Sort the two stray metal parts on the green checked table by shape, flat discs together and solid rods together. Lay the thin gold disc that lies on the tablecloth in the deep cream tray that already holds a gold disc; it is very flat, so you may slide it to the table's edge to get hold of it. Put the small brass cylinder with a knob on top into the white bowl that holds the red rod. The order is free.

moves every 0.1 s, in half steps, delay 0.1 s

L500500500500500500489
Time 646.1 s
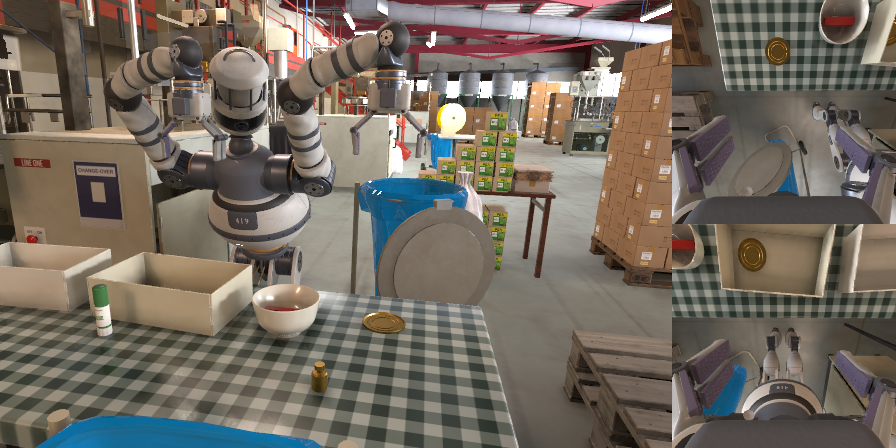C515 R418533507500600500402500519120e365497542 L528527487500600500402500519120e476496521

L495512485496502501500
L488528462489504503478
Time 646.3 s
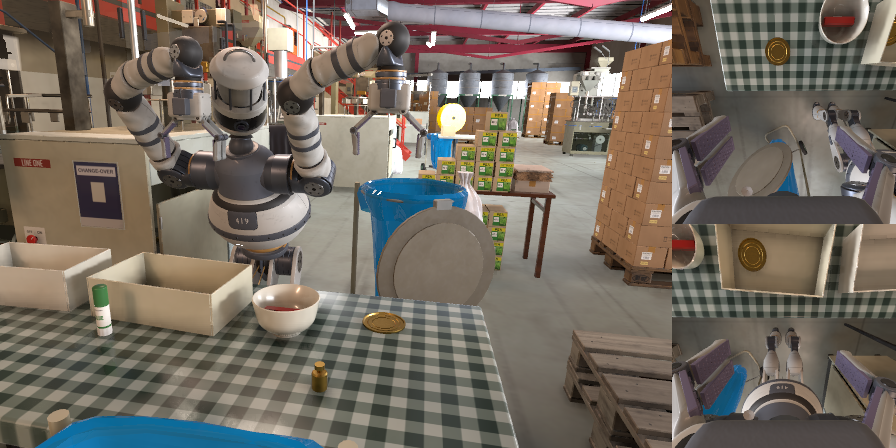C515 R418533507500600500402500519120e365497542 L528528486500600499402500520120e476496521

L481546440484508506500
L478558427479510509468
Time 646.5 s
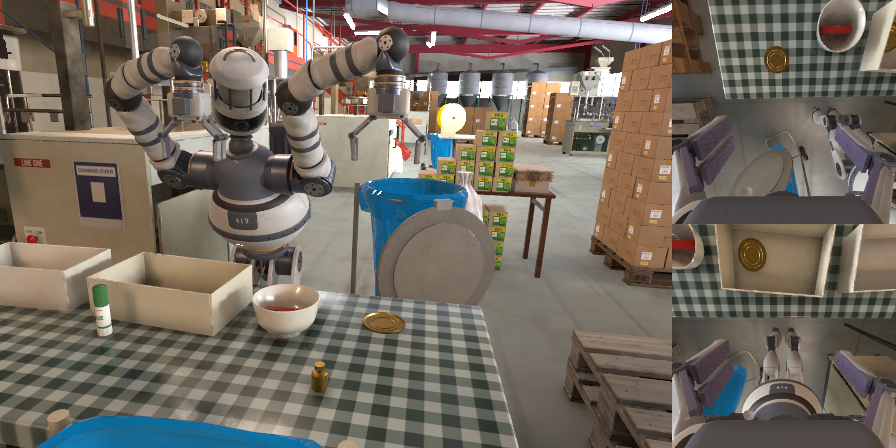C515 R418533507500600500402500519120e365497542 L526531482498600495402499521114e475497521

L476562418475512508500e488520481
L475562416473512508490e489524479
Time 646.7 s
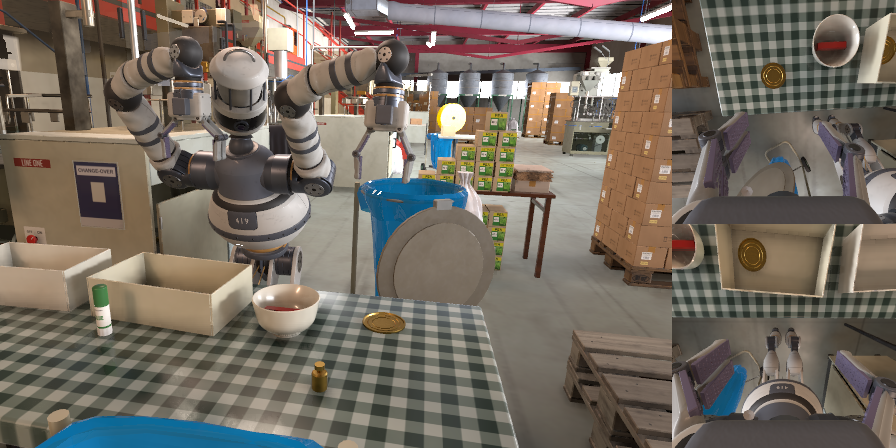C515 R418533507500600499402500519120e365497542 L523539472493599486404497527087e474499518

L473564415475512508500e493524480
L475564416475510510488e498522481
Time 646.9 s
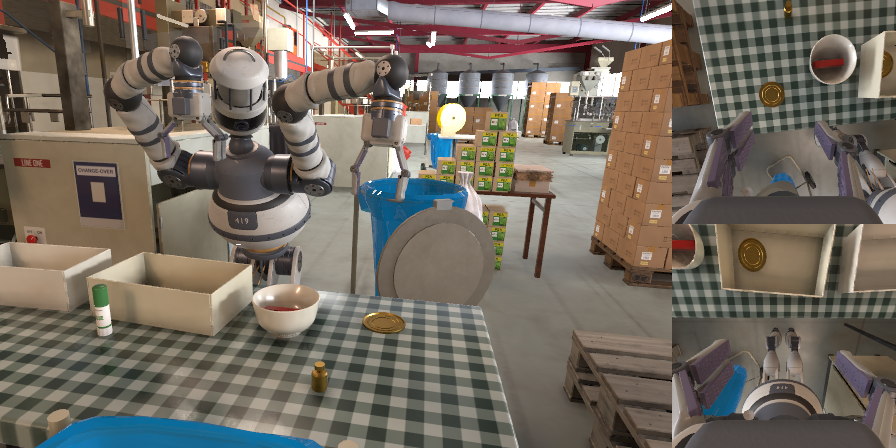C515 R418533507500600500402500519120e365497542 L521544465491597480405497530077e474501517

L477562416473510510500e501522480
L475564416473510510488e503526478
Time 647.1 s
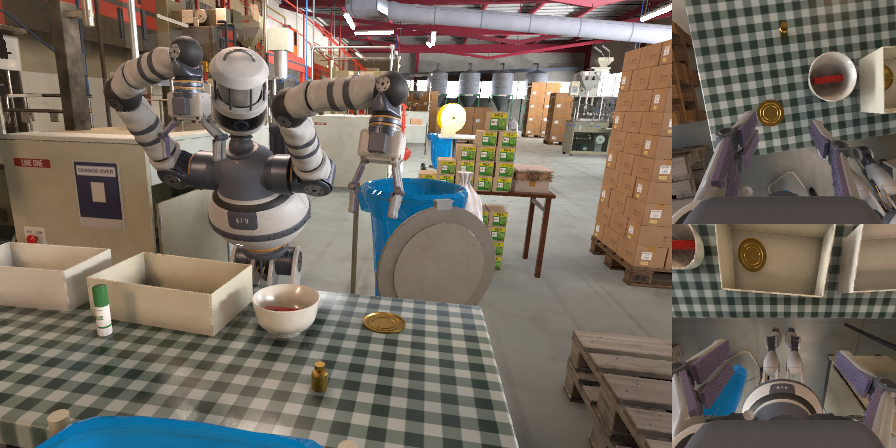C515 R418533507500600499402500519120e365497542 L518552454485594470406496535066e474504513

L473566415473512508500e508528477
L475564416473512508500e512530476
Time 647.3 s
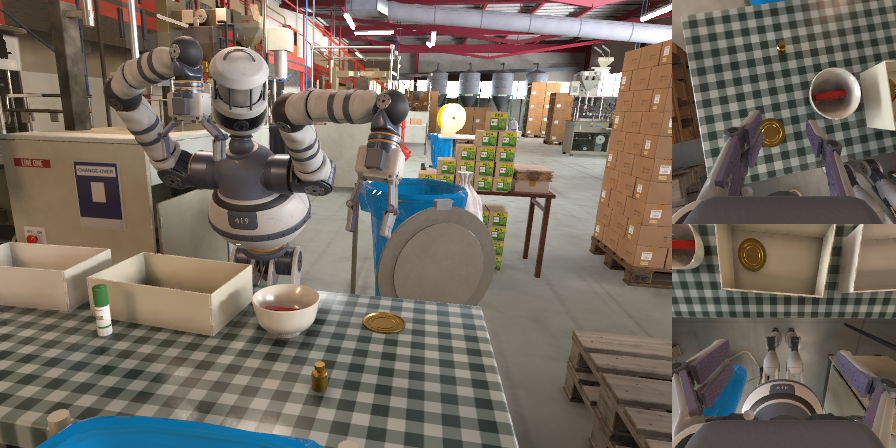C515 R418533507500600499402500519120e365497542 L516557448481592465408496538055e474506512

L475562416473510510500e517532473
L475562416473510510500e519538472
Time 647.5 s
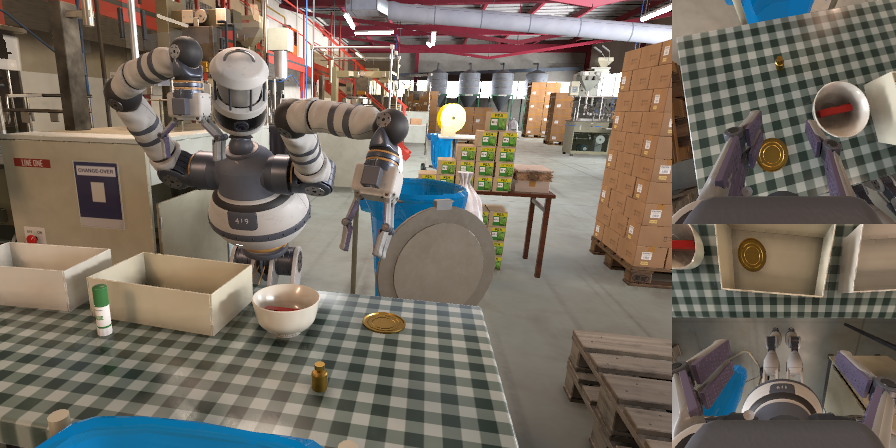C515 R418533507500600499402500519120e365497542 L513564439477588458409496542055e476509509

L475564416473510508500
L474566418475510508500
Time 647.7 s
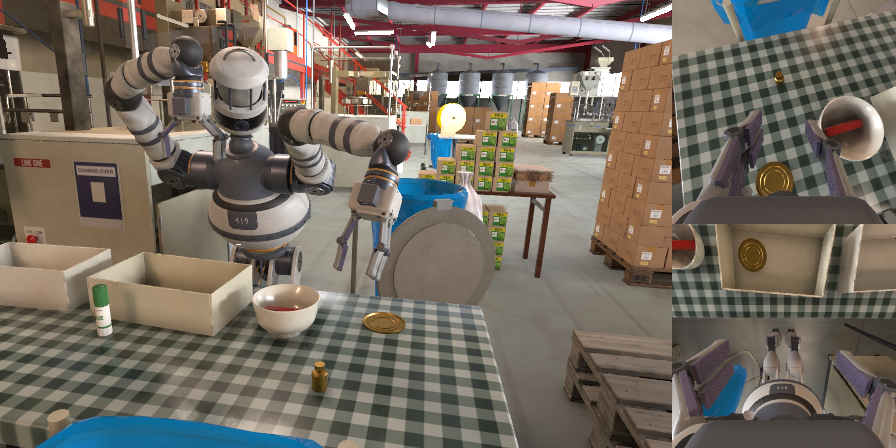C515 R418533507500600499402500519120e365497542 L510570430472583452411497546055e478513506

L474564420477508509500
L475564426480506506500
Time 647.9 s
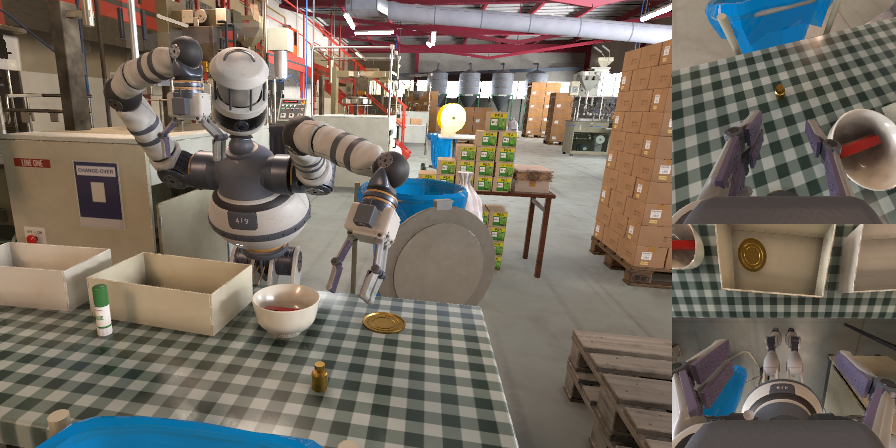C515 R418533507500600499402500519120e365497542 L508577422467578447413498550055e481518503

L476554439485504503500
L478544456491502502500
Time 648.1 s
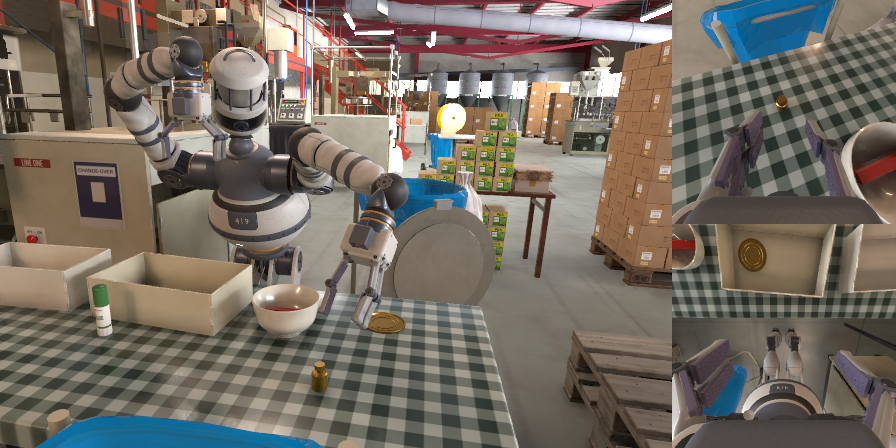C515 R418533507500600499402500519120e365497542 L505584415465574443414499552055e485524500

L486528472
L495512488
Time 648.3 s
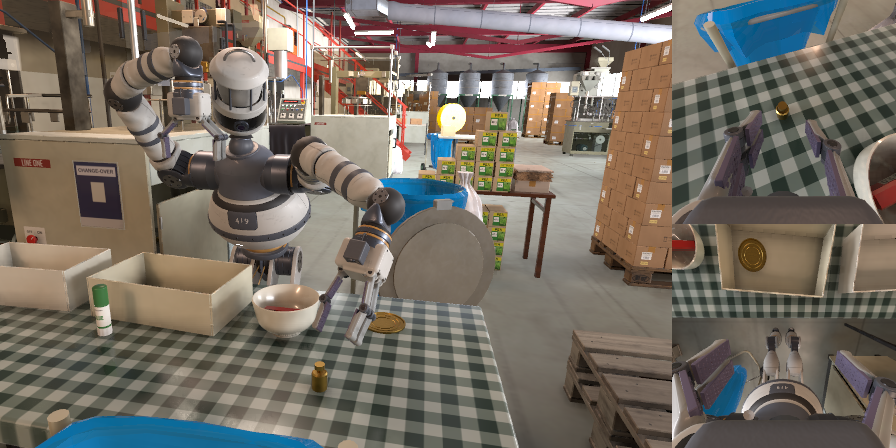C515 R418533507500600499402500519120e365497542 L503588411464573442415499553055e486529498

hold
hold
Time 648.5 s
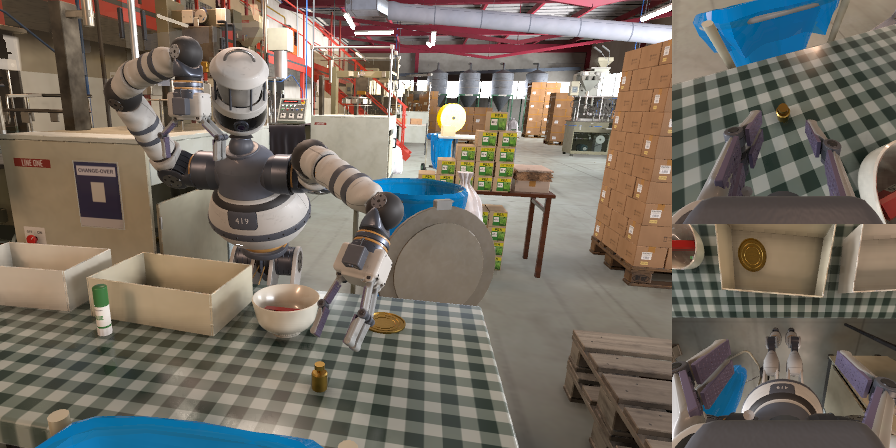C515 R418533507500600499402500519120e365497542 L502589410464573442415500552055e487531498

L499502498498500500492
L491516486498500501500
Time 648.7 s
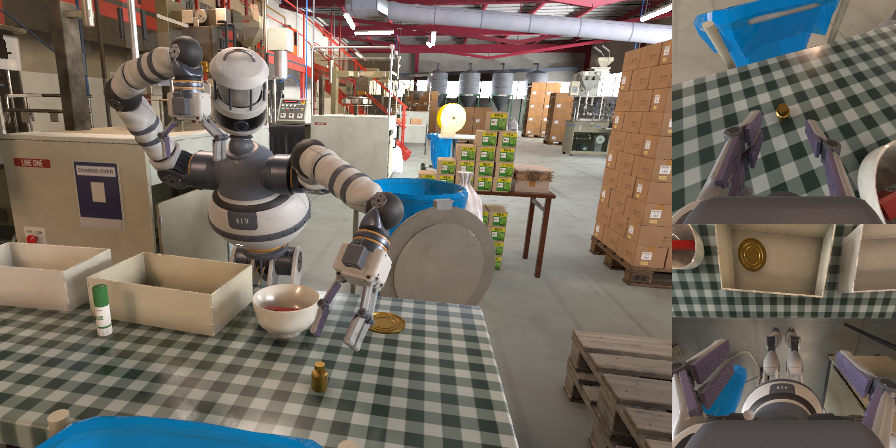C515 R418533507500600500402500519120e365497542 L502589410464573441415500552055e487531498

L484532472498500501485e506540491
L482542463498498501500e511554488
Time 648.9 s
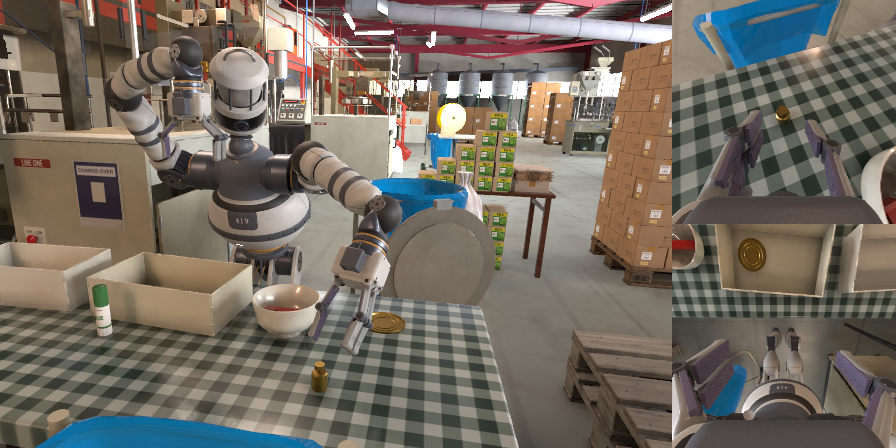C515 R418533507500600499402500519120e365497542 L501591408464572441415500552052e487532498

L482540463496498501500
L485532470
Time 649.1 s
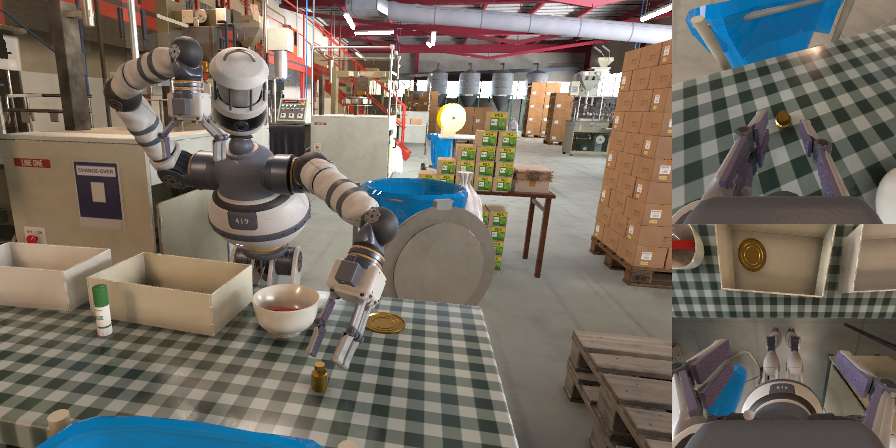C515 R418533507500600499402500519120e365497542 L499595404464572440415500552040e488538496

L490526481
L495514488
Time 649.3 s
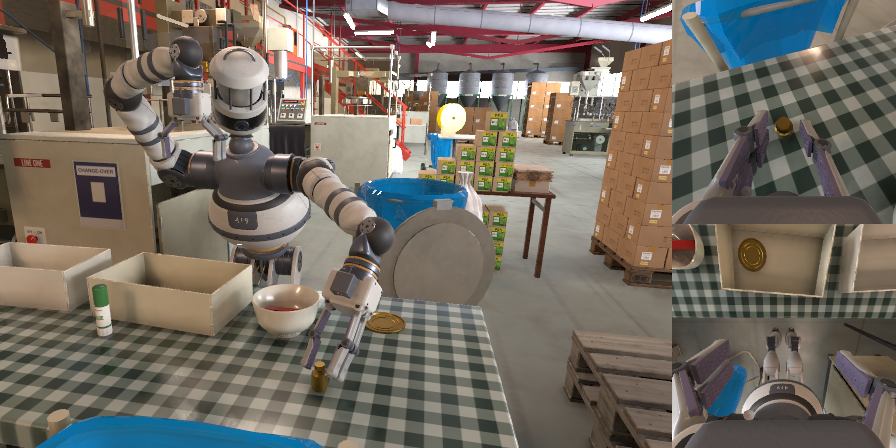C515 R418533507500600499402500519120e365497542 L498598401464571440415500552040e490542496

hold
hold
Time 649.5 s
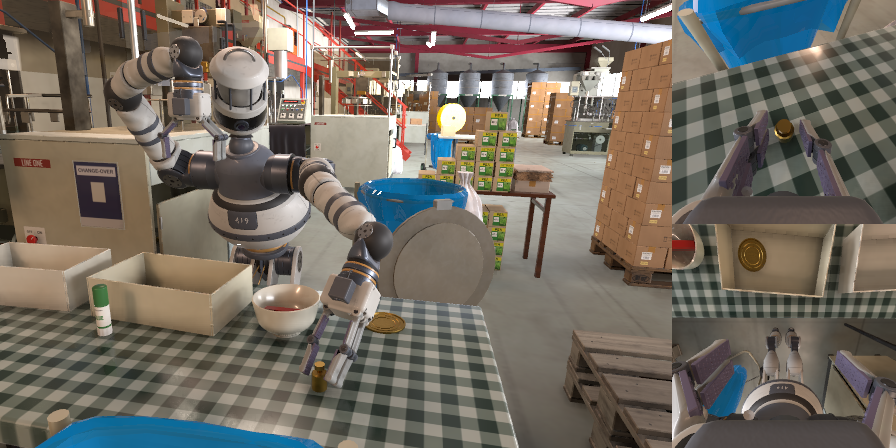C515 R418533507500600500402500519120e365497542 L497599400464571440414500552040e491544496

L502500500500500500460
hold
hold
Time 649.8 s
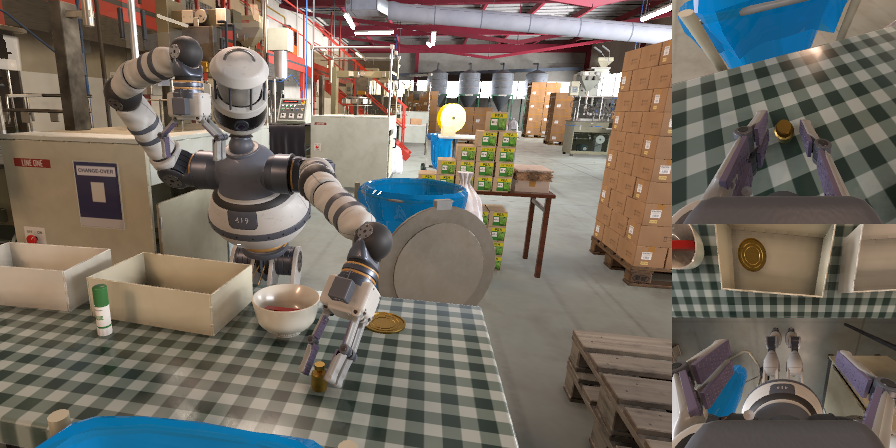C515 R418533507500600500402500519120e365497542 L497599400464571439414500552040e491545496

L500500500
hold
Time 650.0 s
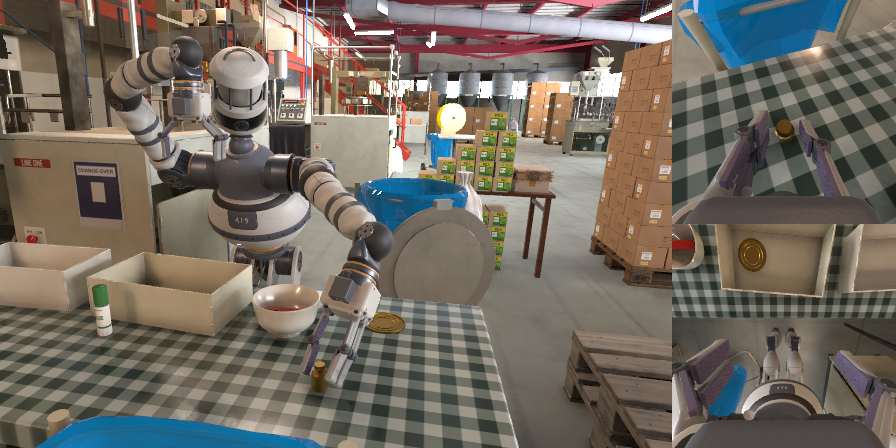C515 R418533507500600500402500519120e365497542 L497599400464571439414500552034e491545496

hold
hold
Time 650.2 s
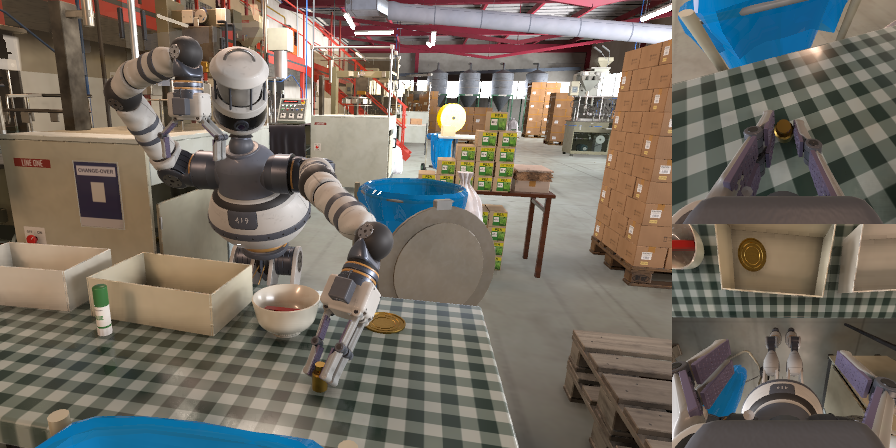C515 R418533507500600500402500519120e365497542 L497599400464571439414500552024e491545496

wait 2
Le514486501
Le526476504
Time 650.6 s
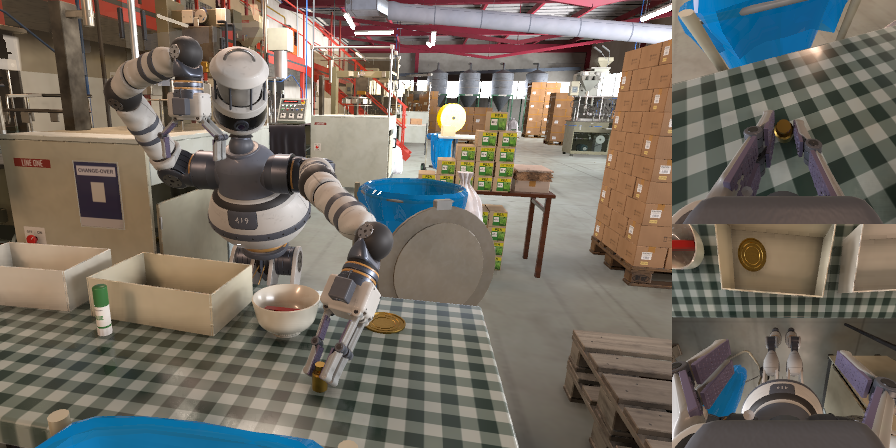C515 R418533507500600500402500519120e365497542 L497599400464571439414500552024e491545496

Le532476506
Le530482505
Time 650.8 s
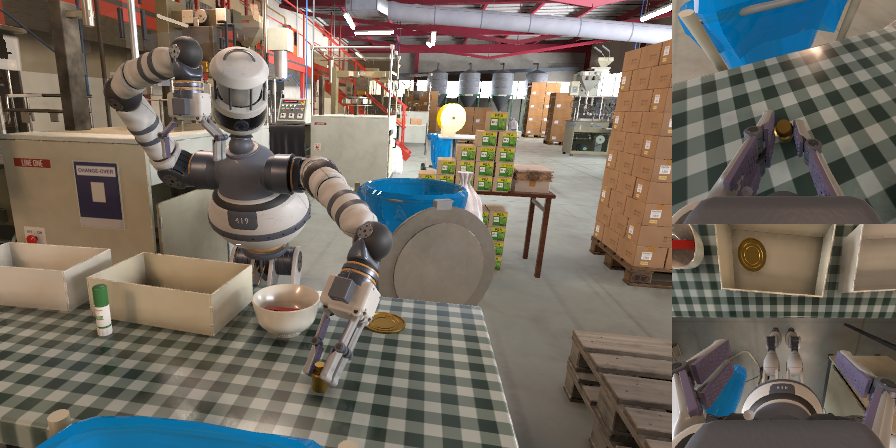C515 R418533507500600500402500519120e365497542 L497599400464571439414501552024e495541496

Le532488504
Le532490506
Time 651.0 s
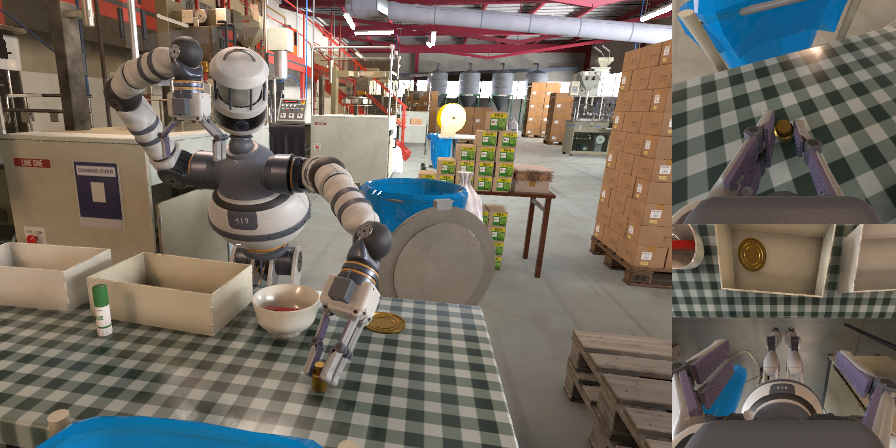C515 R418533507500600500402500519120e365497542 L497599400464571439414501552024e498540497

Le531492507
Le533496508
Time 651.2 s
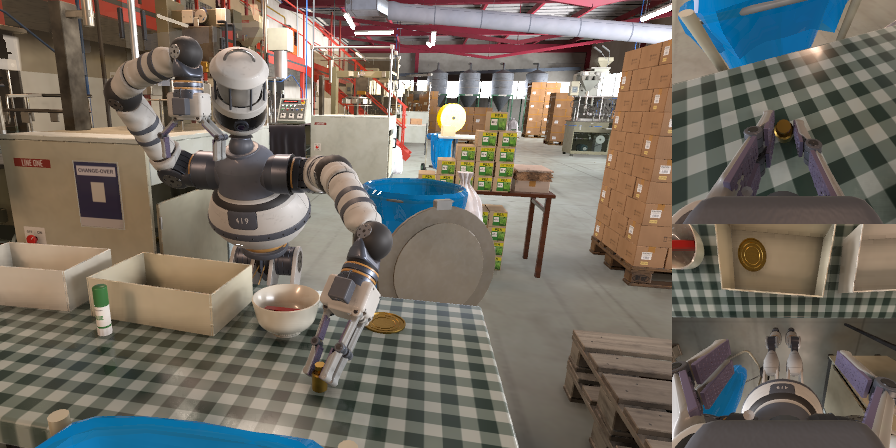C515 R418533507500600500402500519120e365497542 L497599400464571439414500552024e500539497

Le534500506
Le529502507
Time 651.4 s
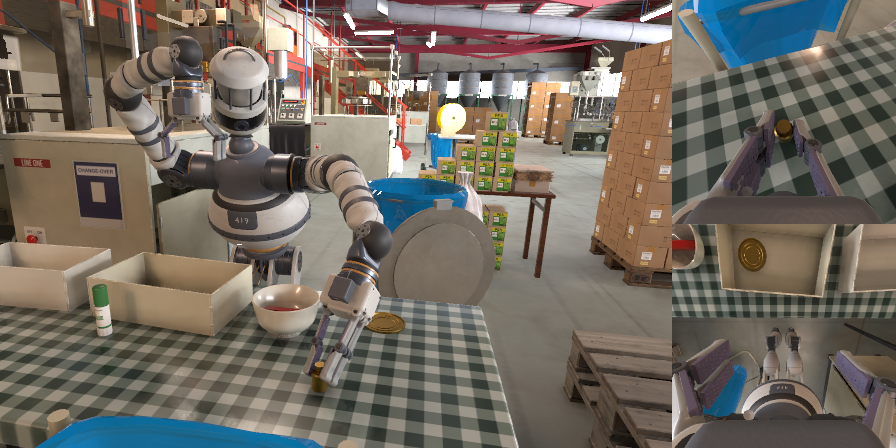C515 R418533507500600499402500519120e365497542 L497599400464571440414500552024e503539498

Le528506505
Le530510505
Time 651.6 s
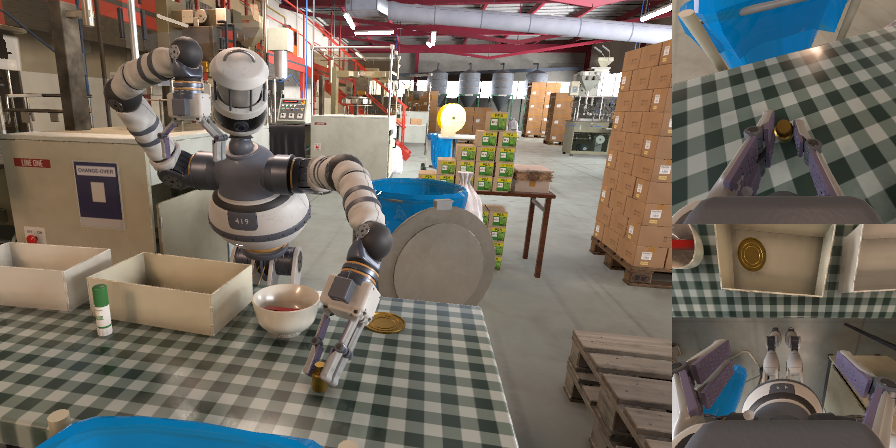C515 R418533507500600500402500519120e365497542 L497599400464571440414500552024e506539499

Le529512507
Le525512506
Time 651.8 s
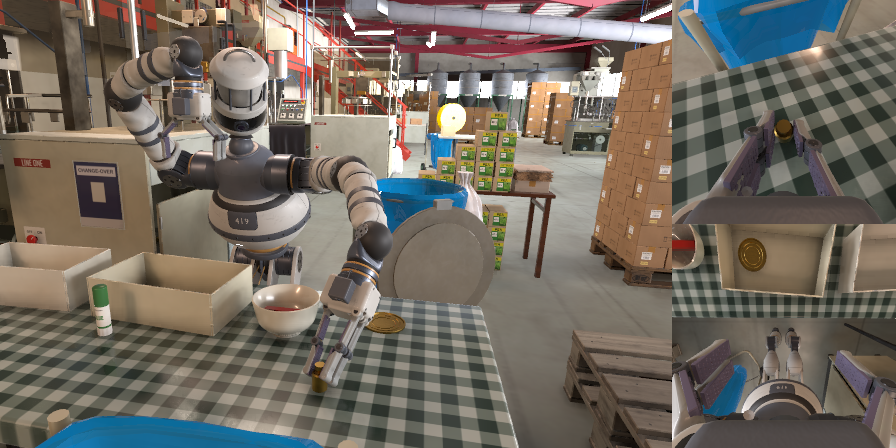C515 R418533507500600499402500519120e365497542 L497599400464571440414500552024e509540499

Le523514506
Le519514505
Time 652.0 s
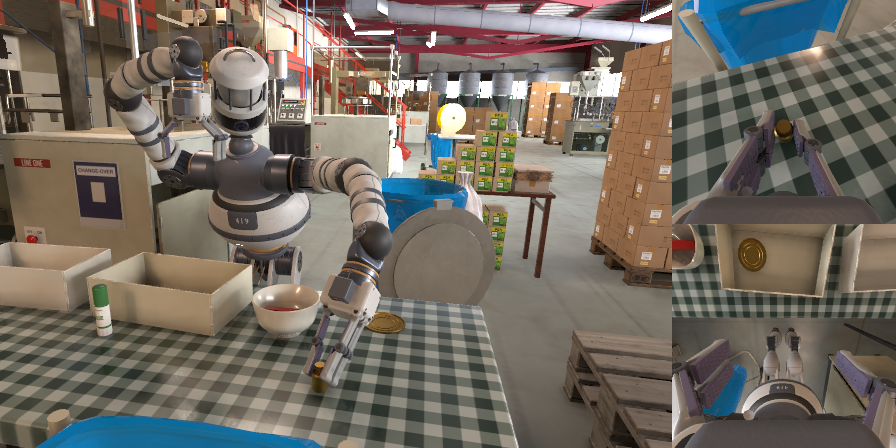C515 R418533507500600500402500519120e365497542 L497599400464571440414500552024e512541500

Le520518503
Le519520505
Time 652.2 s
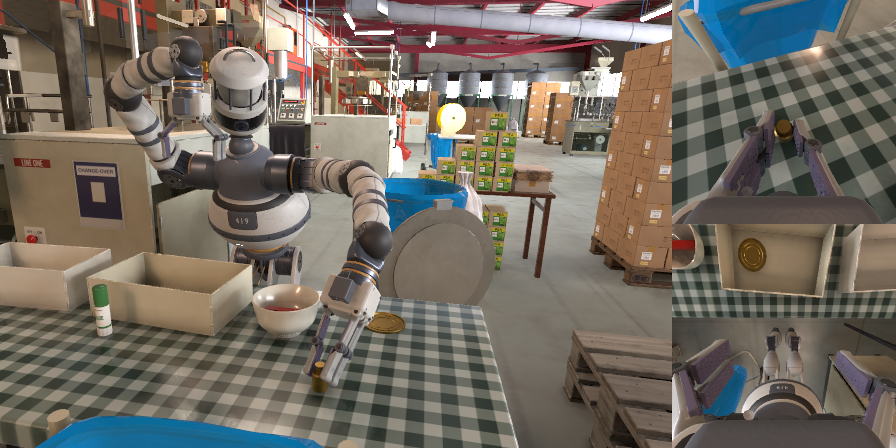C515 R418533507500600500402500519120e365497542 L497599400464571440414500552024e513542501

Le518520504
L500482500
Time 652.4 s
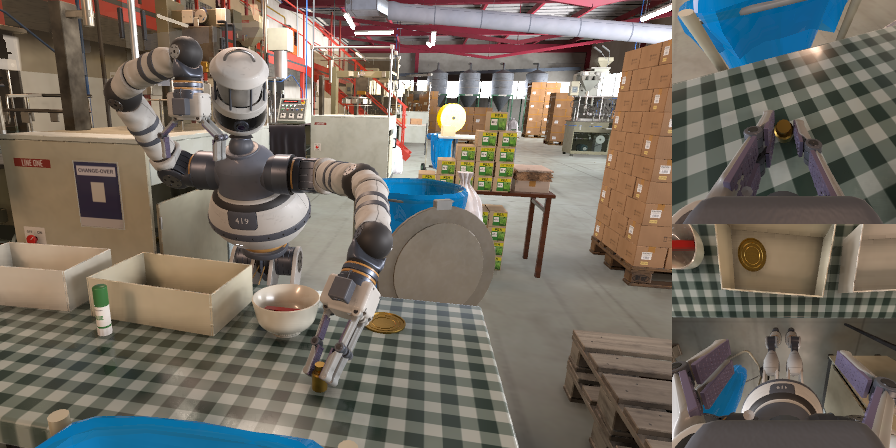C515 R418533507500600499402500519120e365497542 L497599400464571440414500552024e516545501

L499458504
L494430517503500497500
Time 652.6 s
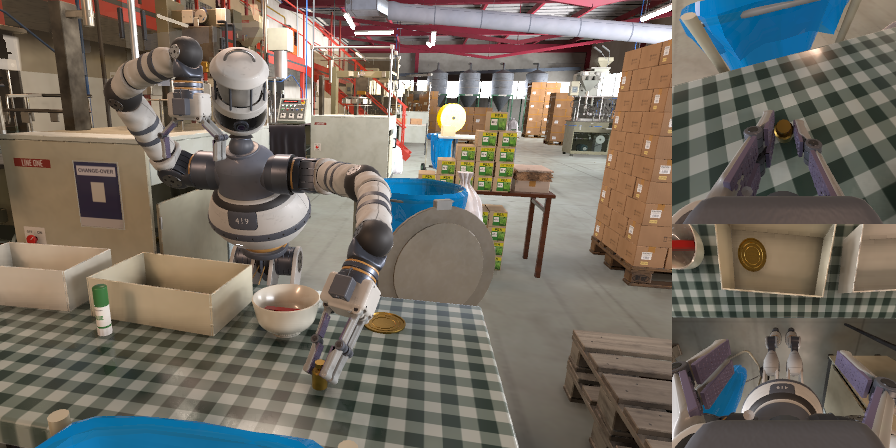C515 R418533506500600500402500519120e365497542 L497597400464571439414500552024e517545502

L488418534508500492500
L479422555512498484500
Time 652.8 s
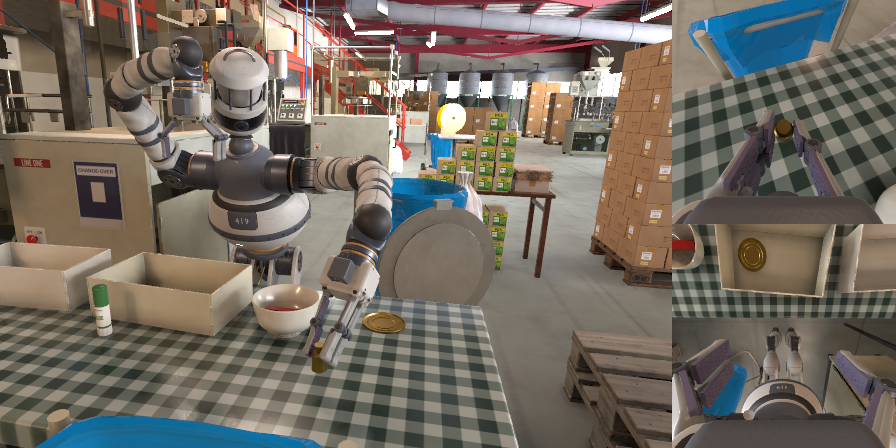C515 R418533507500600500402500519120e365497542 L496587403466573441414502551024e519535504

L472438575517498479500e513404542
L466456591520498476500e502408544
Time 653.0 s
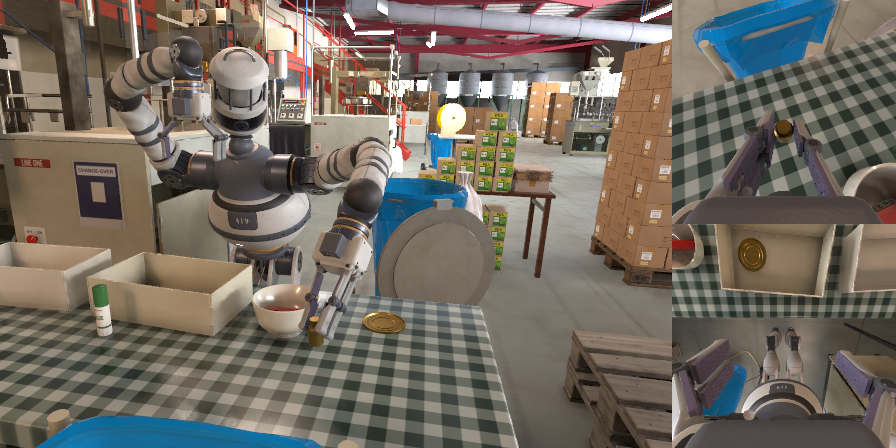C515 R418533507500600500402500519120e365497542 L493581411472578444414505551024e521524509

L464472598523498475500e486412542
L463486602525496473500e470418538
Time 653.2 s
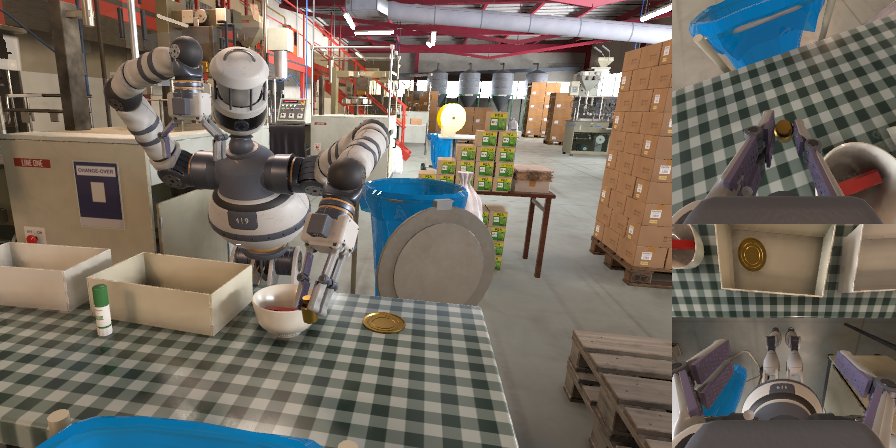C515 R418533507500600500402500519120e365497542 L490578418477582447414508550024e521520511

L465492603525496473500
L467496601525496473500
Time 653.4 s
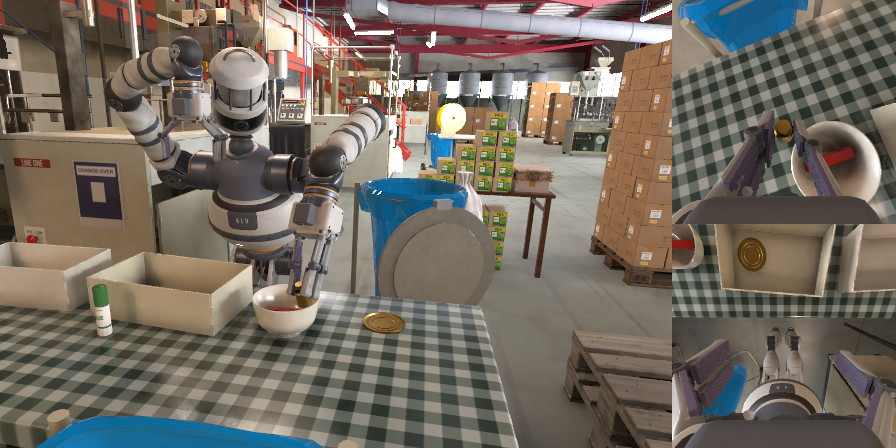C515 R418533507500600500402500519120e365497542 L487576428486587454414512550024e518511516

L468498599525496473500e480464522
L472498582522496478500e504494507
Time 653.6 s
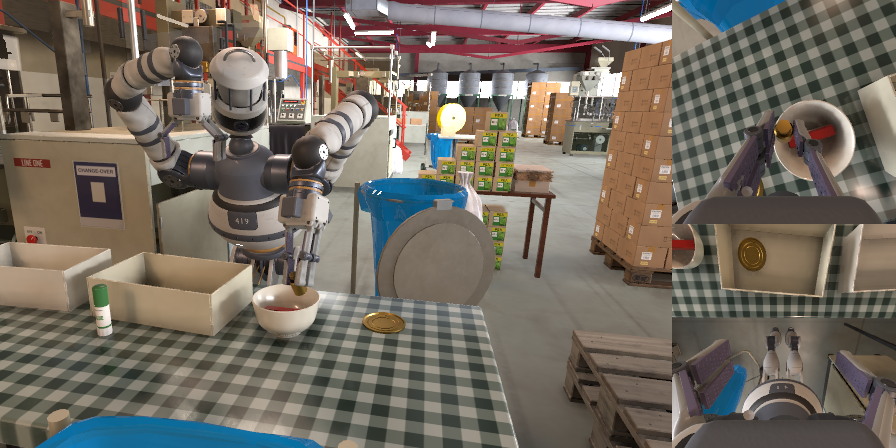C515 R418533507500600500402500519120e365497542 L483576439495592460415517550024e514504519

L479498563516496483500e508504500
L487500538511498490500e502504499
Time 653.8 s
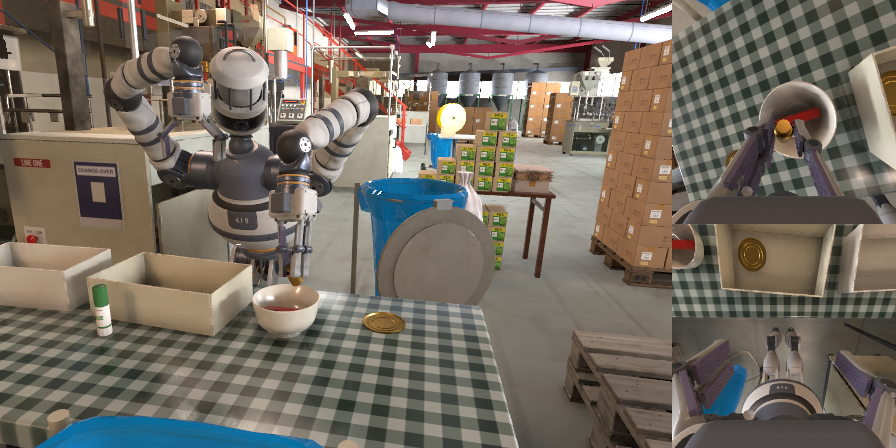C515 R418533507500600500402500519120e365497542 L480575448504594467415520549024e515502521

L494502515
hold
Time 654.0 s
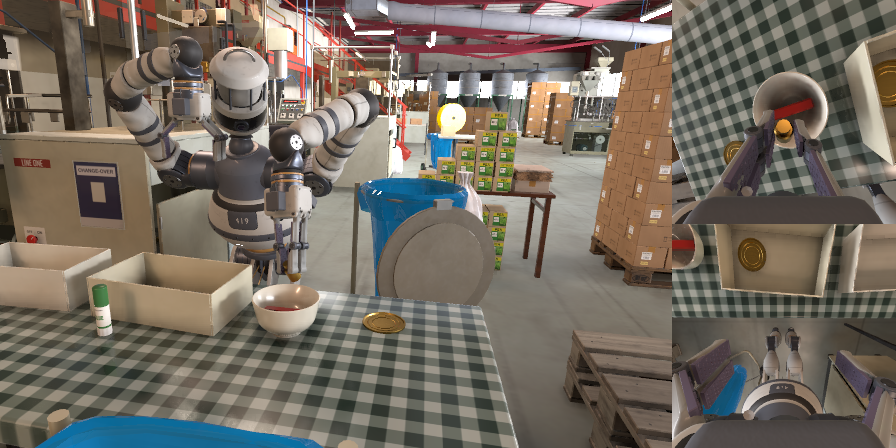C515 R418533507500600500402500519120e365497542 L479575450505595469416521550024e515503521

hold
L500518502502500500500e508512492
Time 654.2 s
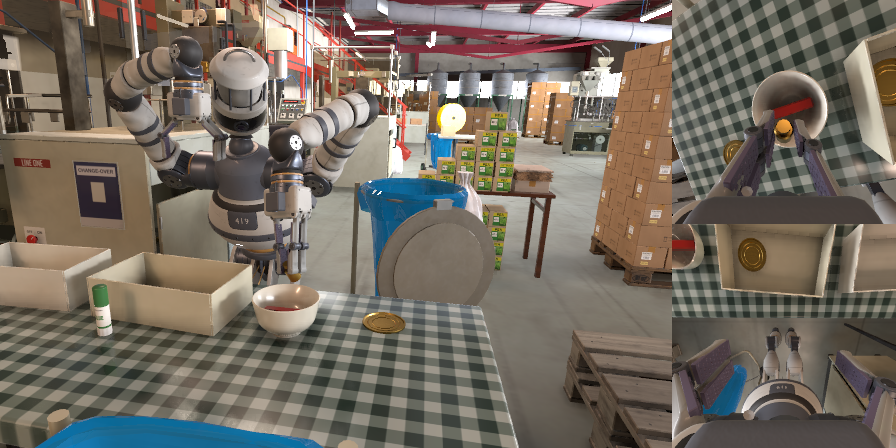C515 R418533507500600500402500519120e365497542 L479576450505595469416521550024e515503521

L501538502e512524482
L504554501504500501500e511528480
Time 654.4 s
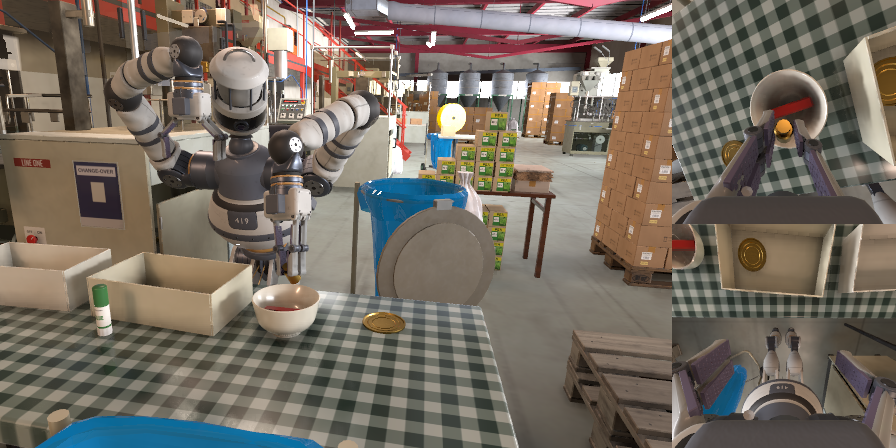C515 R418533507500600499402500519120e365497542 L479578450506595470416521550024e515504520

L501558502506502501500e503526480
L500552502e498520483
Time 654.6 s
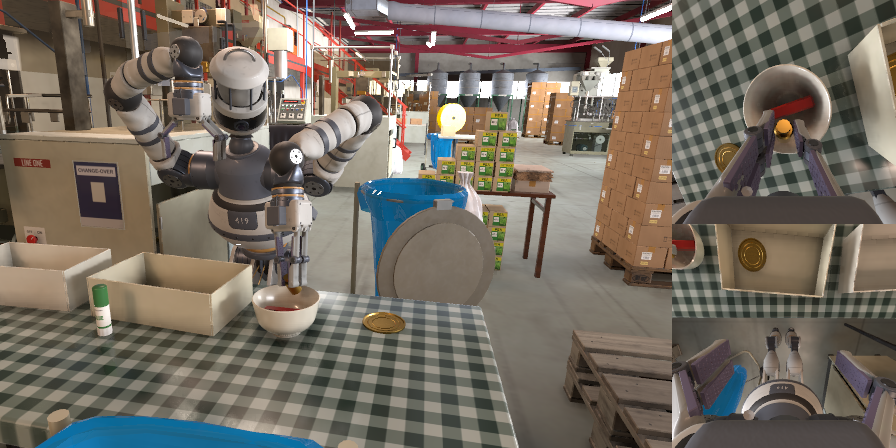C515 R418533507500600500402500519120e365497542 L480586450505596472416519551024e516508517

L500540500
L500530500
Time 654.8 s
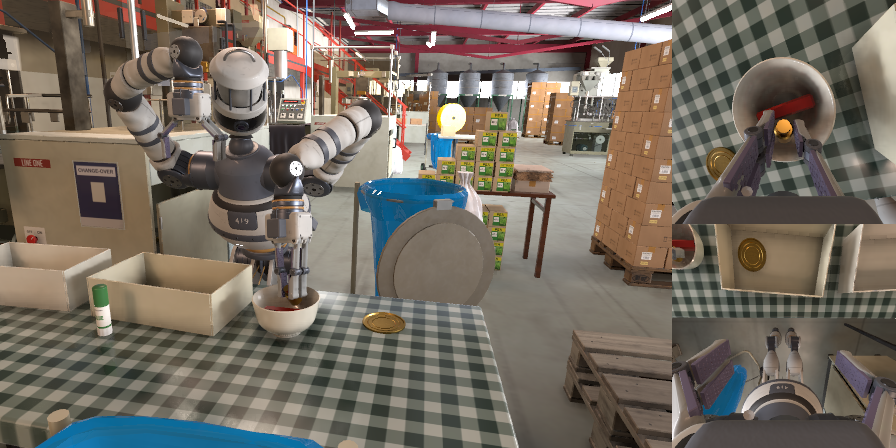C515 R418533507500600500402500519120e365497542 L480589450505596473416519551024e516509516

L500524500
L500514500
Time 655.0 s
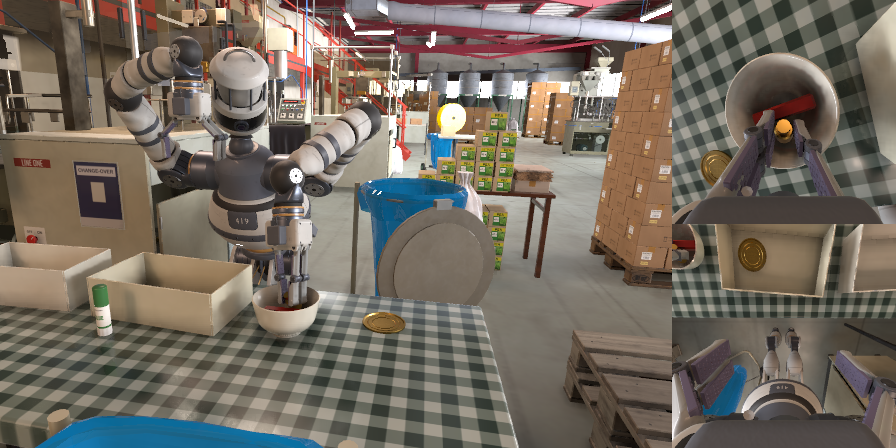C515 R418533507500600500402500519120e365497542 L480593450505596472416519551024e515510515

L500506500500500500511
hold
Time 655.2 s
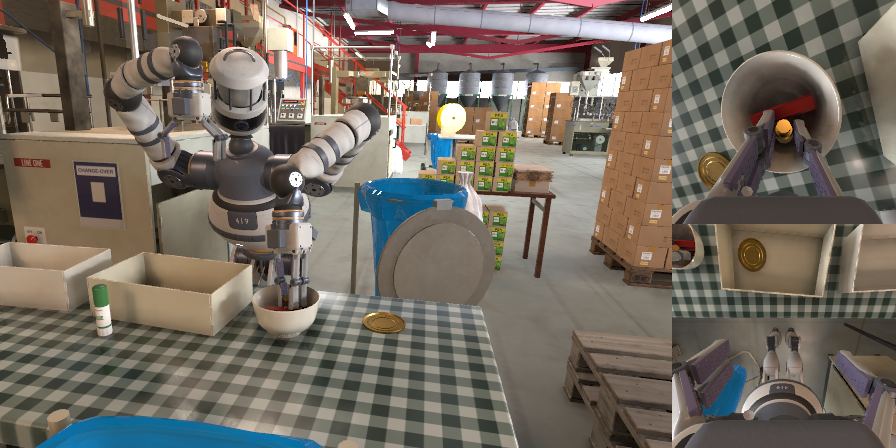C515 R418533507500600500402500519120e365497542 L480593450505596472416519551024e515510514

hold
hold
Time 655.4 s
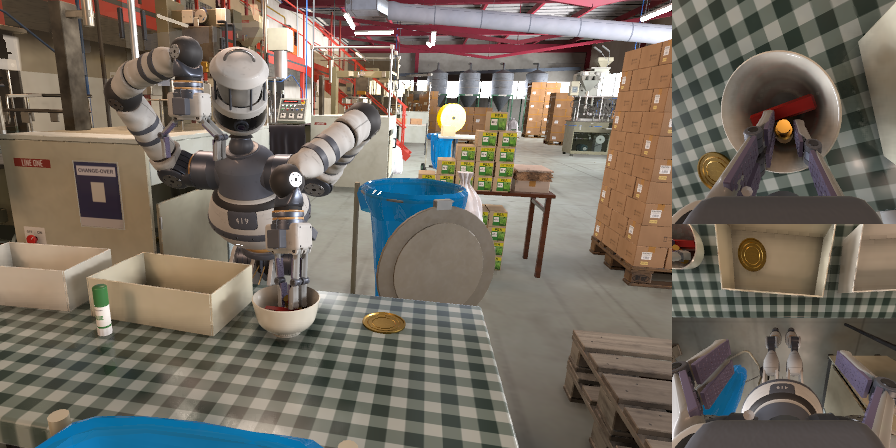C515 R418533507500600500402500519120e365497542 L480593450505596472416519551034e515510514

hold
hold
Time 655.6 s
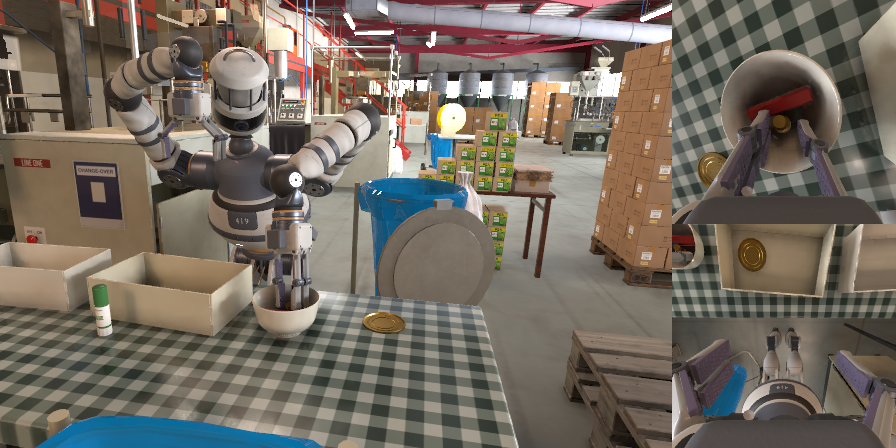C515 R418533507500600500402500519120e365497542 L480594450505596472416519551035e515510514

hold
hold
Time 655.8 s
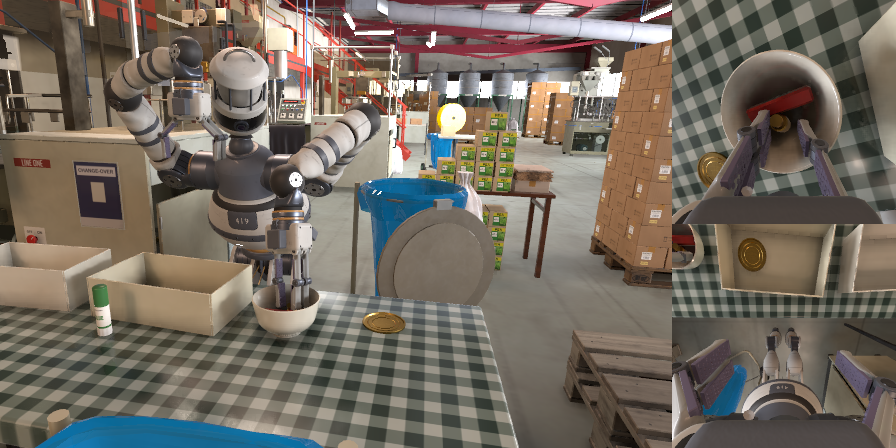C515 R418533507500600500402500519120e365497542 L480594450505596472416519551035e515510514

R481500504 L500476500
R459500509 L500452500500500500522
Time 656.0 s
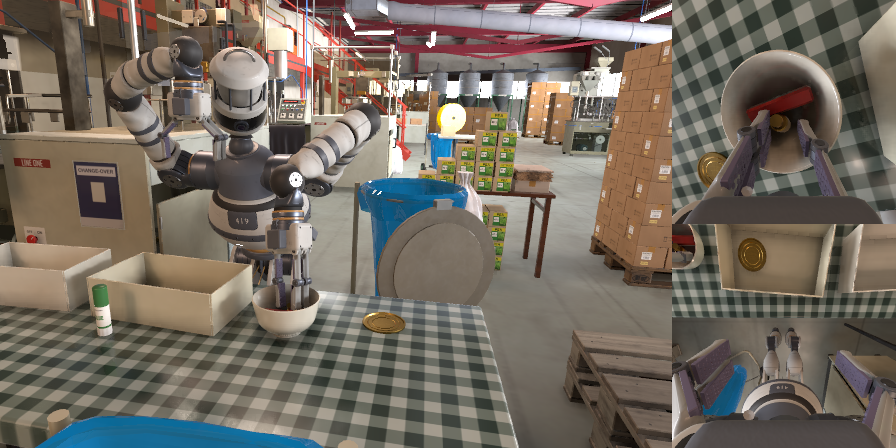C515 R418533507500600500402500519120e365497542 L480593450505596473416519551035e515510514

R439500512 L500426502e510482519
R431500514 L508416502502500500540e521496515
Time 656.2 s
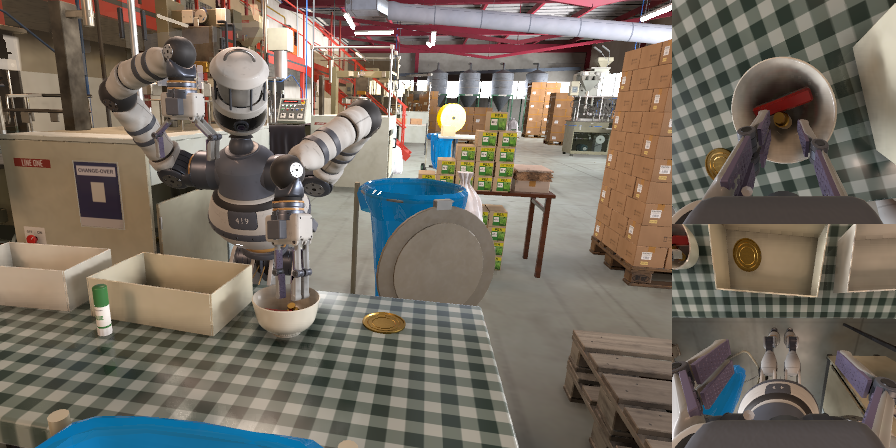C515 R411533508500600499402500519120e358497544 L480585451505596472416519551035e516508517

R429500514 L536432503508498502540e542518512
R431500512 L568466506512498501540e558540508
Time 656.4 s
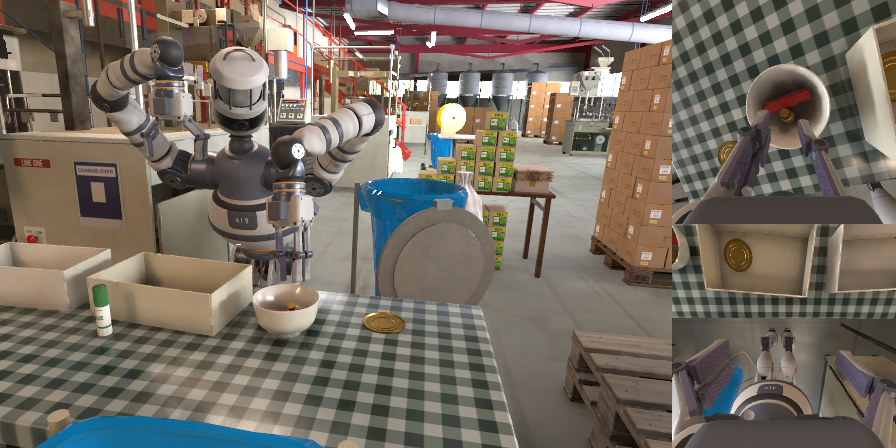C515 R405533509501600499402501519120e354498546 L481578451504596473416518551041e518508518

R442498511 L589498505516498502540e565556505
R454498510 L599520507518498502528e561564504
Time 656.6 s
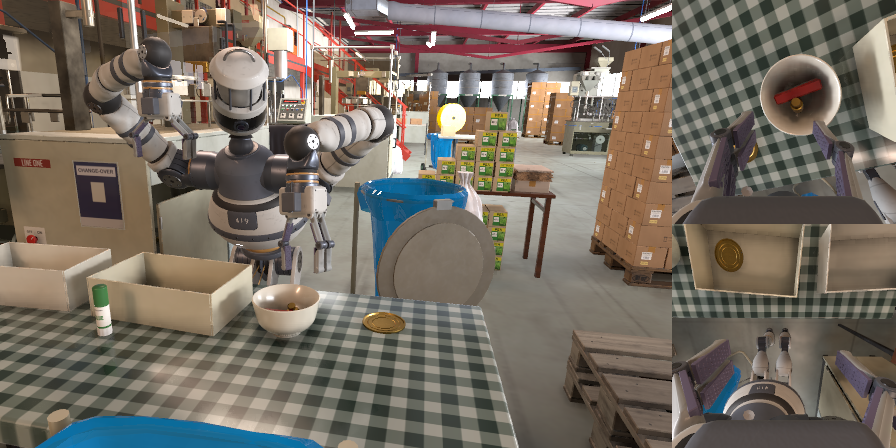C515 R398533510501600499402501519120e348499548 L489575451504597478416515551081e524511519

R474500506 L601530508518496502500e550556508
L601530508516496502500
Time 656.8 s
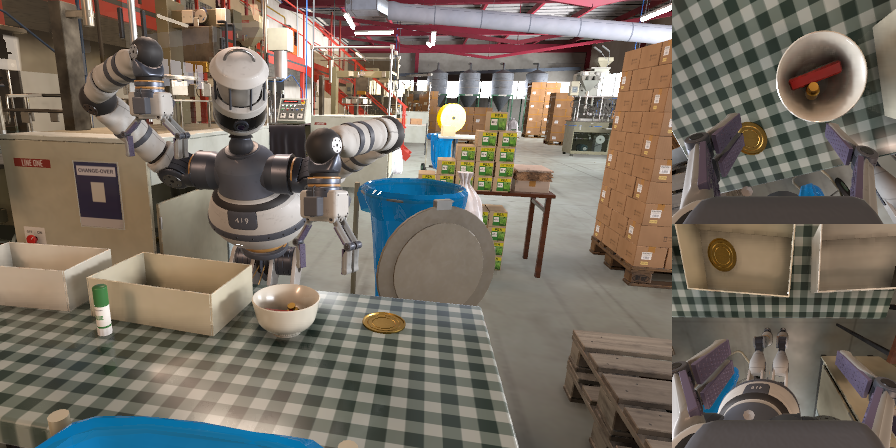C515 R394533511501600499402501519120e344500550 L499578452502599484415510552102e530518519

L601532508516496502500
L597536507516498502500
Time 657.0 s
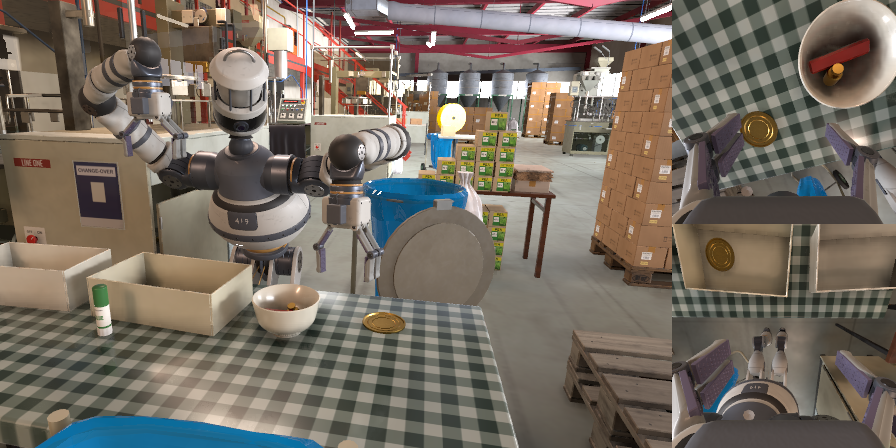C515 R393533512500600499402501519120e344501550 L509581453501599489414506551102e535522521

L585548506514498501500
L570558507513498499500
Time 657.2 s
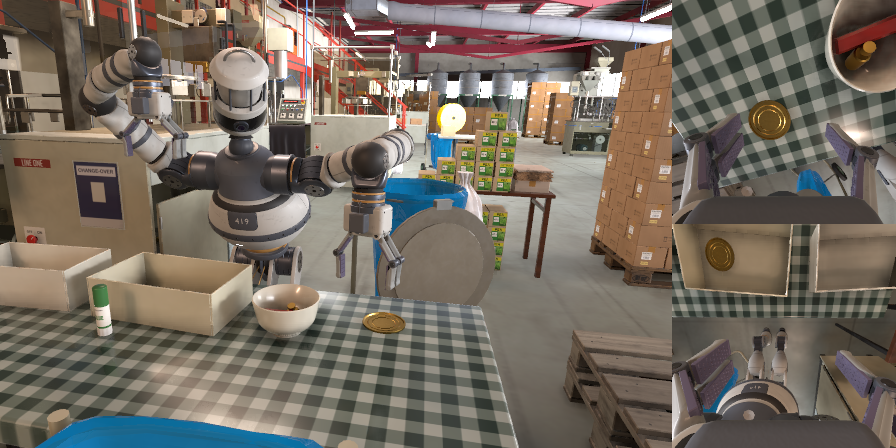C515 R394533512500600499402500519120e344501550 L521586454500600496414501551102e537527521

L546558505
L524548502502498499500
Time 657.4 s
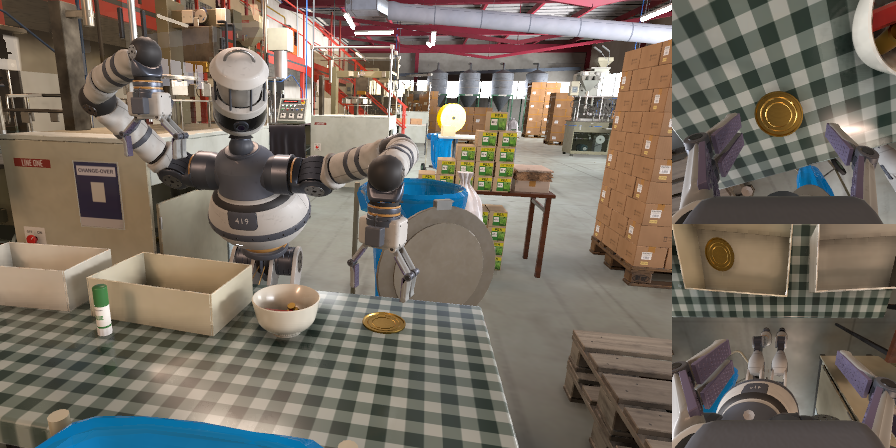C515 R394533512500600499402500519120e344501550 L525591454500600499414500550102e538528521

L506528499
hold
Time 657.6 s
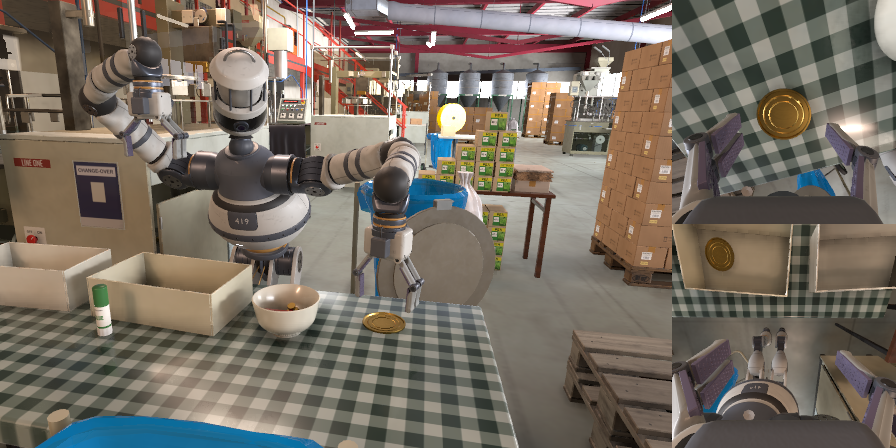C515 R394533512500600499402500519120e344501550 L527595454500600500413500550102e538530520

hold
hold
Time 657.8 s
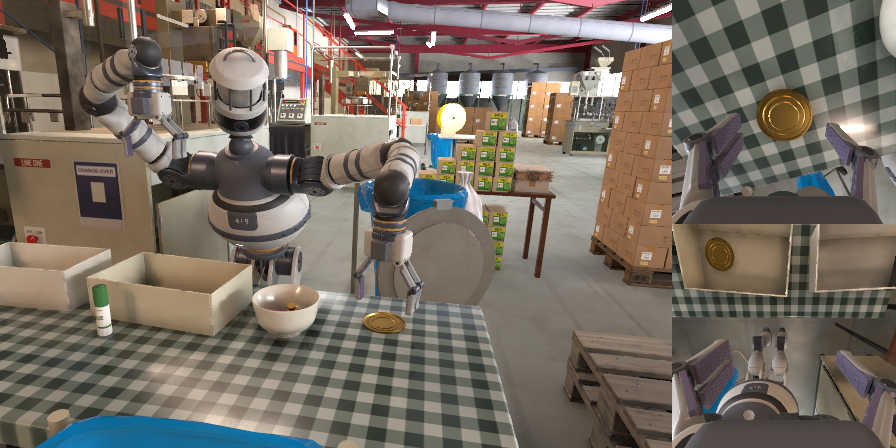C515 R394533512500600499402500519120e344500550 L527596454500600500413500550102e538530520

L500516500
L500532500
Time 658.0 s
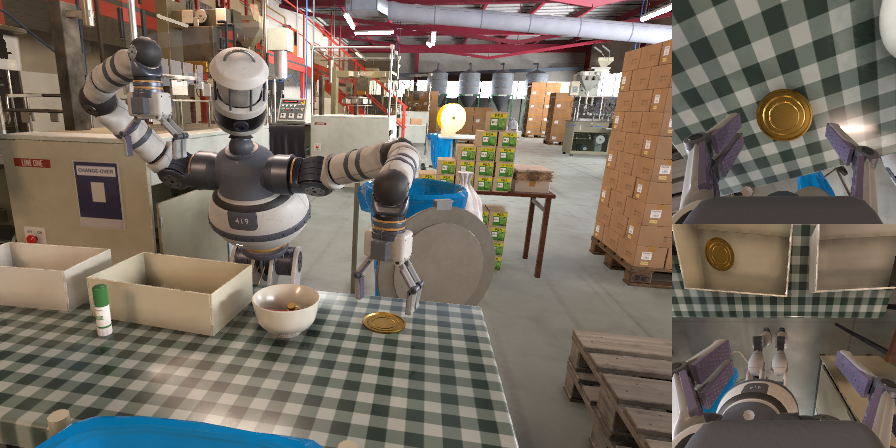C515 R394533512500600499402500519120e344500550 L527596454500600499413500550102e538530520

L500538500
L500536500
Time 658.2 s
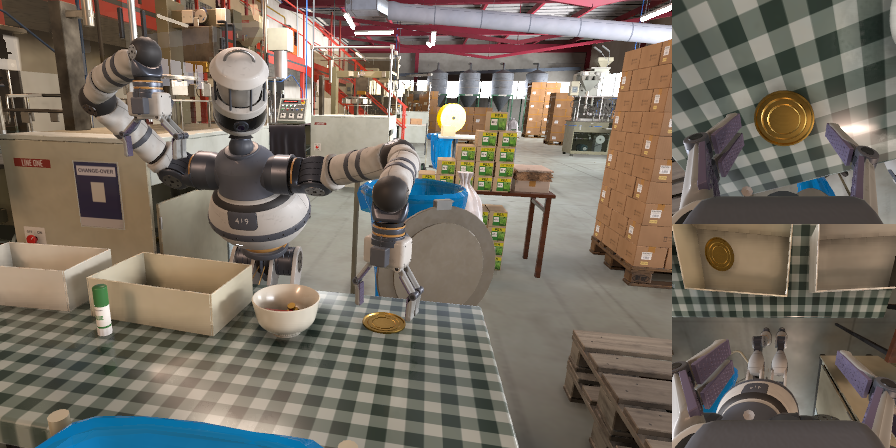C515 R394533512500600500402500519120e344501550 L527600454500600500413500550102e539531520

L500530500e503518495
L502522500500500500500
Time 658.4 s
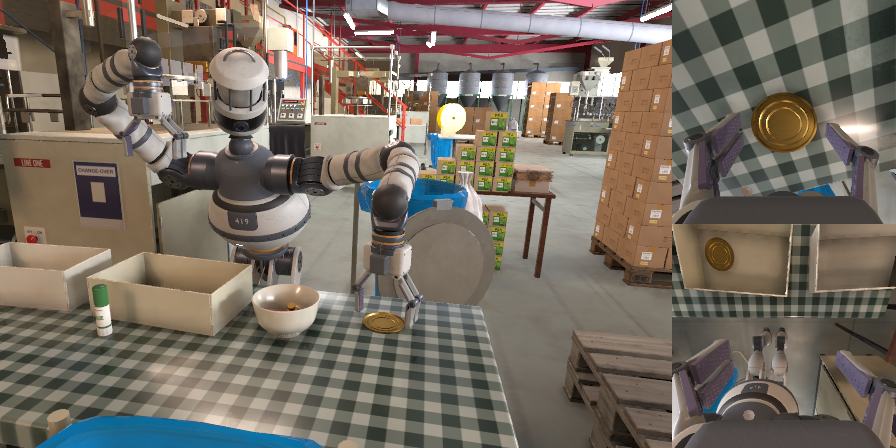C515 R394533512500600499402500519120e344501550 L527603454500600500413500550102e538533519

L502512500
hold
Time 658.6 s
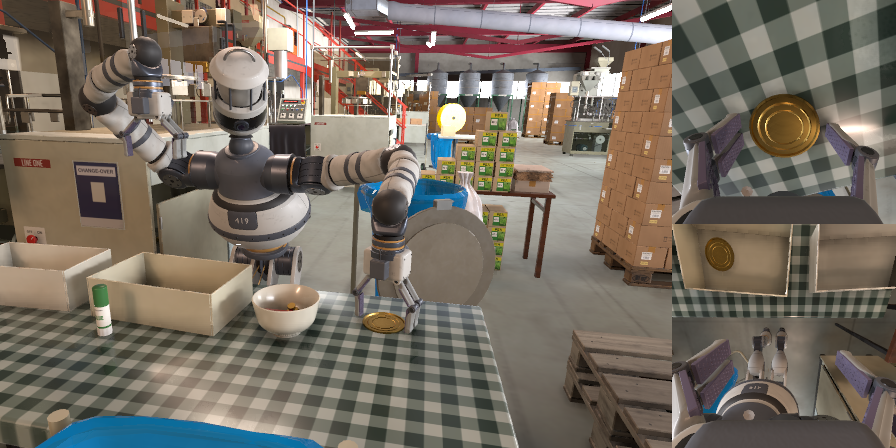C515 R394533512500600500402500519120e344500550 L527605454500600500413500550102e539534519

hold
L500498500500500500481
hold
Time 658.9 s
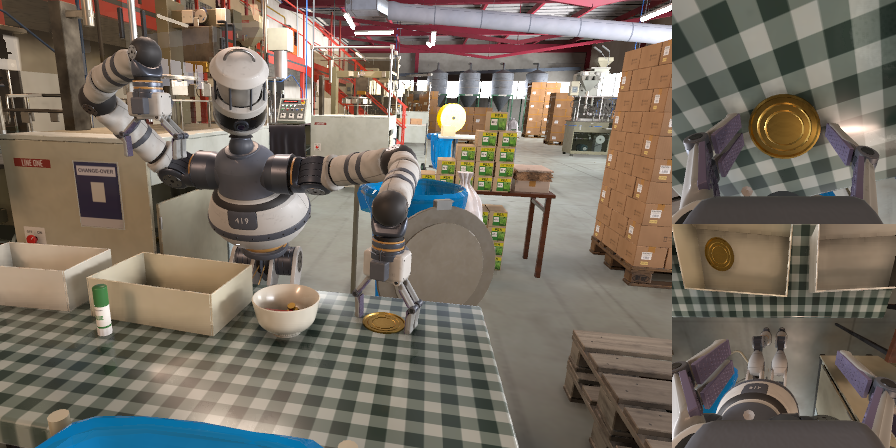C515 R393533512500600500402500519120e344500550 L527606454500600500413500550102e539535519

hold
hold
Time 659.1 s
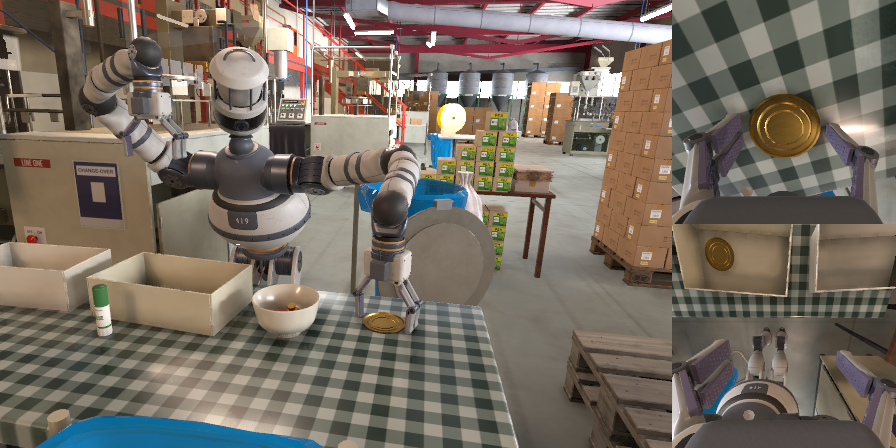C515 R394533512500600500402500519120e344500550 L527605454500600500413500550101e539534519

hold
R500500498
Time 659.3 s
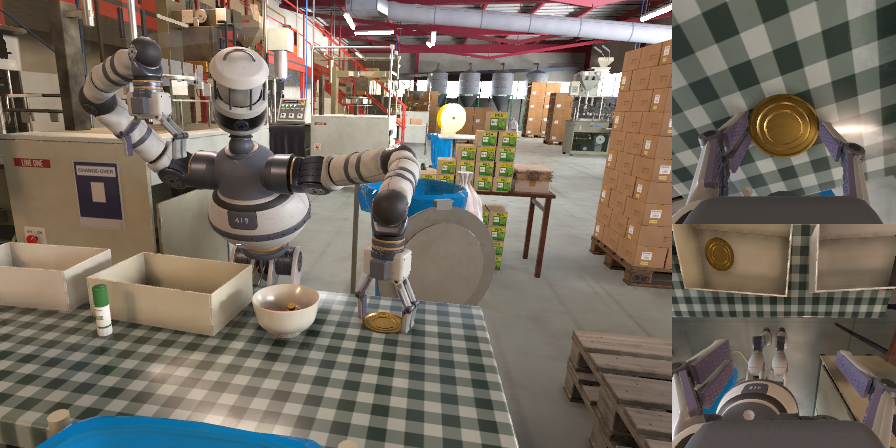C515 R393533512500600499402500519120e344500550 L527605454500600500413500550087e539534519

hold
L500504500500500500495
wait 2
L498480500
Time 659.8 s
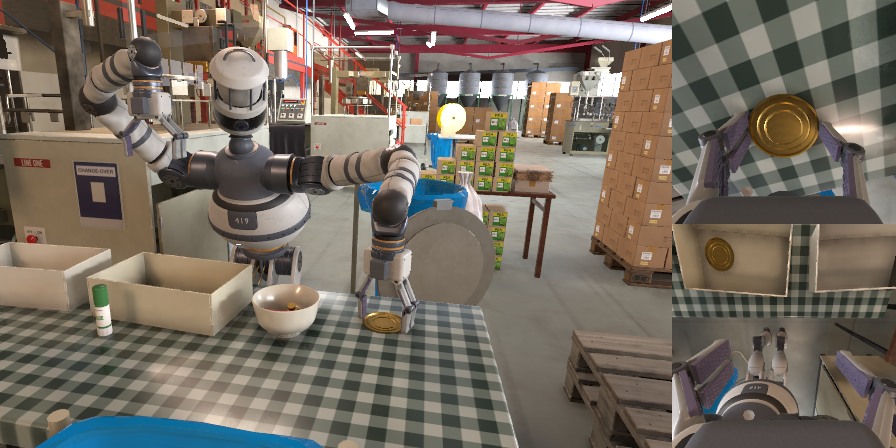C515 R393533511500600500402500519120e344500550 L527605454500600500413500550087e539534519

L492456500
L468436503
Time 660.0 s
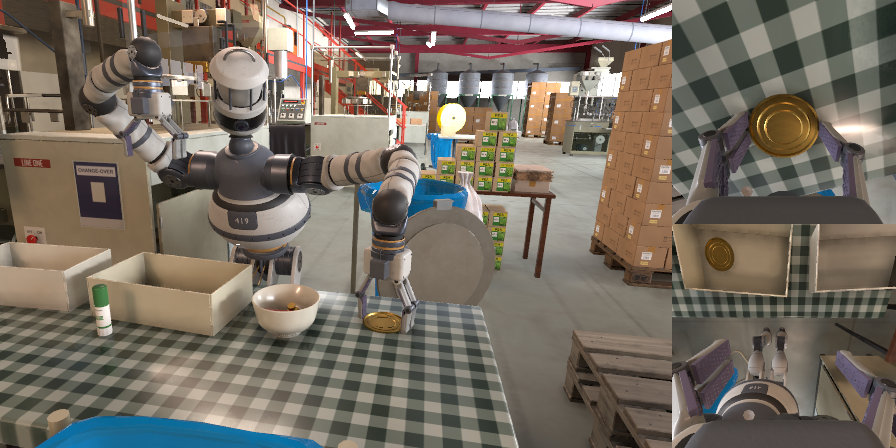C515 R394533511500600500402500519120e344500550 L527604454500600500413500550087e539534519

L445430507
L428430509
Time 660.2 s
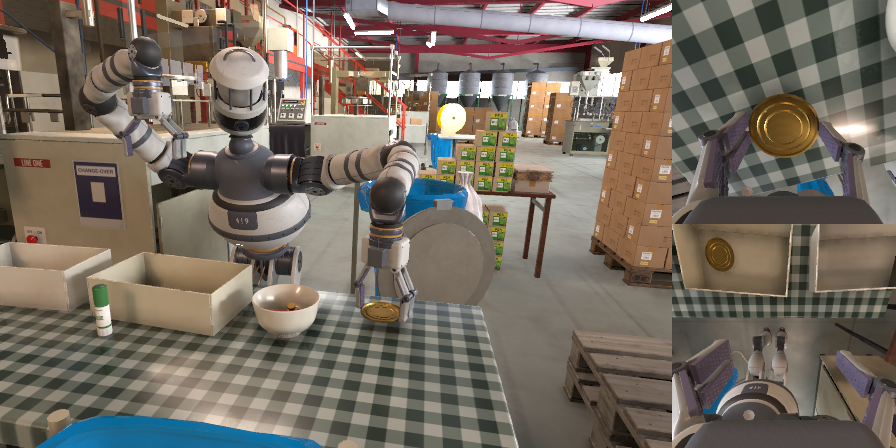C515 R394533511500600500402500519120e344500550 L523595455500600499413500550087e538529520

L420432509
L411438510
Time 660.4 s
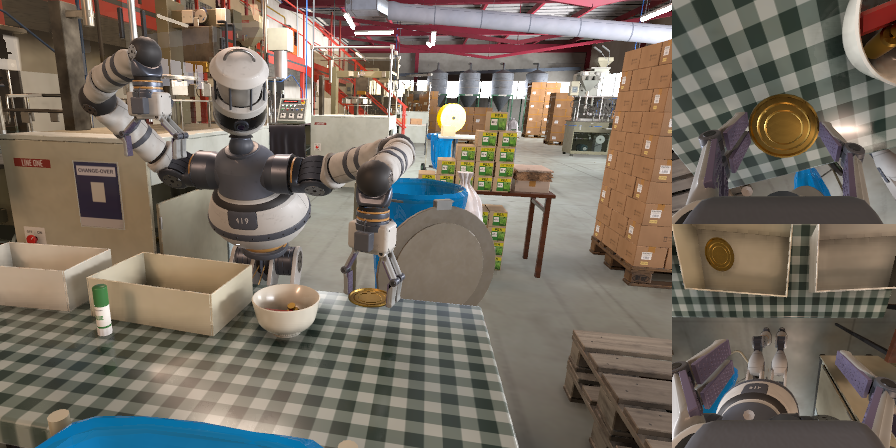C515 R394533511500600500402500519120e344500550 L517590455501600499413501550087e537527520

L409444511e465470483
L405456512
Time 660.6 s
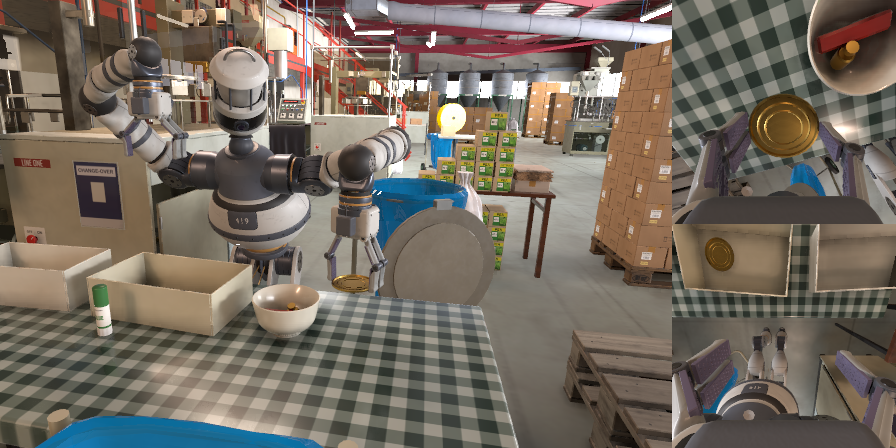C515 R394533511500600500402500519120e344500550 L508583456501600499413501550087e534523519

L400464513
L396474514
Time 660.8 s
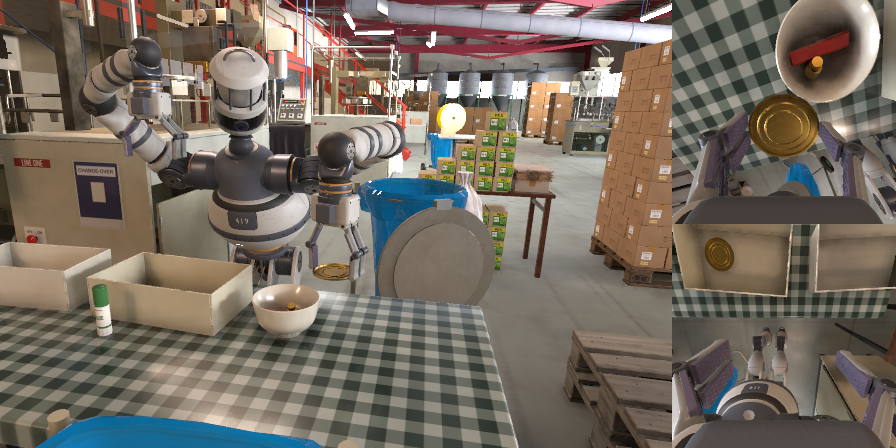C515 R394533511500600500402500519120e344500550 L496577458501600500413501550087e527518517

L394484514
L394496514e446486475
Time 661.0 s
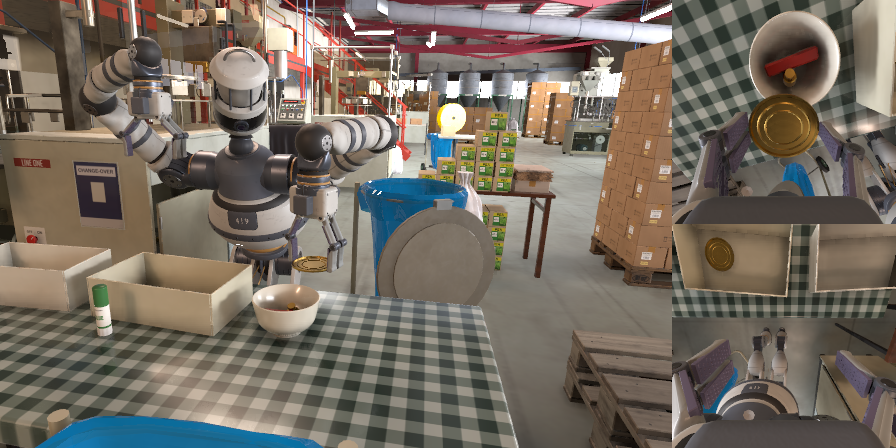C515 R394533511500600500402500519120e344500550 L485575459501600500413501550087e521515515

L394502514501498502500e444492474
L392506513
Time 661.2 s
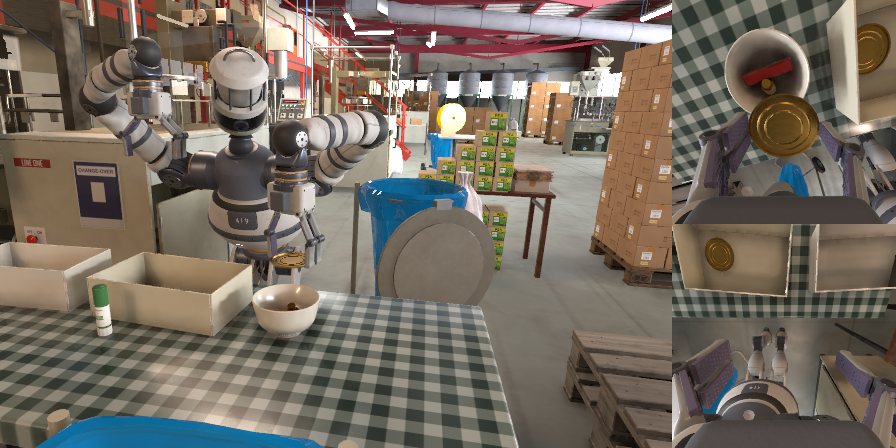C515 R394533511500600500402500519120e344500550 L474575461501600500413501550087e516514512

L392508513
L394508514
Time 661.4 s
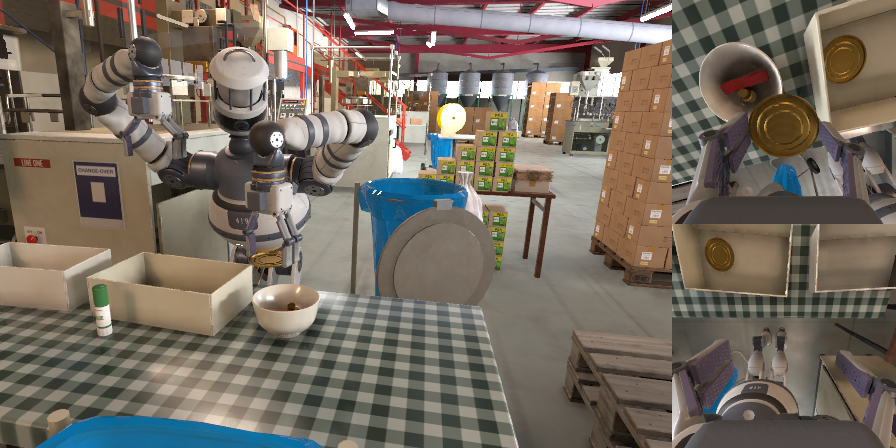C515 R394533511500600500402500519120e344500550 L466575462501600501413501549087e512513511

L394508514
L394508512e424504482
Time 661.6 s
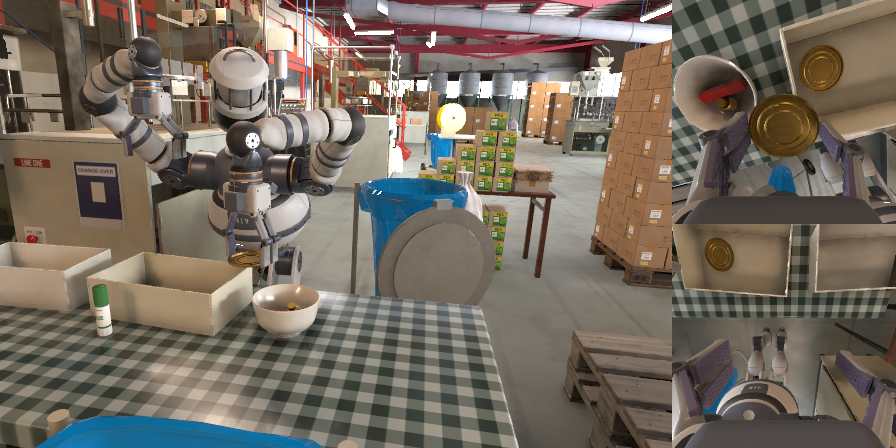C515 R394533511500600500402500519120e344500550 L452576464501600501413500549087e500512508

L394508512e421508485
L392508513e418512489
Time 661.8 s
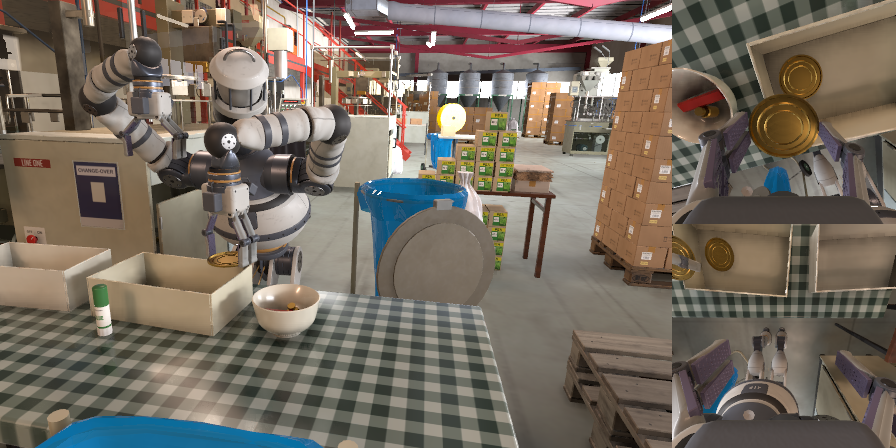C515 R394533511500600499402500519120e344500550 L441577465501600501413500549087e492513506

L392508513
L394508512
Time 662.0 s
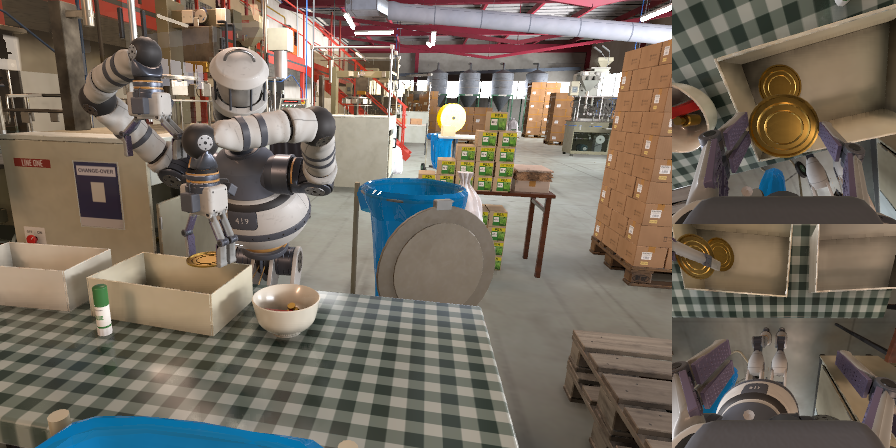C515 R394533511500600500402500519120e344500550 L433577466501600501413500549087e487514505

L396510512
L411506511498498501500
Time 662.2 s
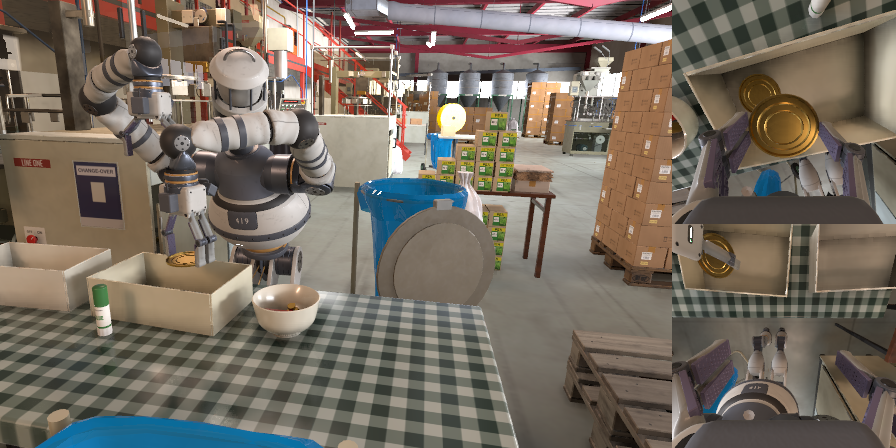C515 R394533511500600500402500519120e344500550 L422578468501600501413500549087e477515505

L428506509
L458502504
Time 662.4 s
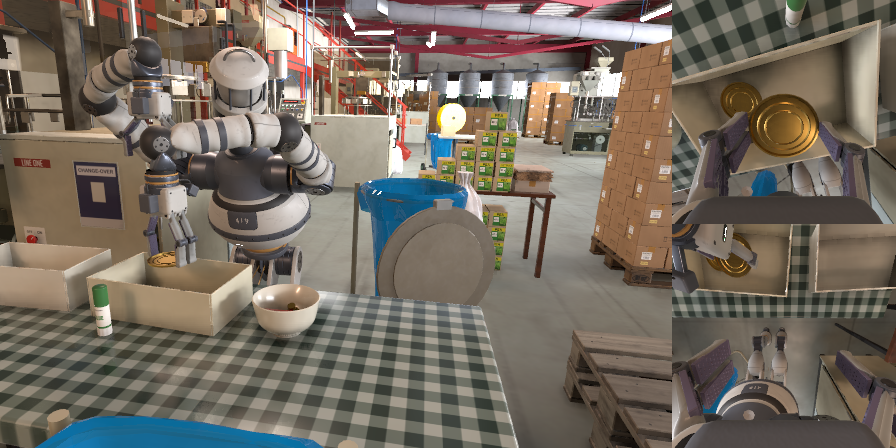C515 R393533511500600500402500519120e344500550 L411579469501600501412500548087e465518507

hold
hold
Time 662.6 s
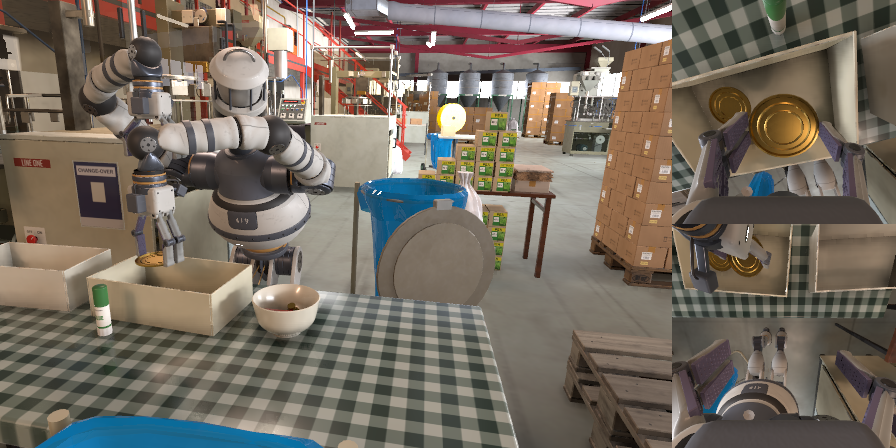C515 R393533511500600500402500519120e344500550 L407579470501600500412501548087e463519507

hold
hold
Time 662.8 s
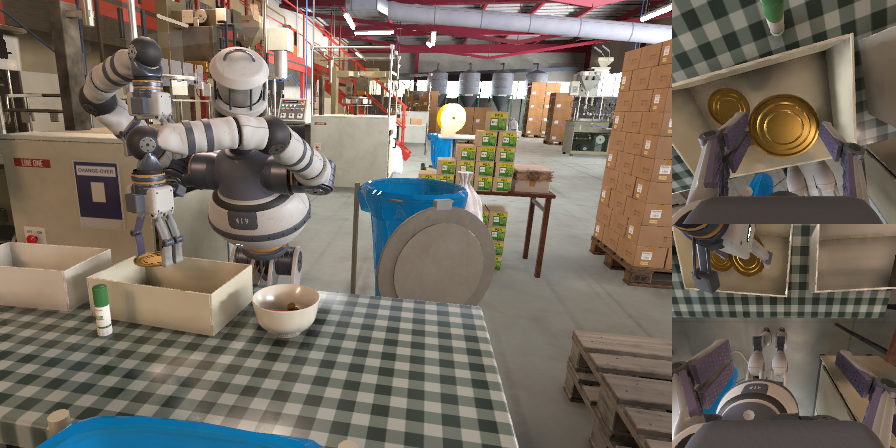C515 R394533511500600500402500519120e344500550 L407579470500600500412500548087e463519507

hold
L500524498
L500550498
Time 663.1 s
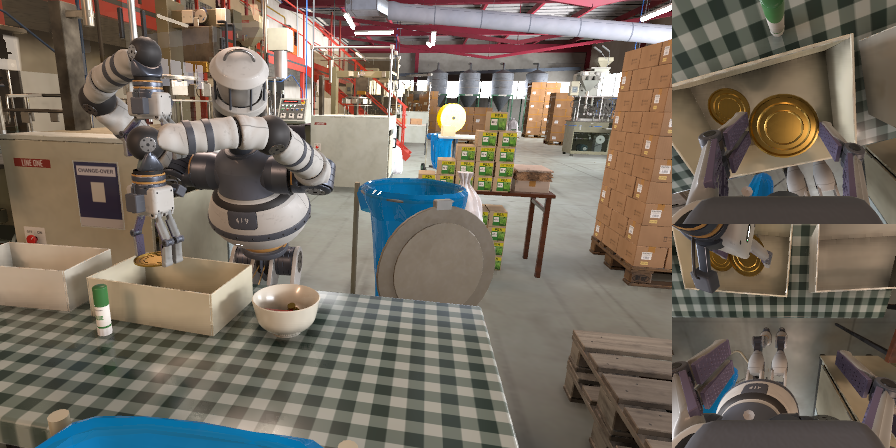C515 R393533511500600500402500519120e344500550 L407579470500600500412500548087e463519507

L500568498e506530483
L500574500
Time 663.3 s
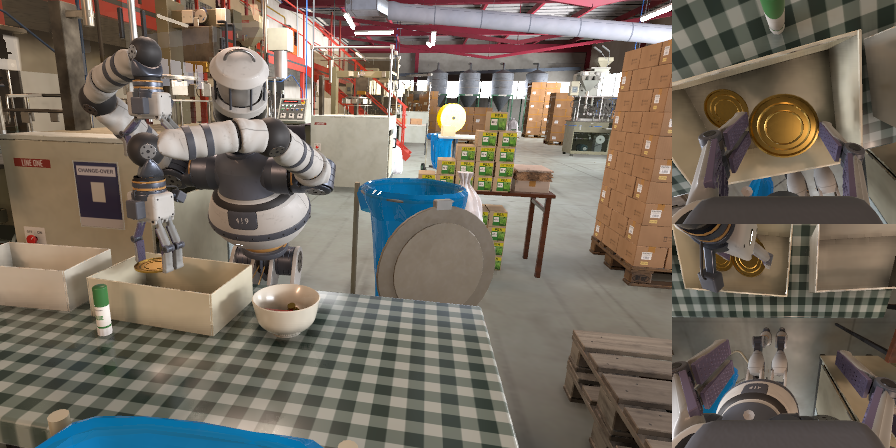C515 R394533511500600500402500519120e344500550 L407584469500600500412500548087e463520506

L500572500
L500568498
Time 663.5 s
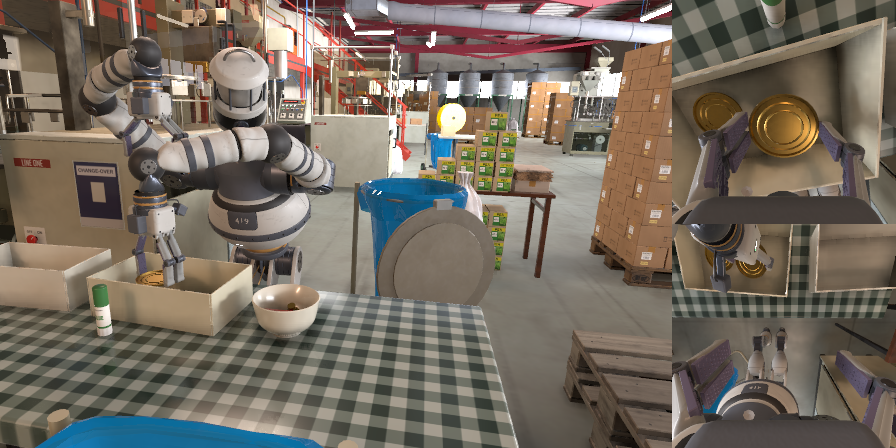C515 R394533511500600500402500519120e344500550 L407591469500600500412500548087e464524504

L500552500
L500538500
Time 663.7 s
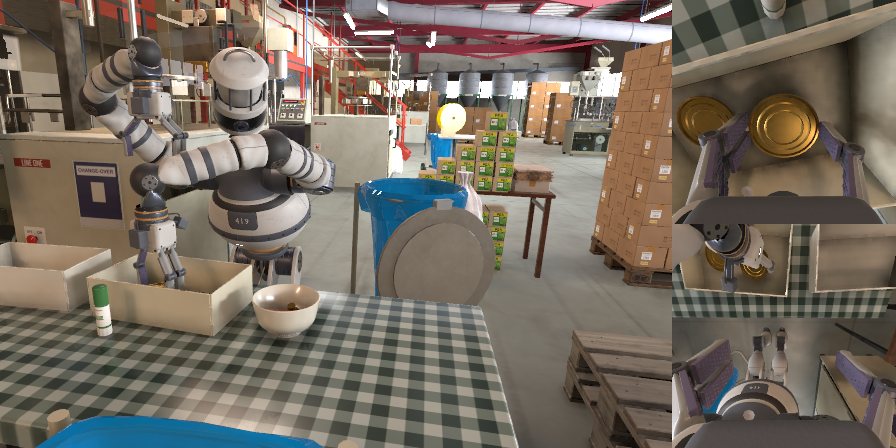C515 R393533511500600499402500519120e344500550 L407599469500600500412500548087e463527503

L500518500
L500508500500500500511
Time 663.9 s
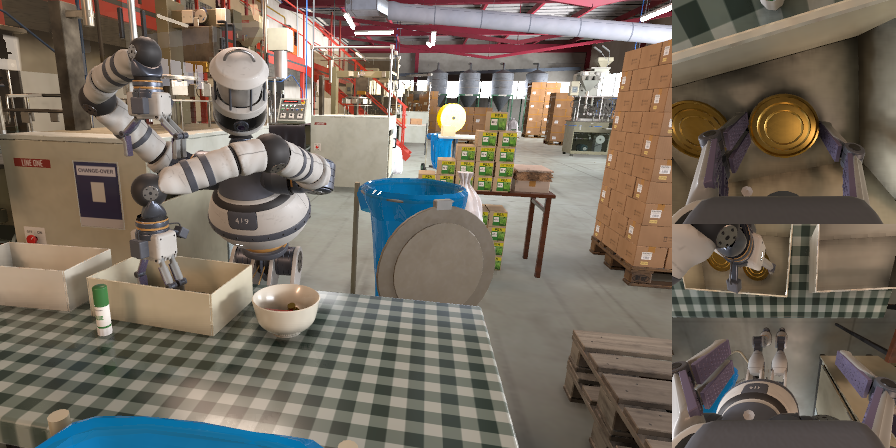C515 R394533511500600499402500519120e344500550 L407604469500600500412500548087e463529503

hold
hold
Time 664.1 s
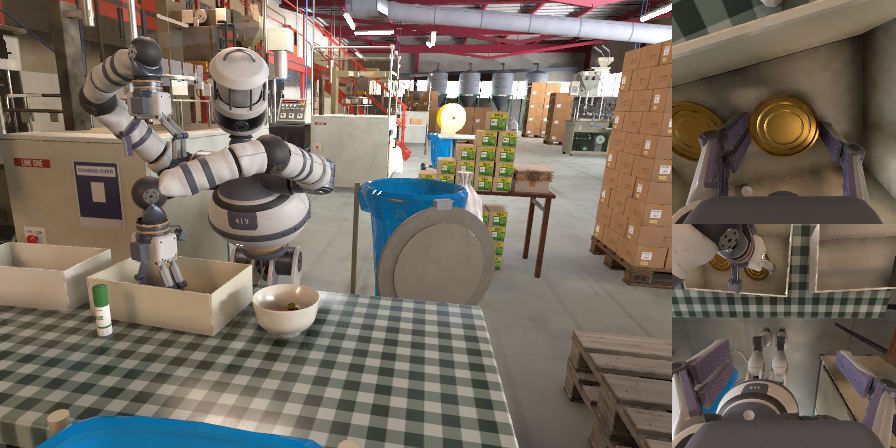C515 R394533511500600499402500519120e344500550 L407604469500600500412500548087e463529503

hold
hold
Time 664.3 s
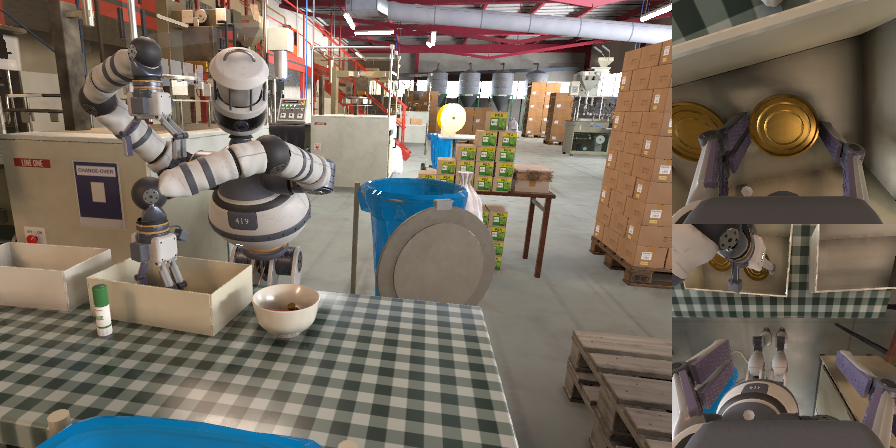C515 R394533511500600500402500519120e344500550 L407604469500600500412500548087e463529503

hold
hold
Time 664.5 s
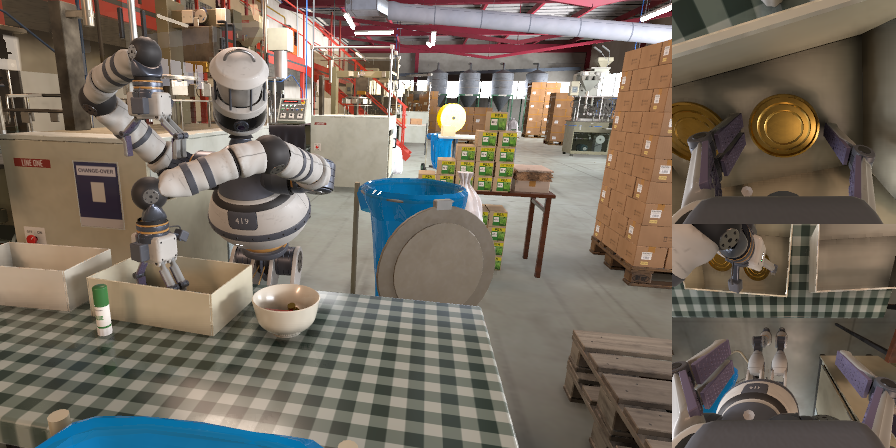C515 R394533511500600500402500519120e344500550 L407604469500600500412500548098e463529503

hold
L500472500
L500444500
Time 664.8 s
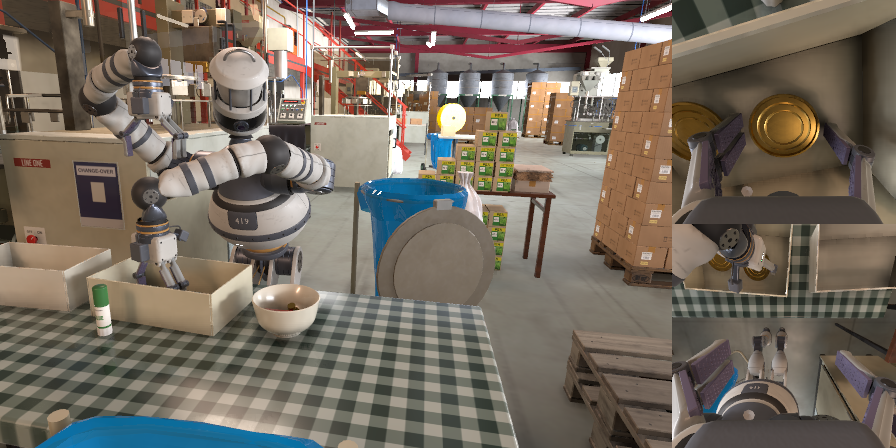C515 R394533511500600500402500519120e344500550 L407604469500600500412500548098e463529503

L500416500
L502404500500500500503e505464514
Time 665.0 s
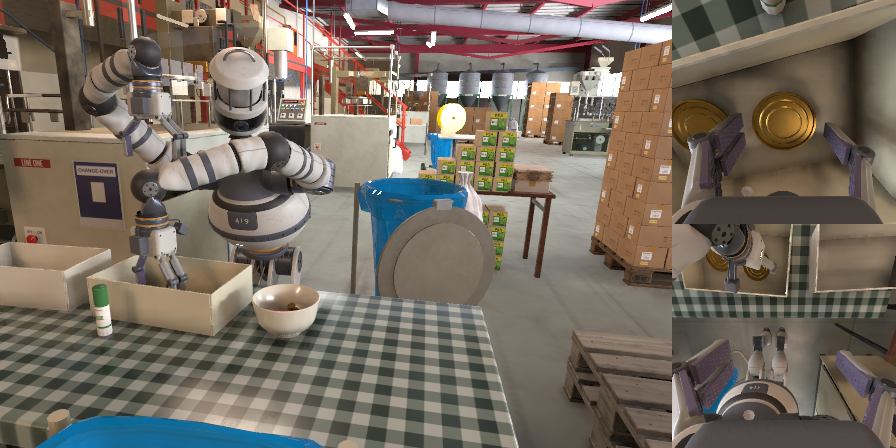C515 R393533511500600500402500519120e344500550 L407598469500600500412500548098e463526504

L518398500e520460511
L541406500500500500506
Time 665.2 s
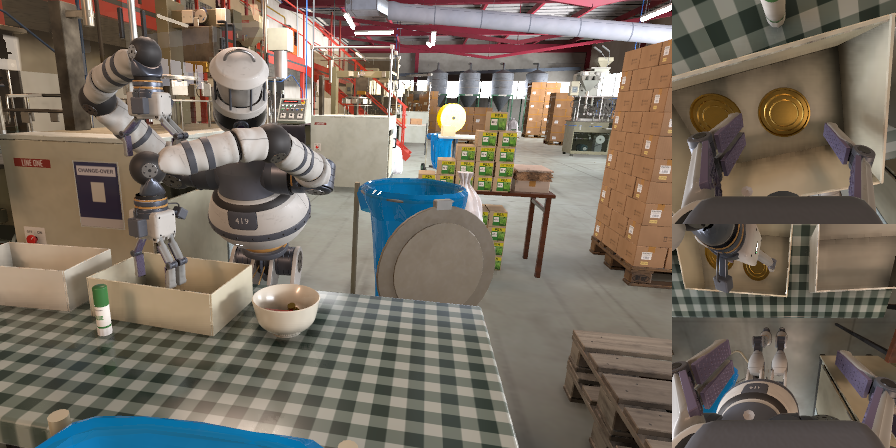C515 R393533511500600500402500519120e344500550 L407588469500600500412500548098e464522505

L567420502
L585438504502502499504
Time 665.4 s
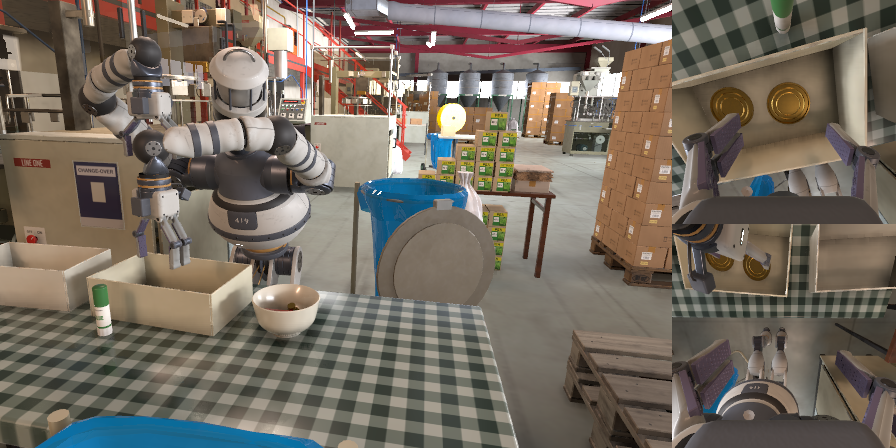C515 R393533511500600500402500519120e344500550 L411578469500600499412500548104e468517506

L594446502
L592448502502500499500
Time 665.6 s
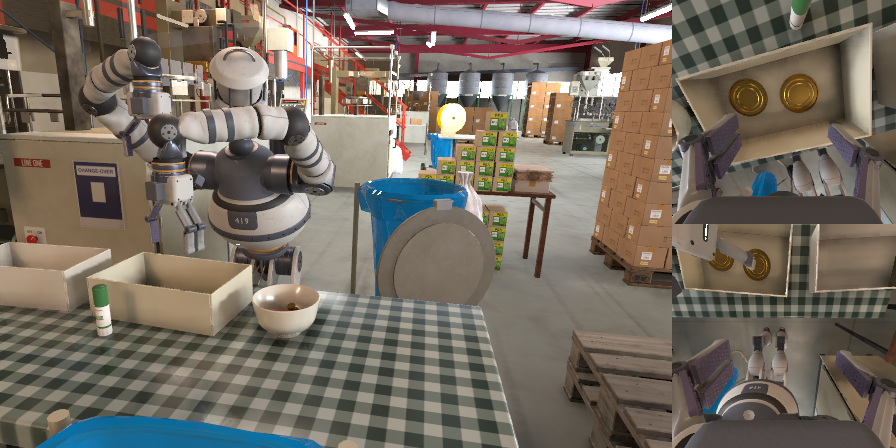C515 R393533511500600500402500519120e344500550 L419572470499600499413500549108e476512507

L577456504e565480512
L559466504
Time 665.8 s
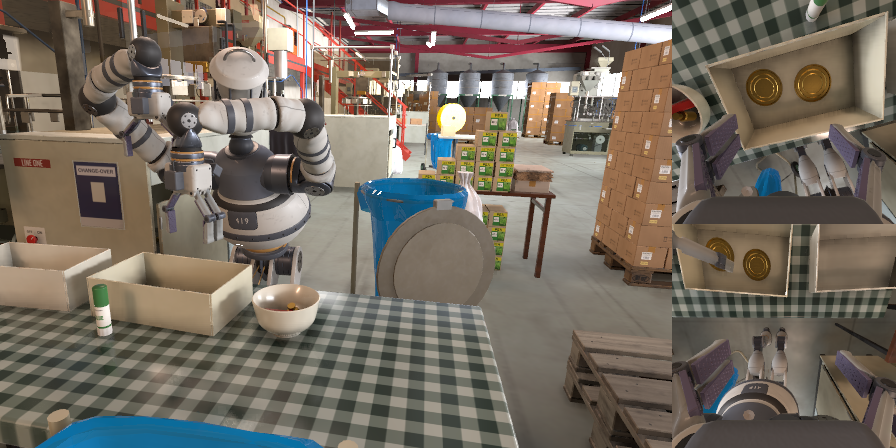C515 R394533511500600500402500519120e344500550 L429566470499600499413500549108e485508509

L533482500
L513494499500500498503
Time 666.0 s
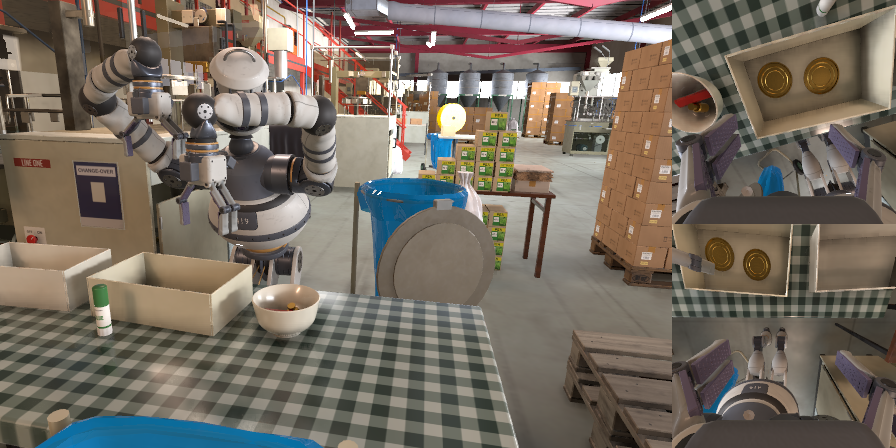C515 R394533511500600500402500519120e344500550 L436562470499600500413500549108e491507510

hold
hold
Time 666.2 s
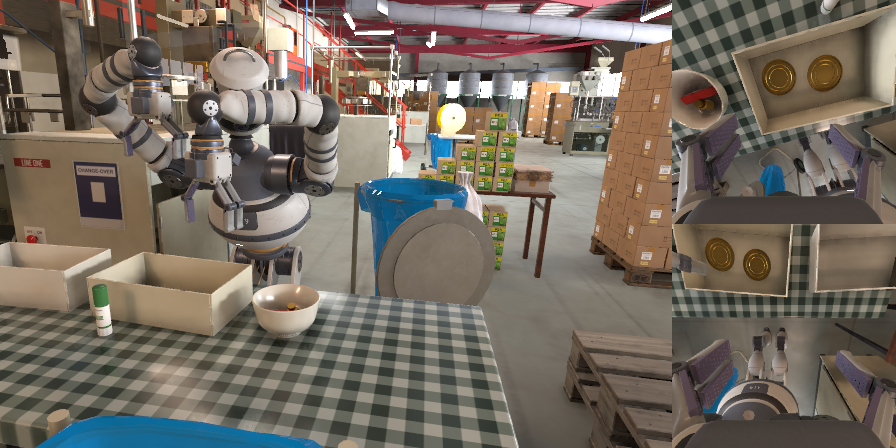C515 R394533511500600500402500519120e344500550 L437561470500600500413500549108e491507510

hold
hold
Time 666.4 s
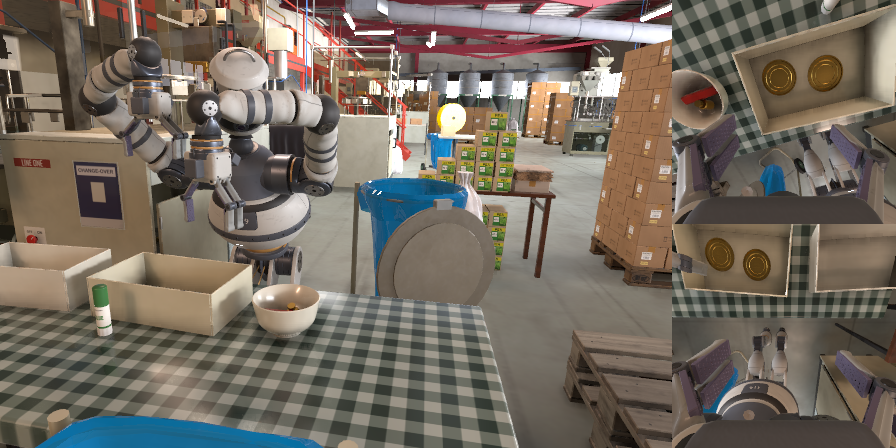C515 R394533511500600500402500519120e344500550 L437561470500600500413500549111e491507510

hold
hold
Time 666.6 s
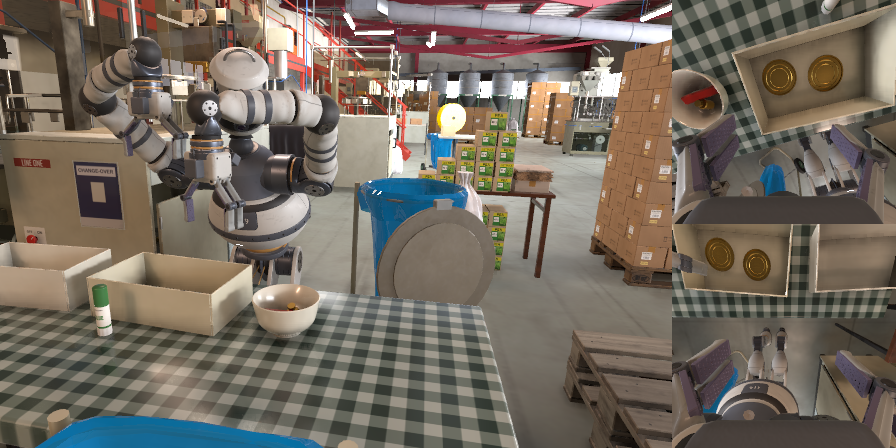C515 R394533511500600500402500519120e344500550 L437562470500600500413500549111e491507510

hold
hold
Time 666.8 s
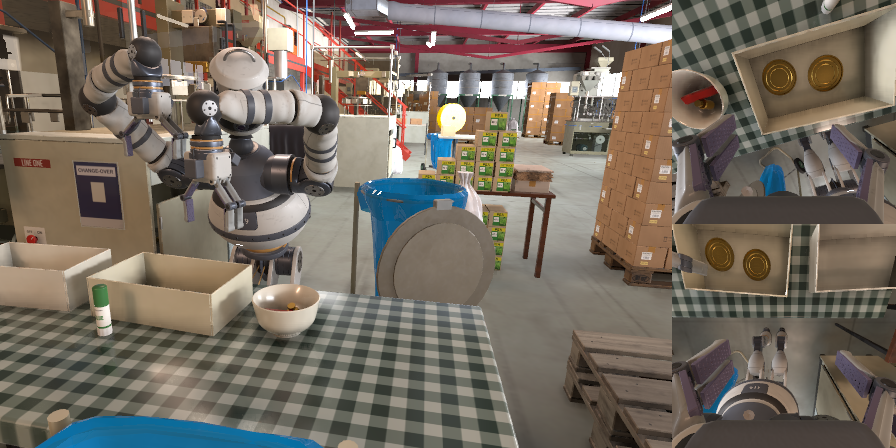C515 R394533511500600500402500519120e344500550 L437562470500600500413500549111e491507510

hold
hold
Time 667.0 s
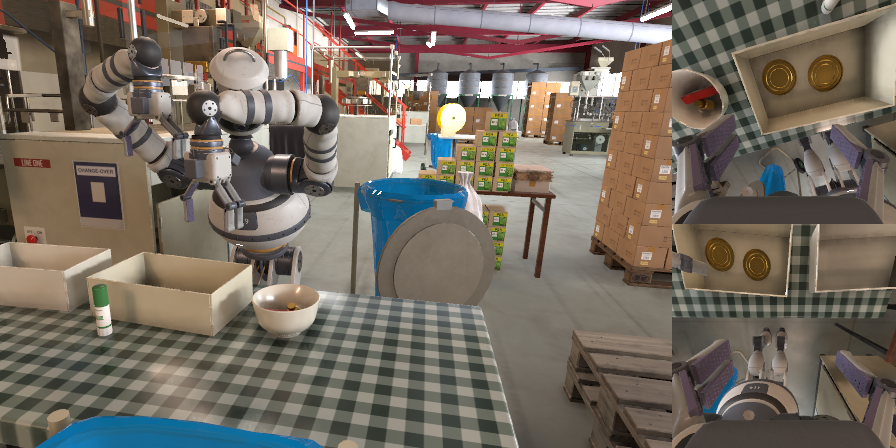C515 R394533511500600500402500519120e344500550 L437562470500600500413500549111e491507510

hold
hold
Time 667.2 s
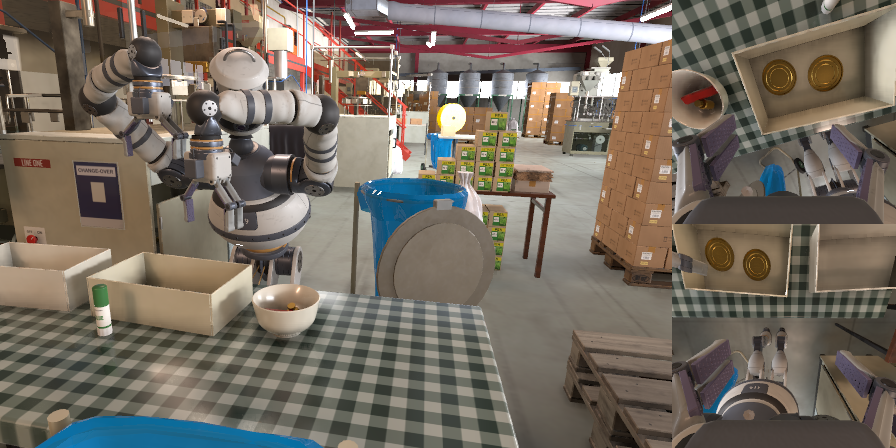C515 R394533511500600500402500519120e344500550 L437562470500600500413500549111e491507510

done
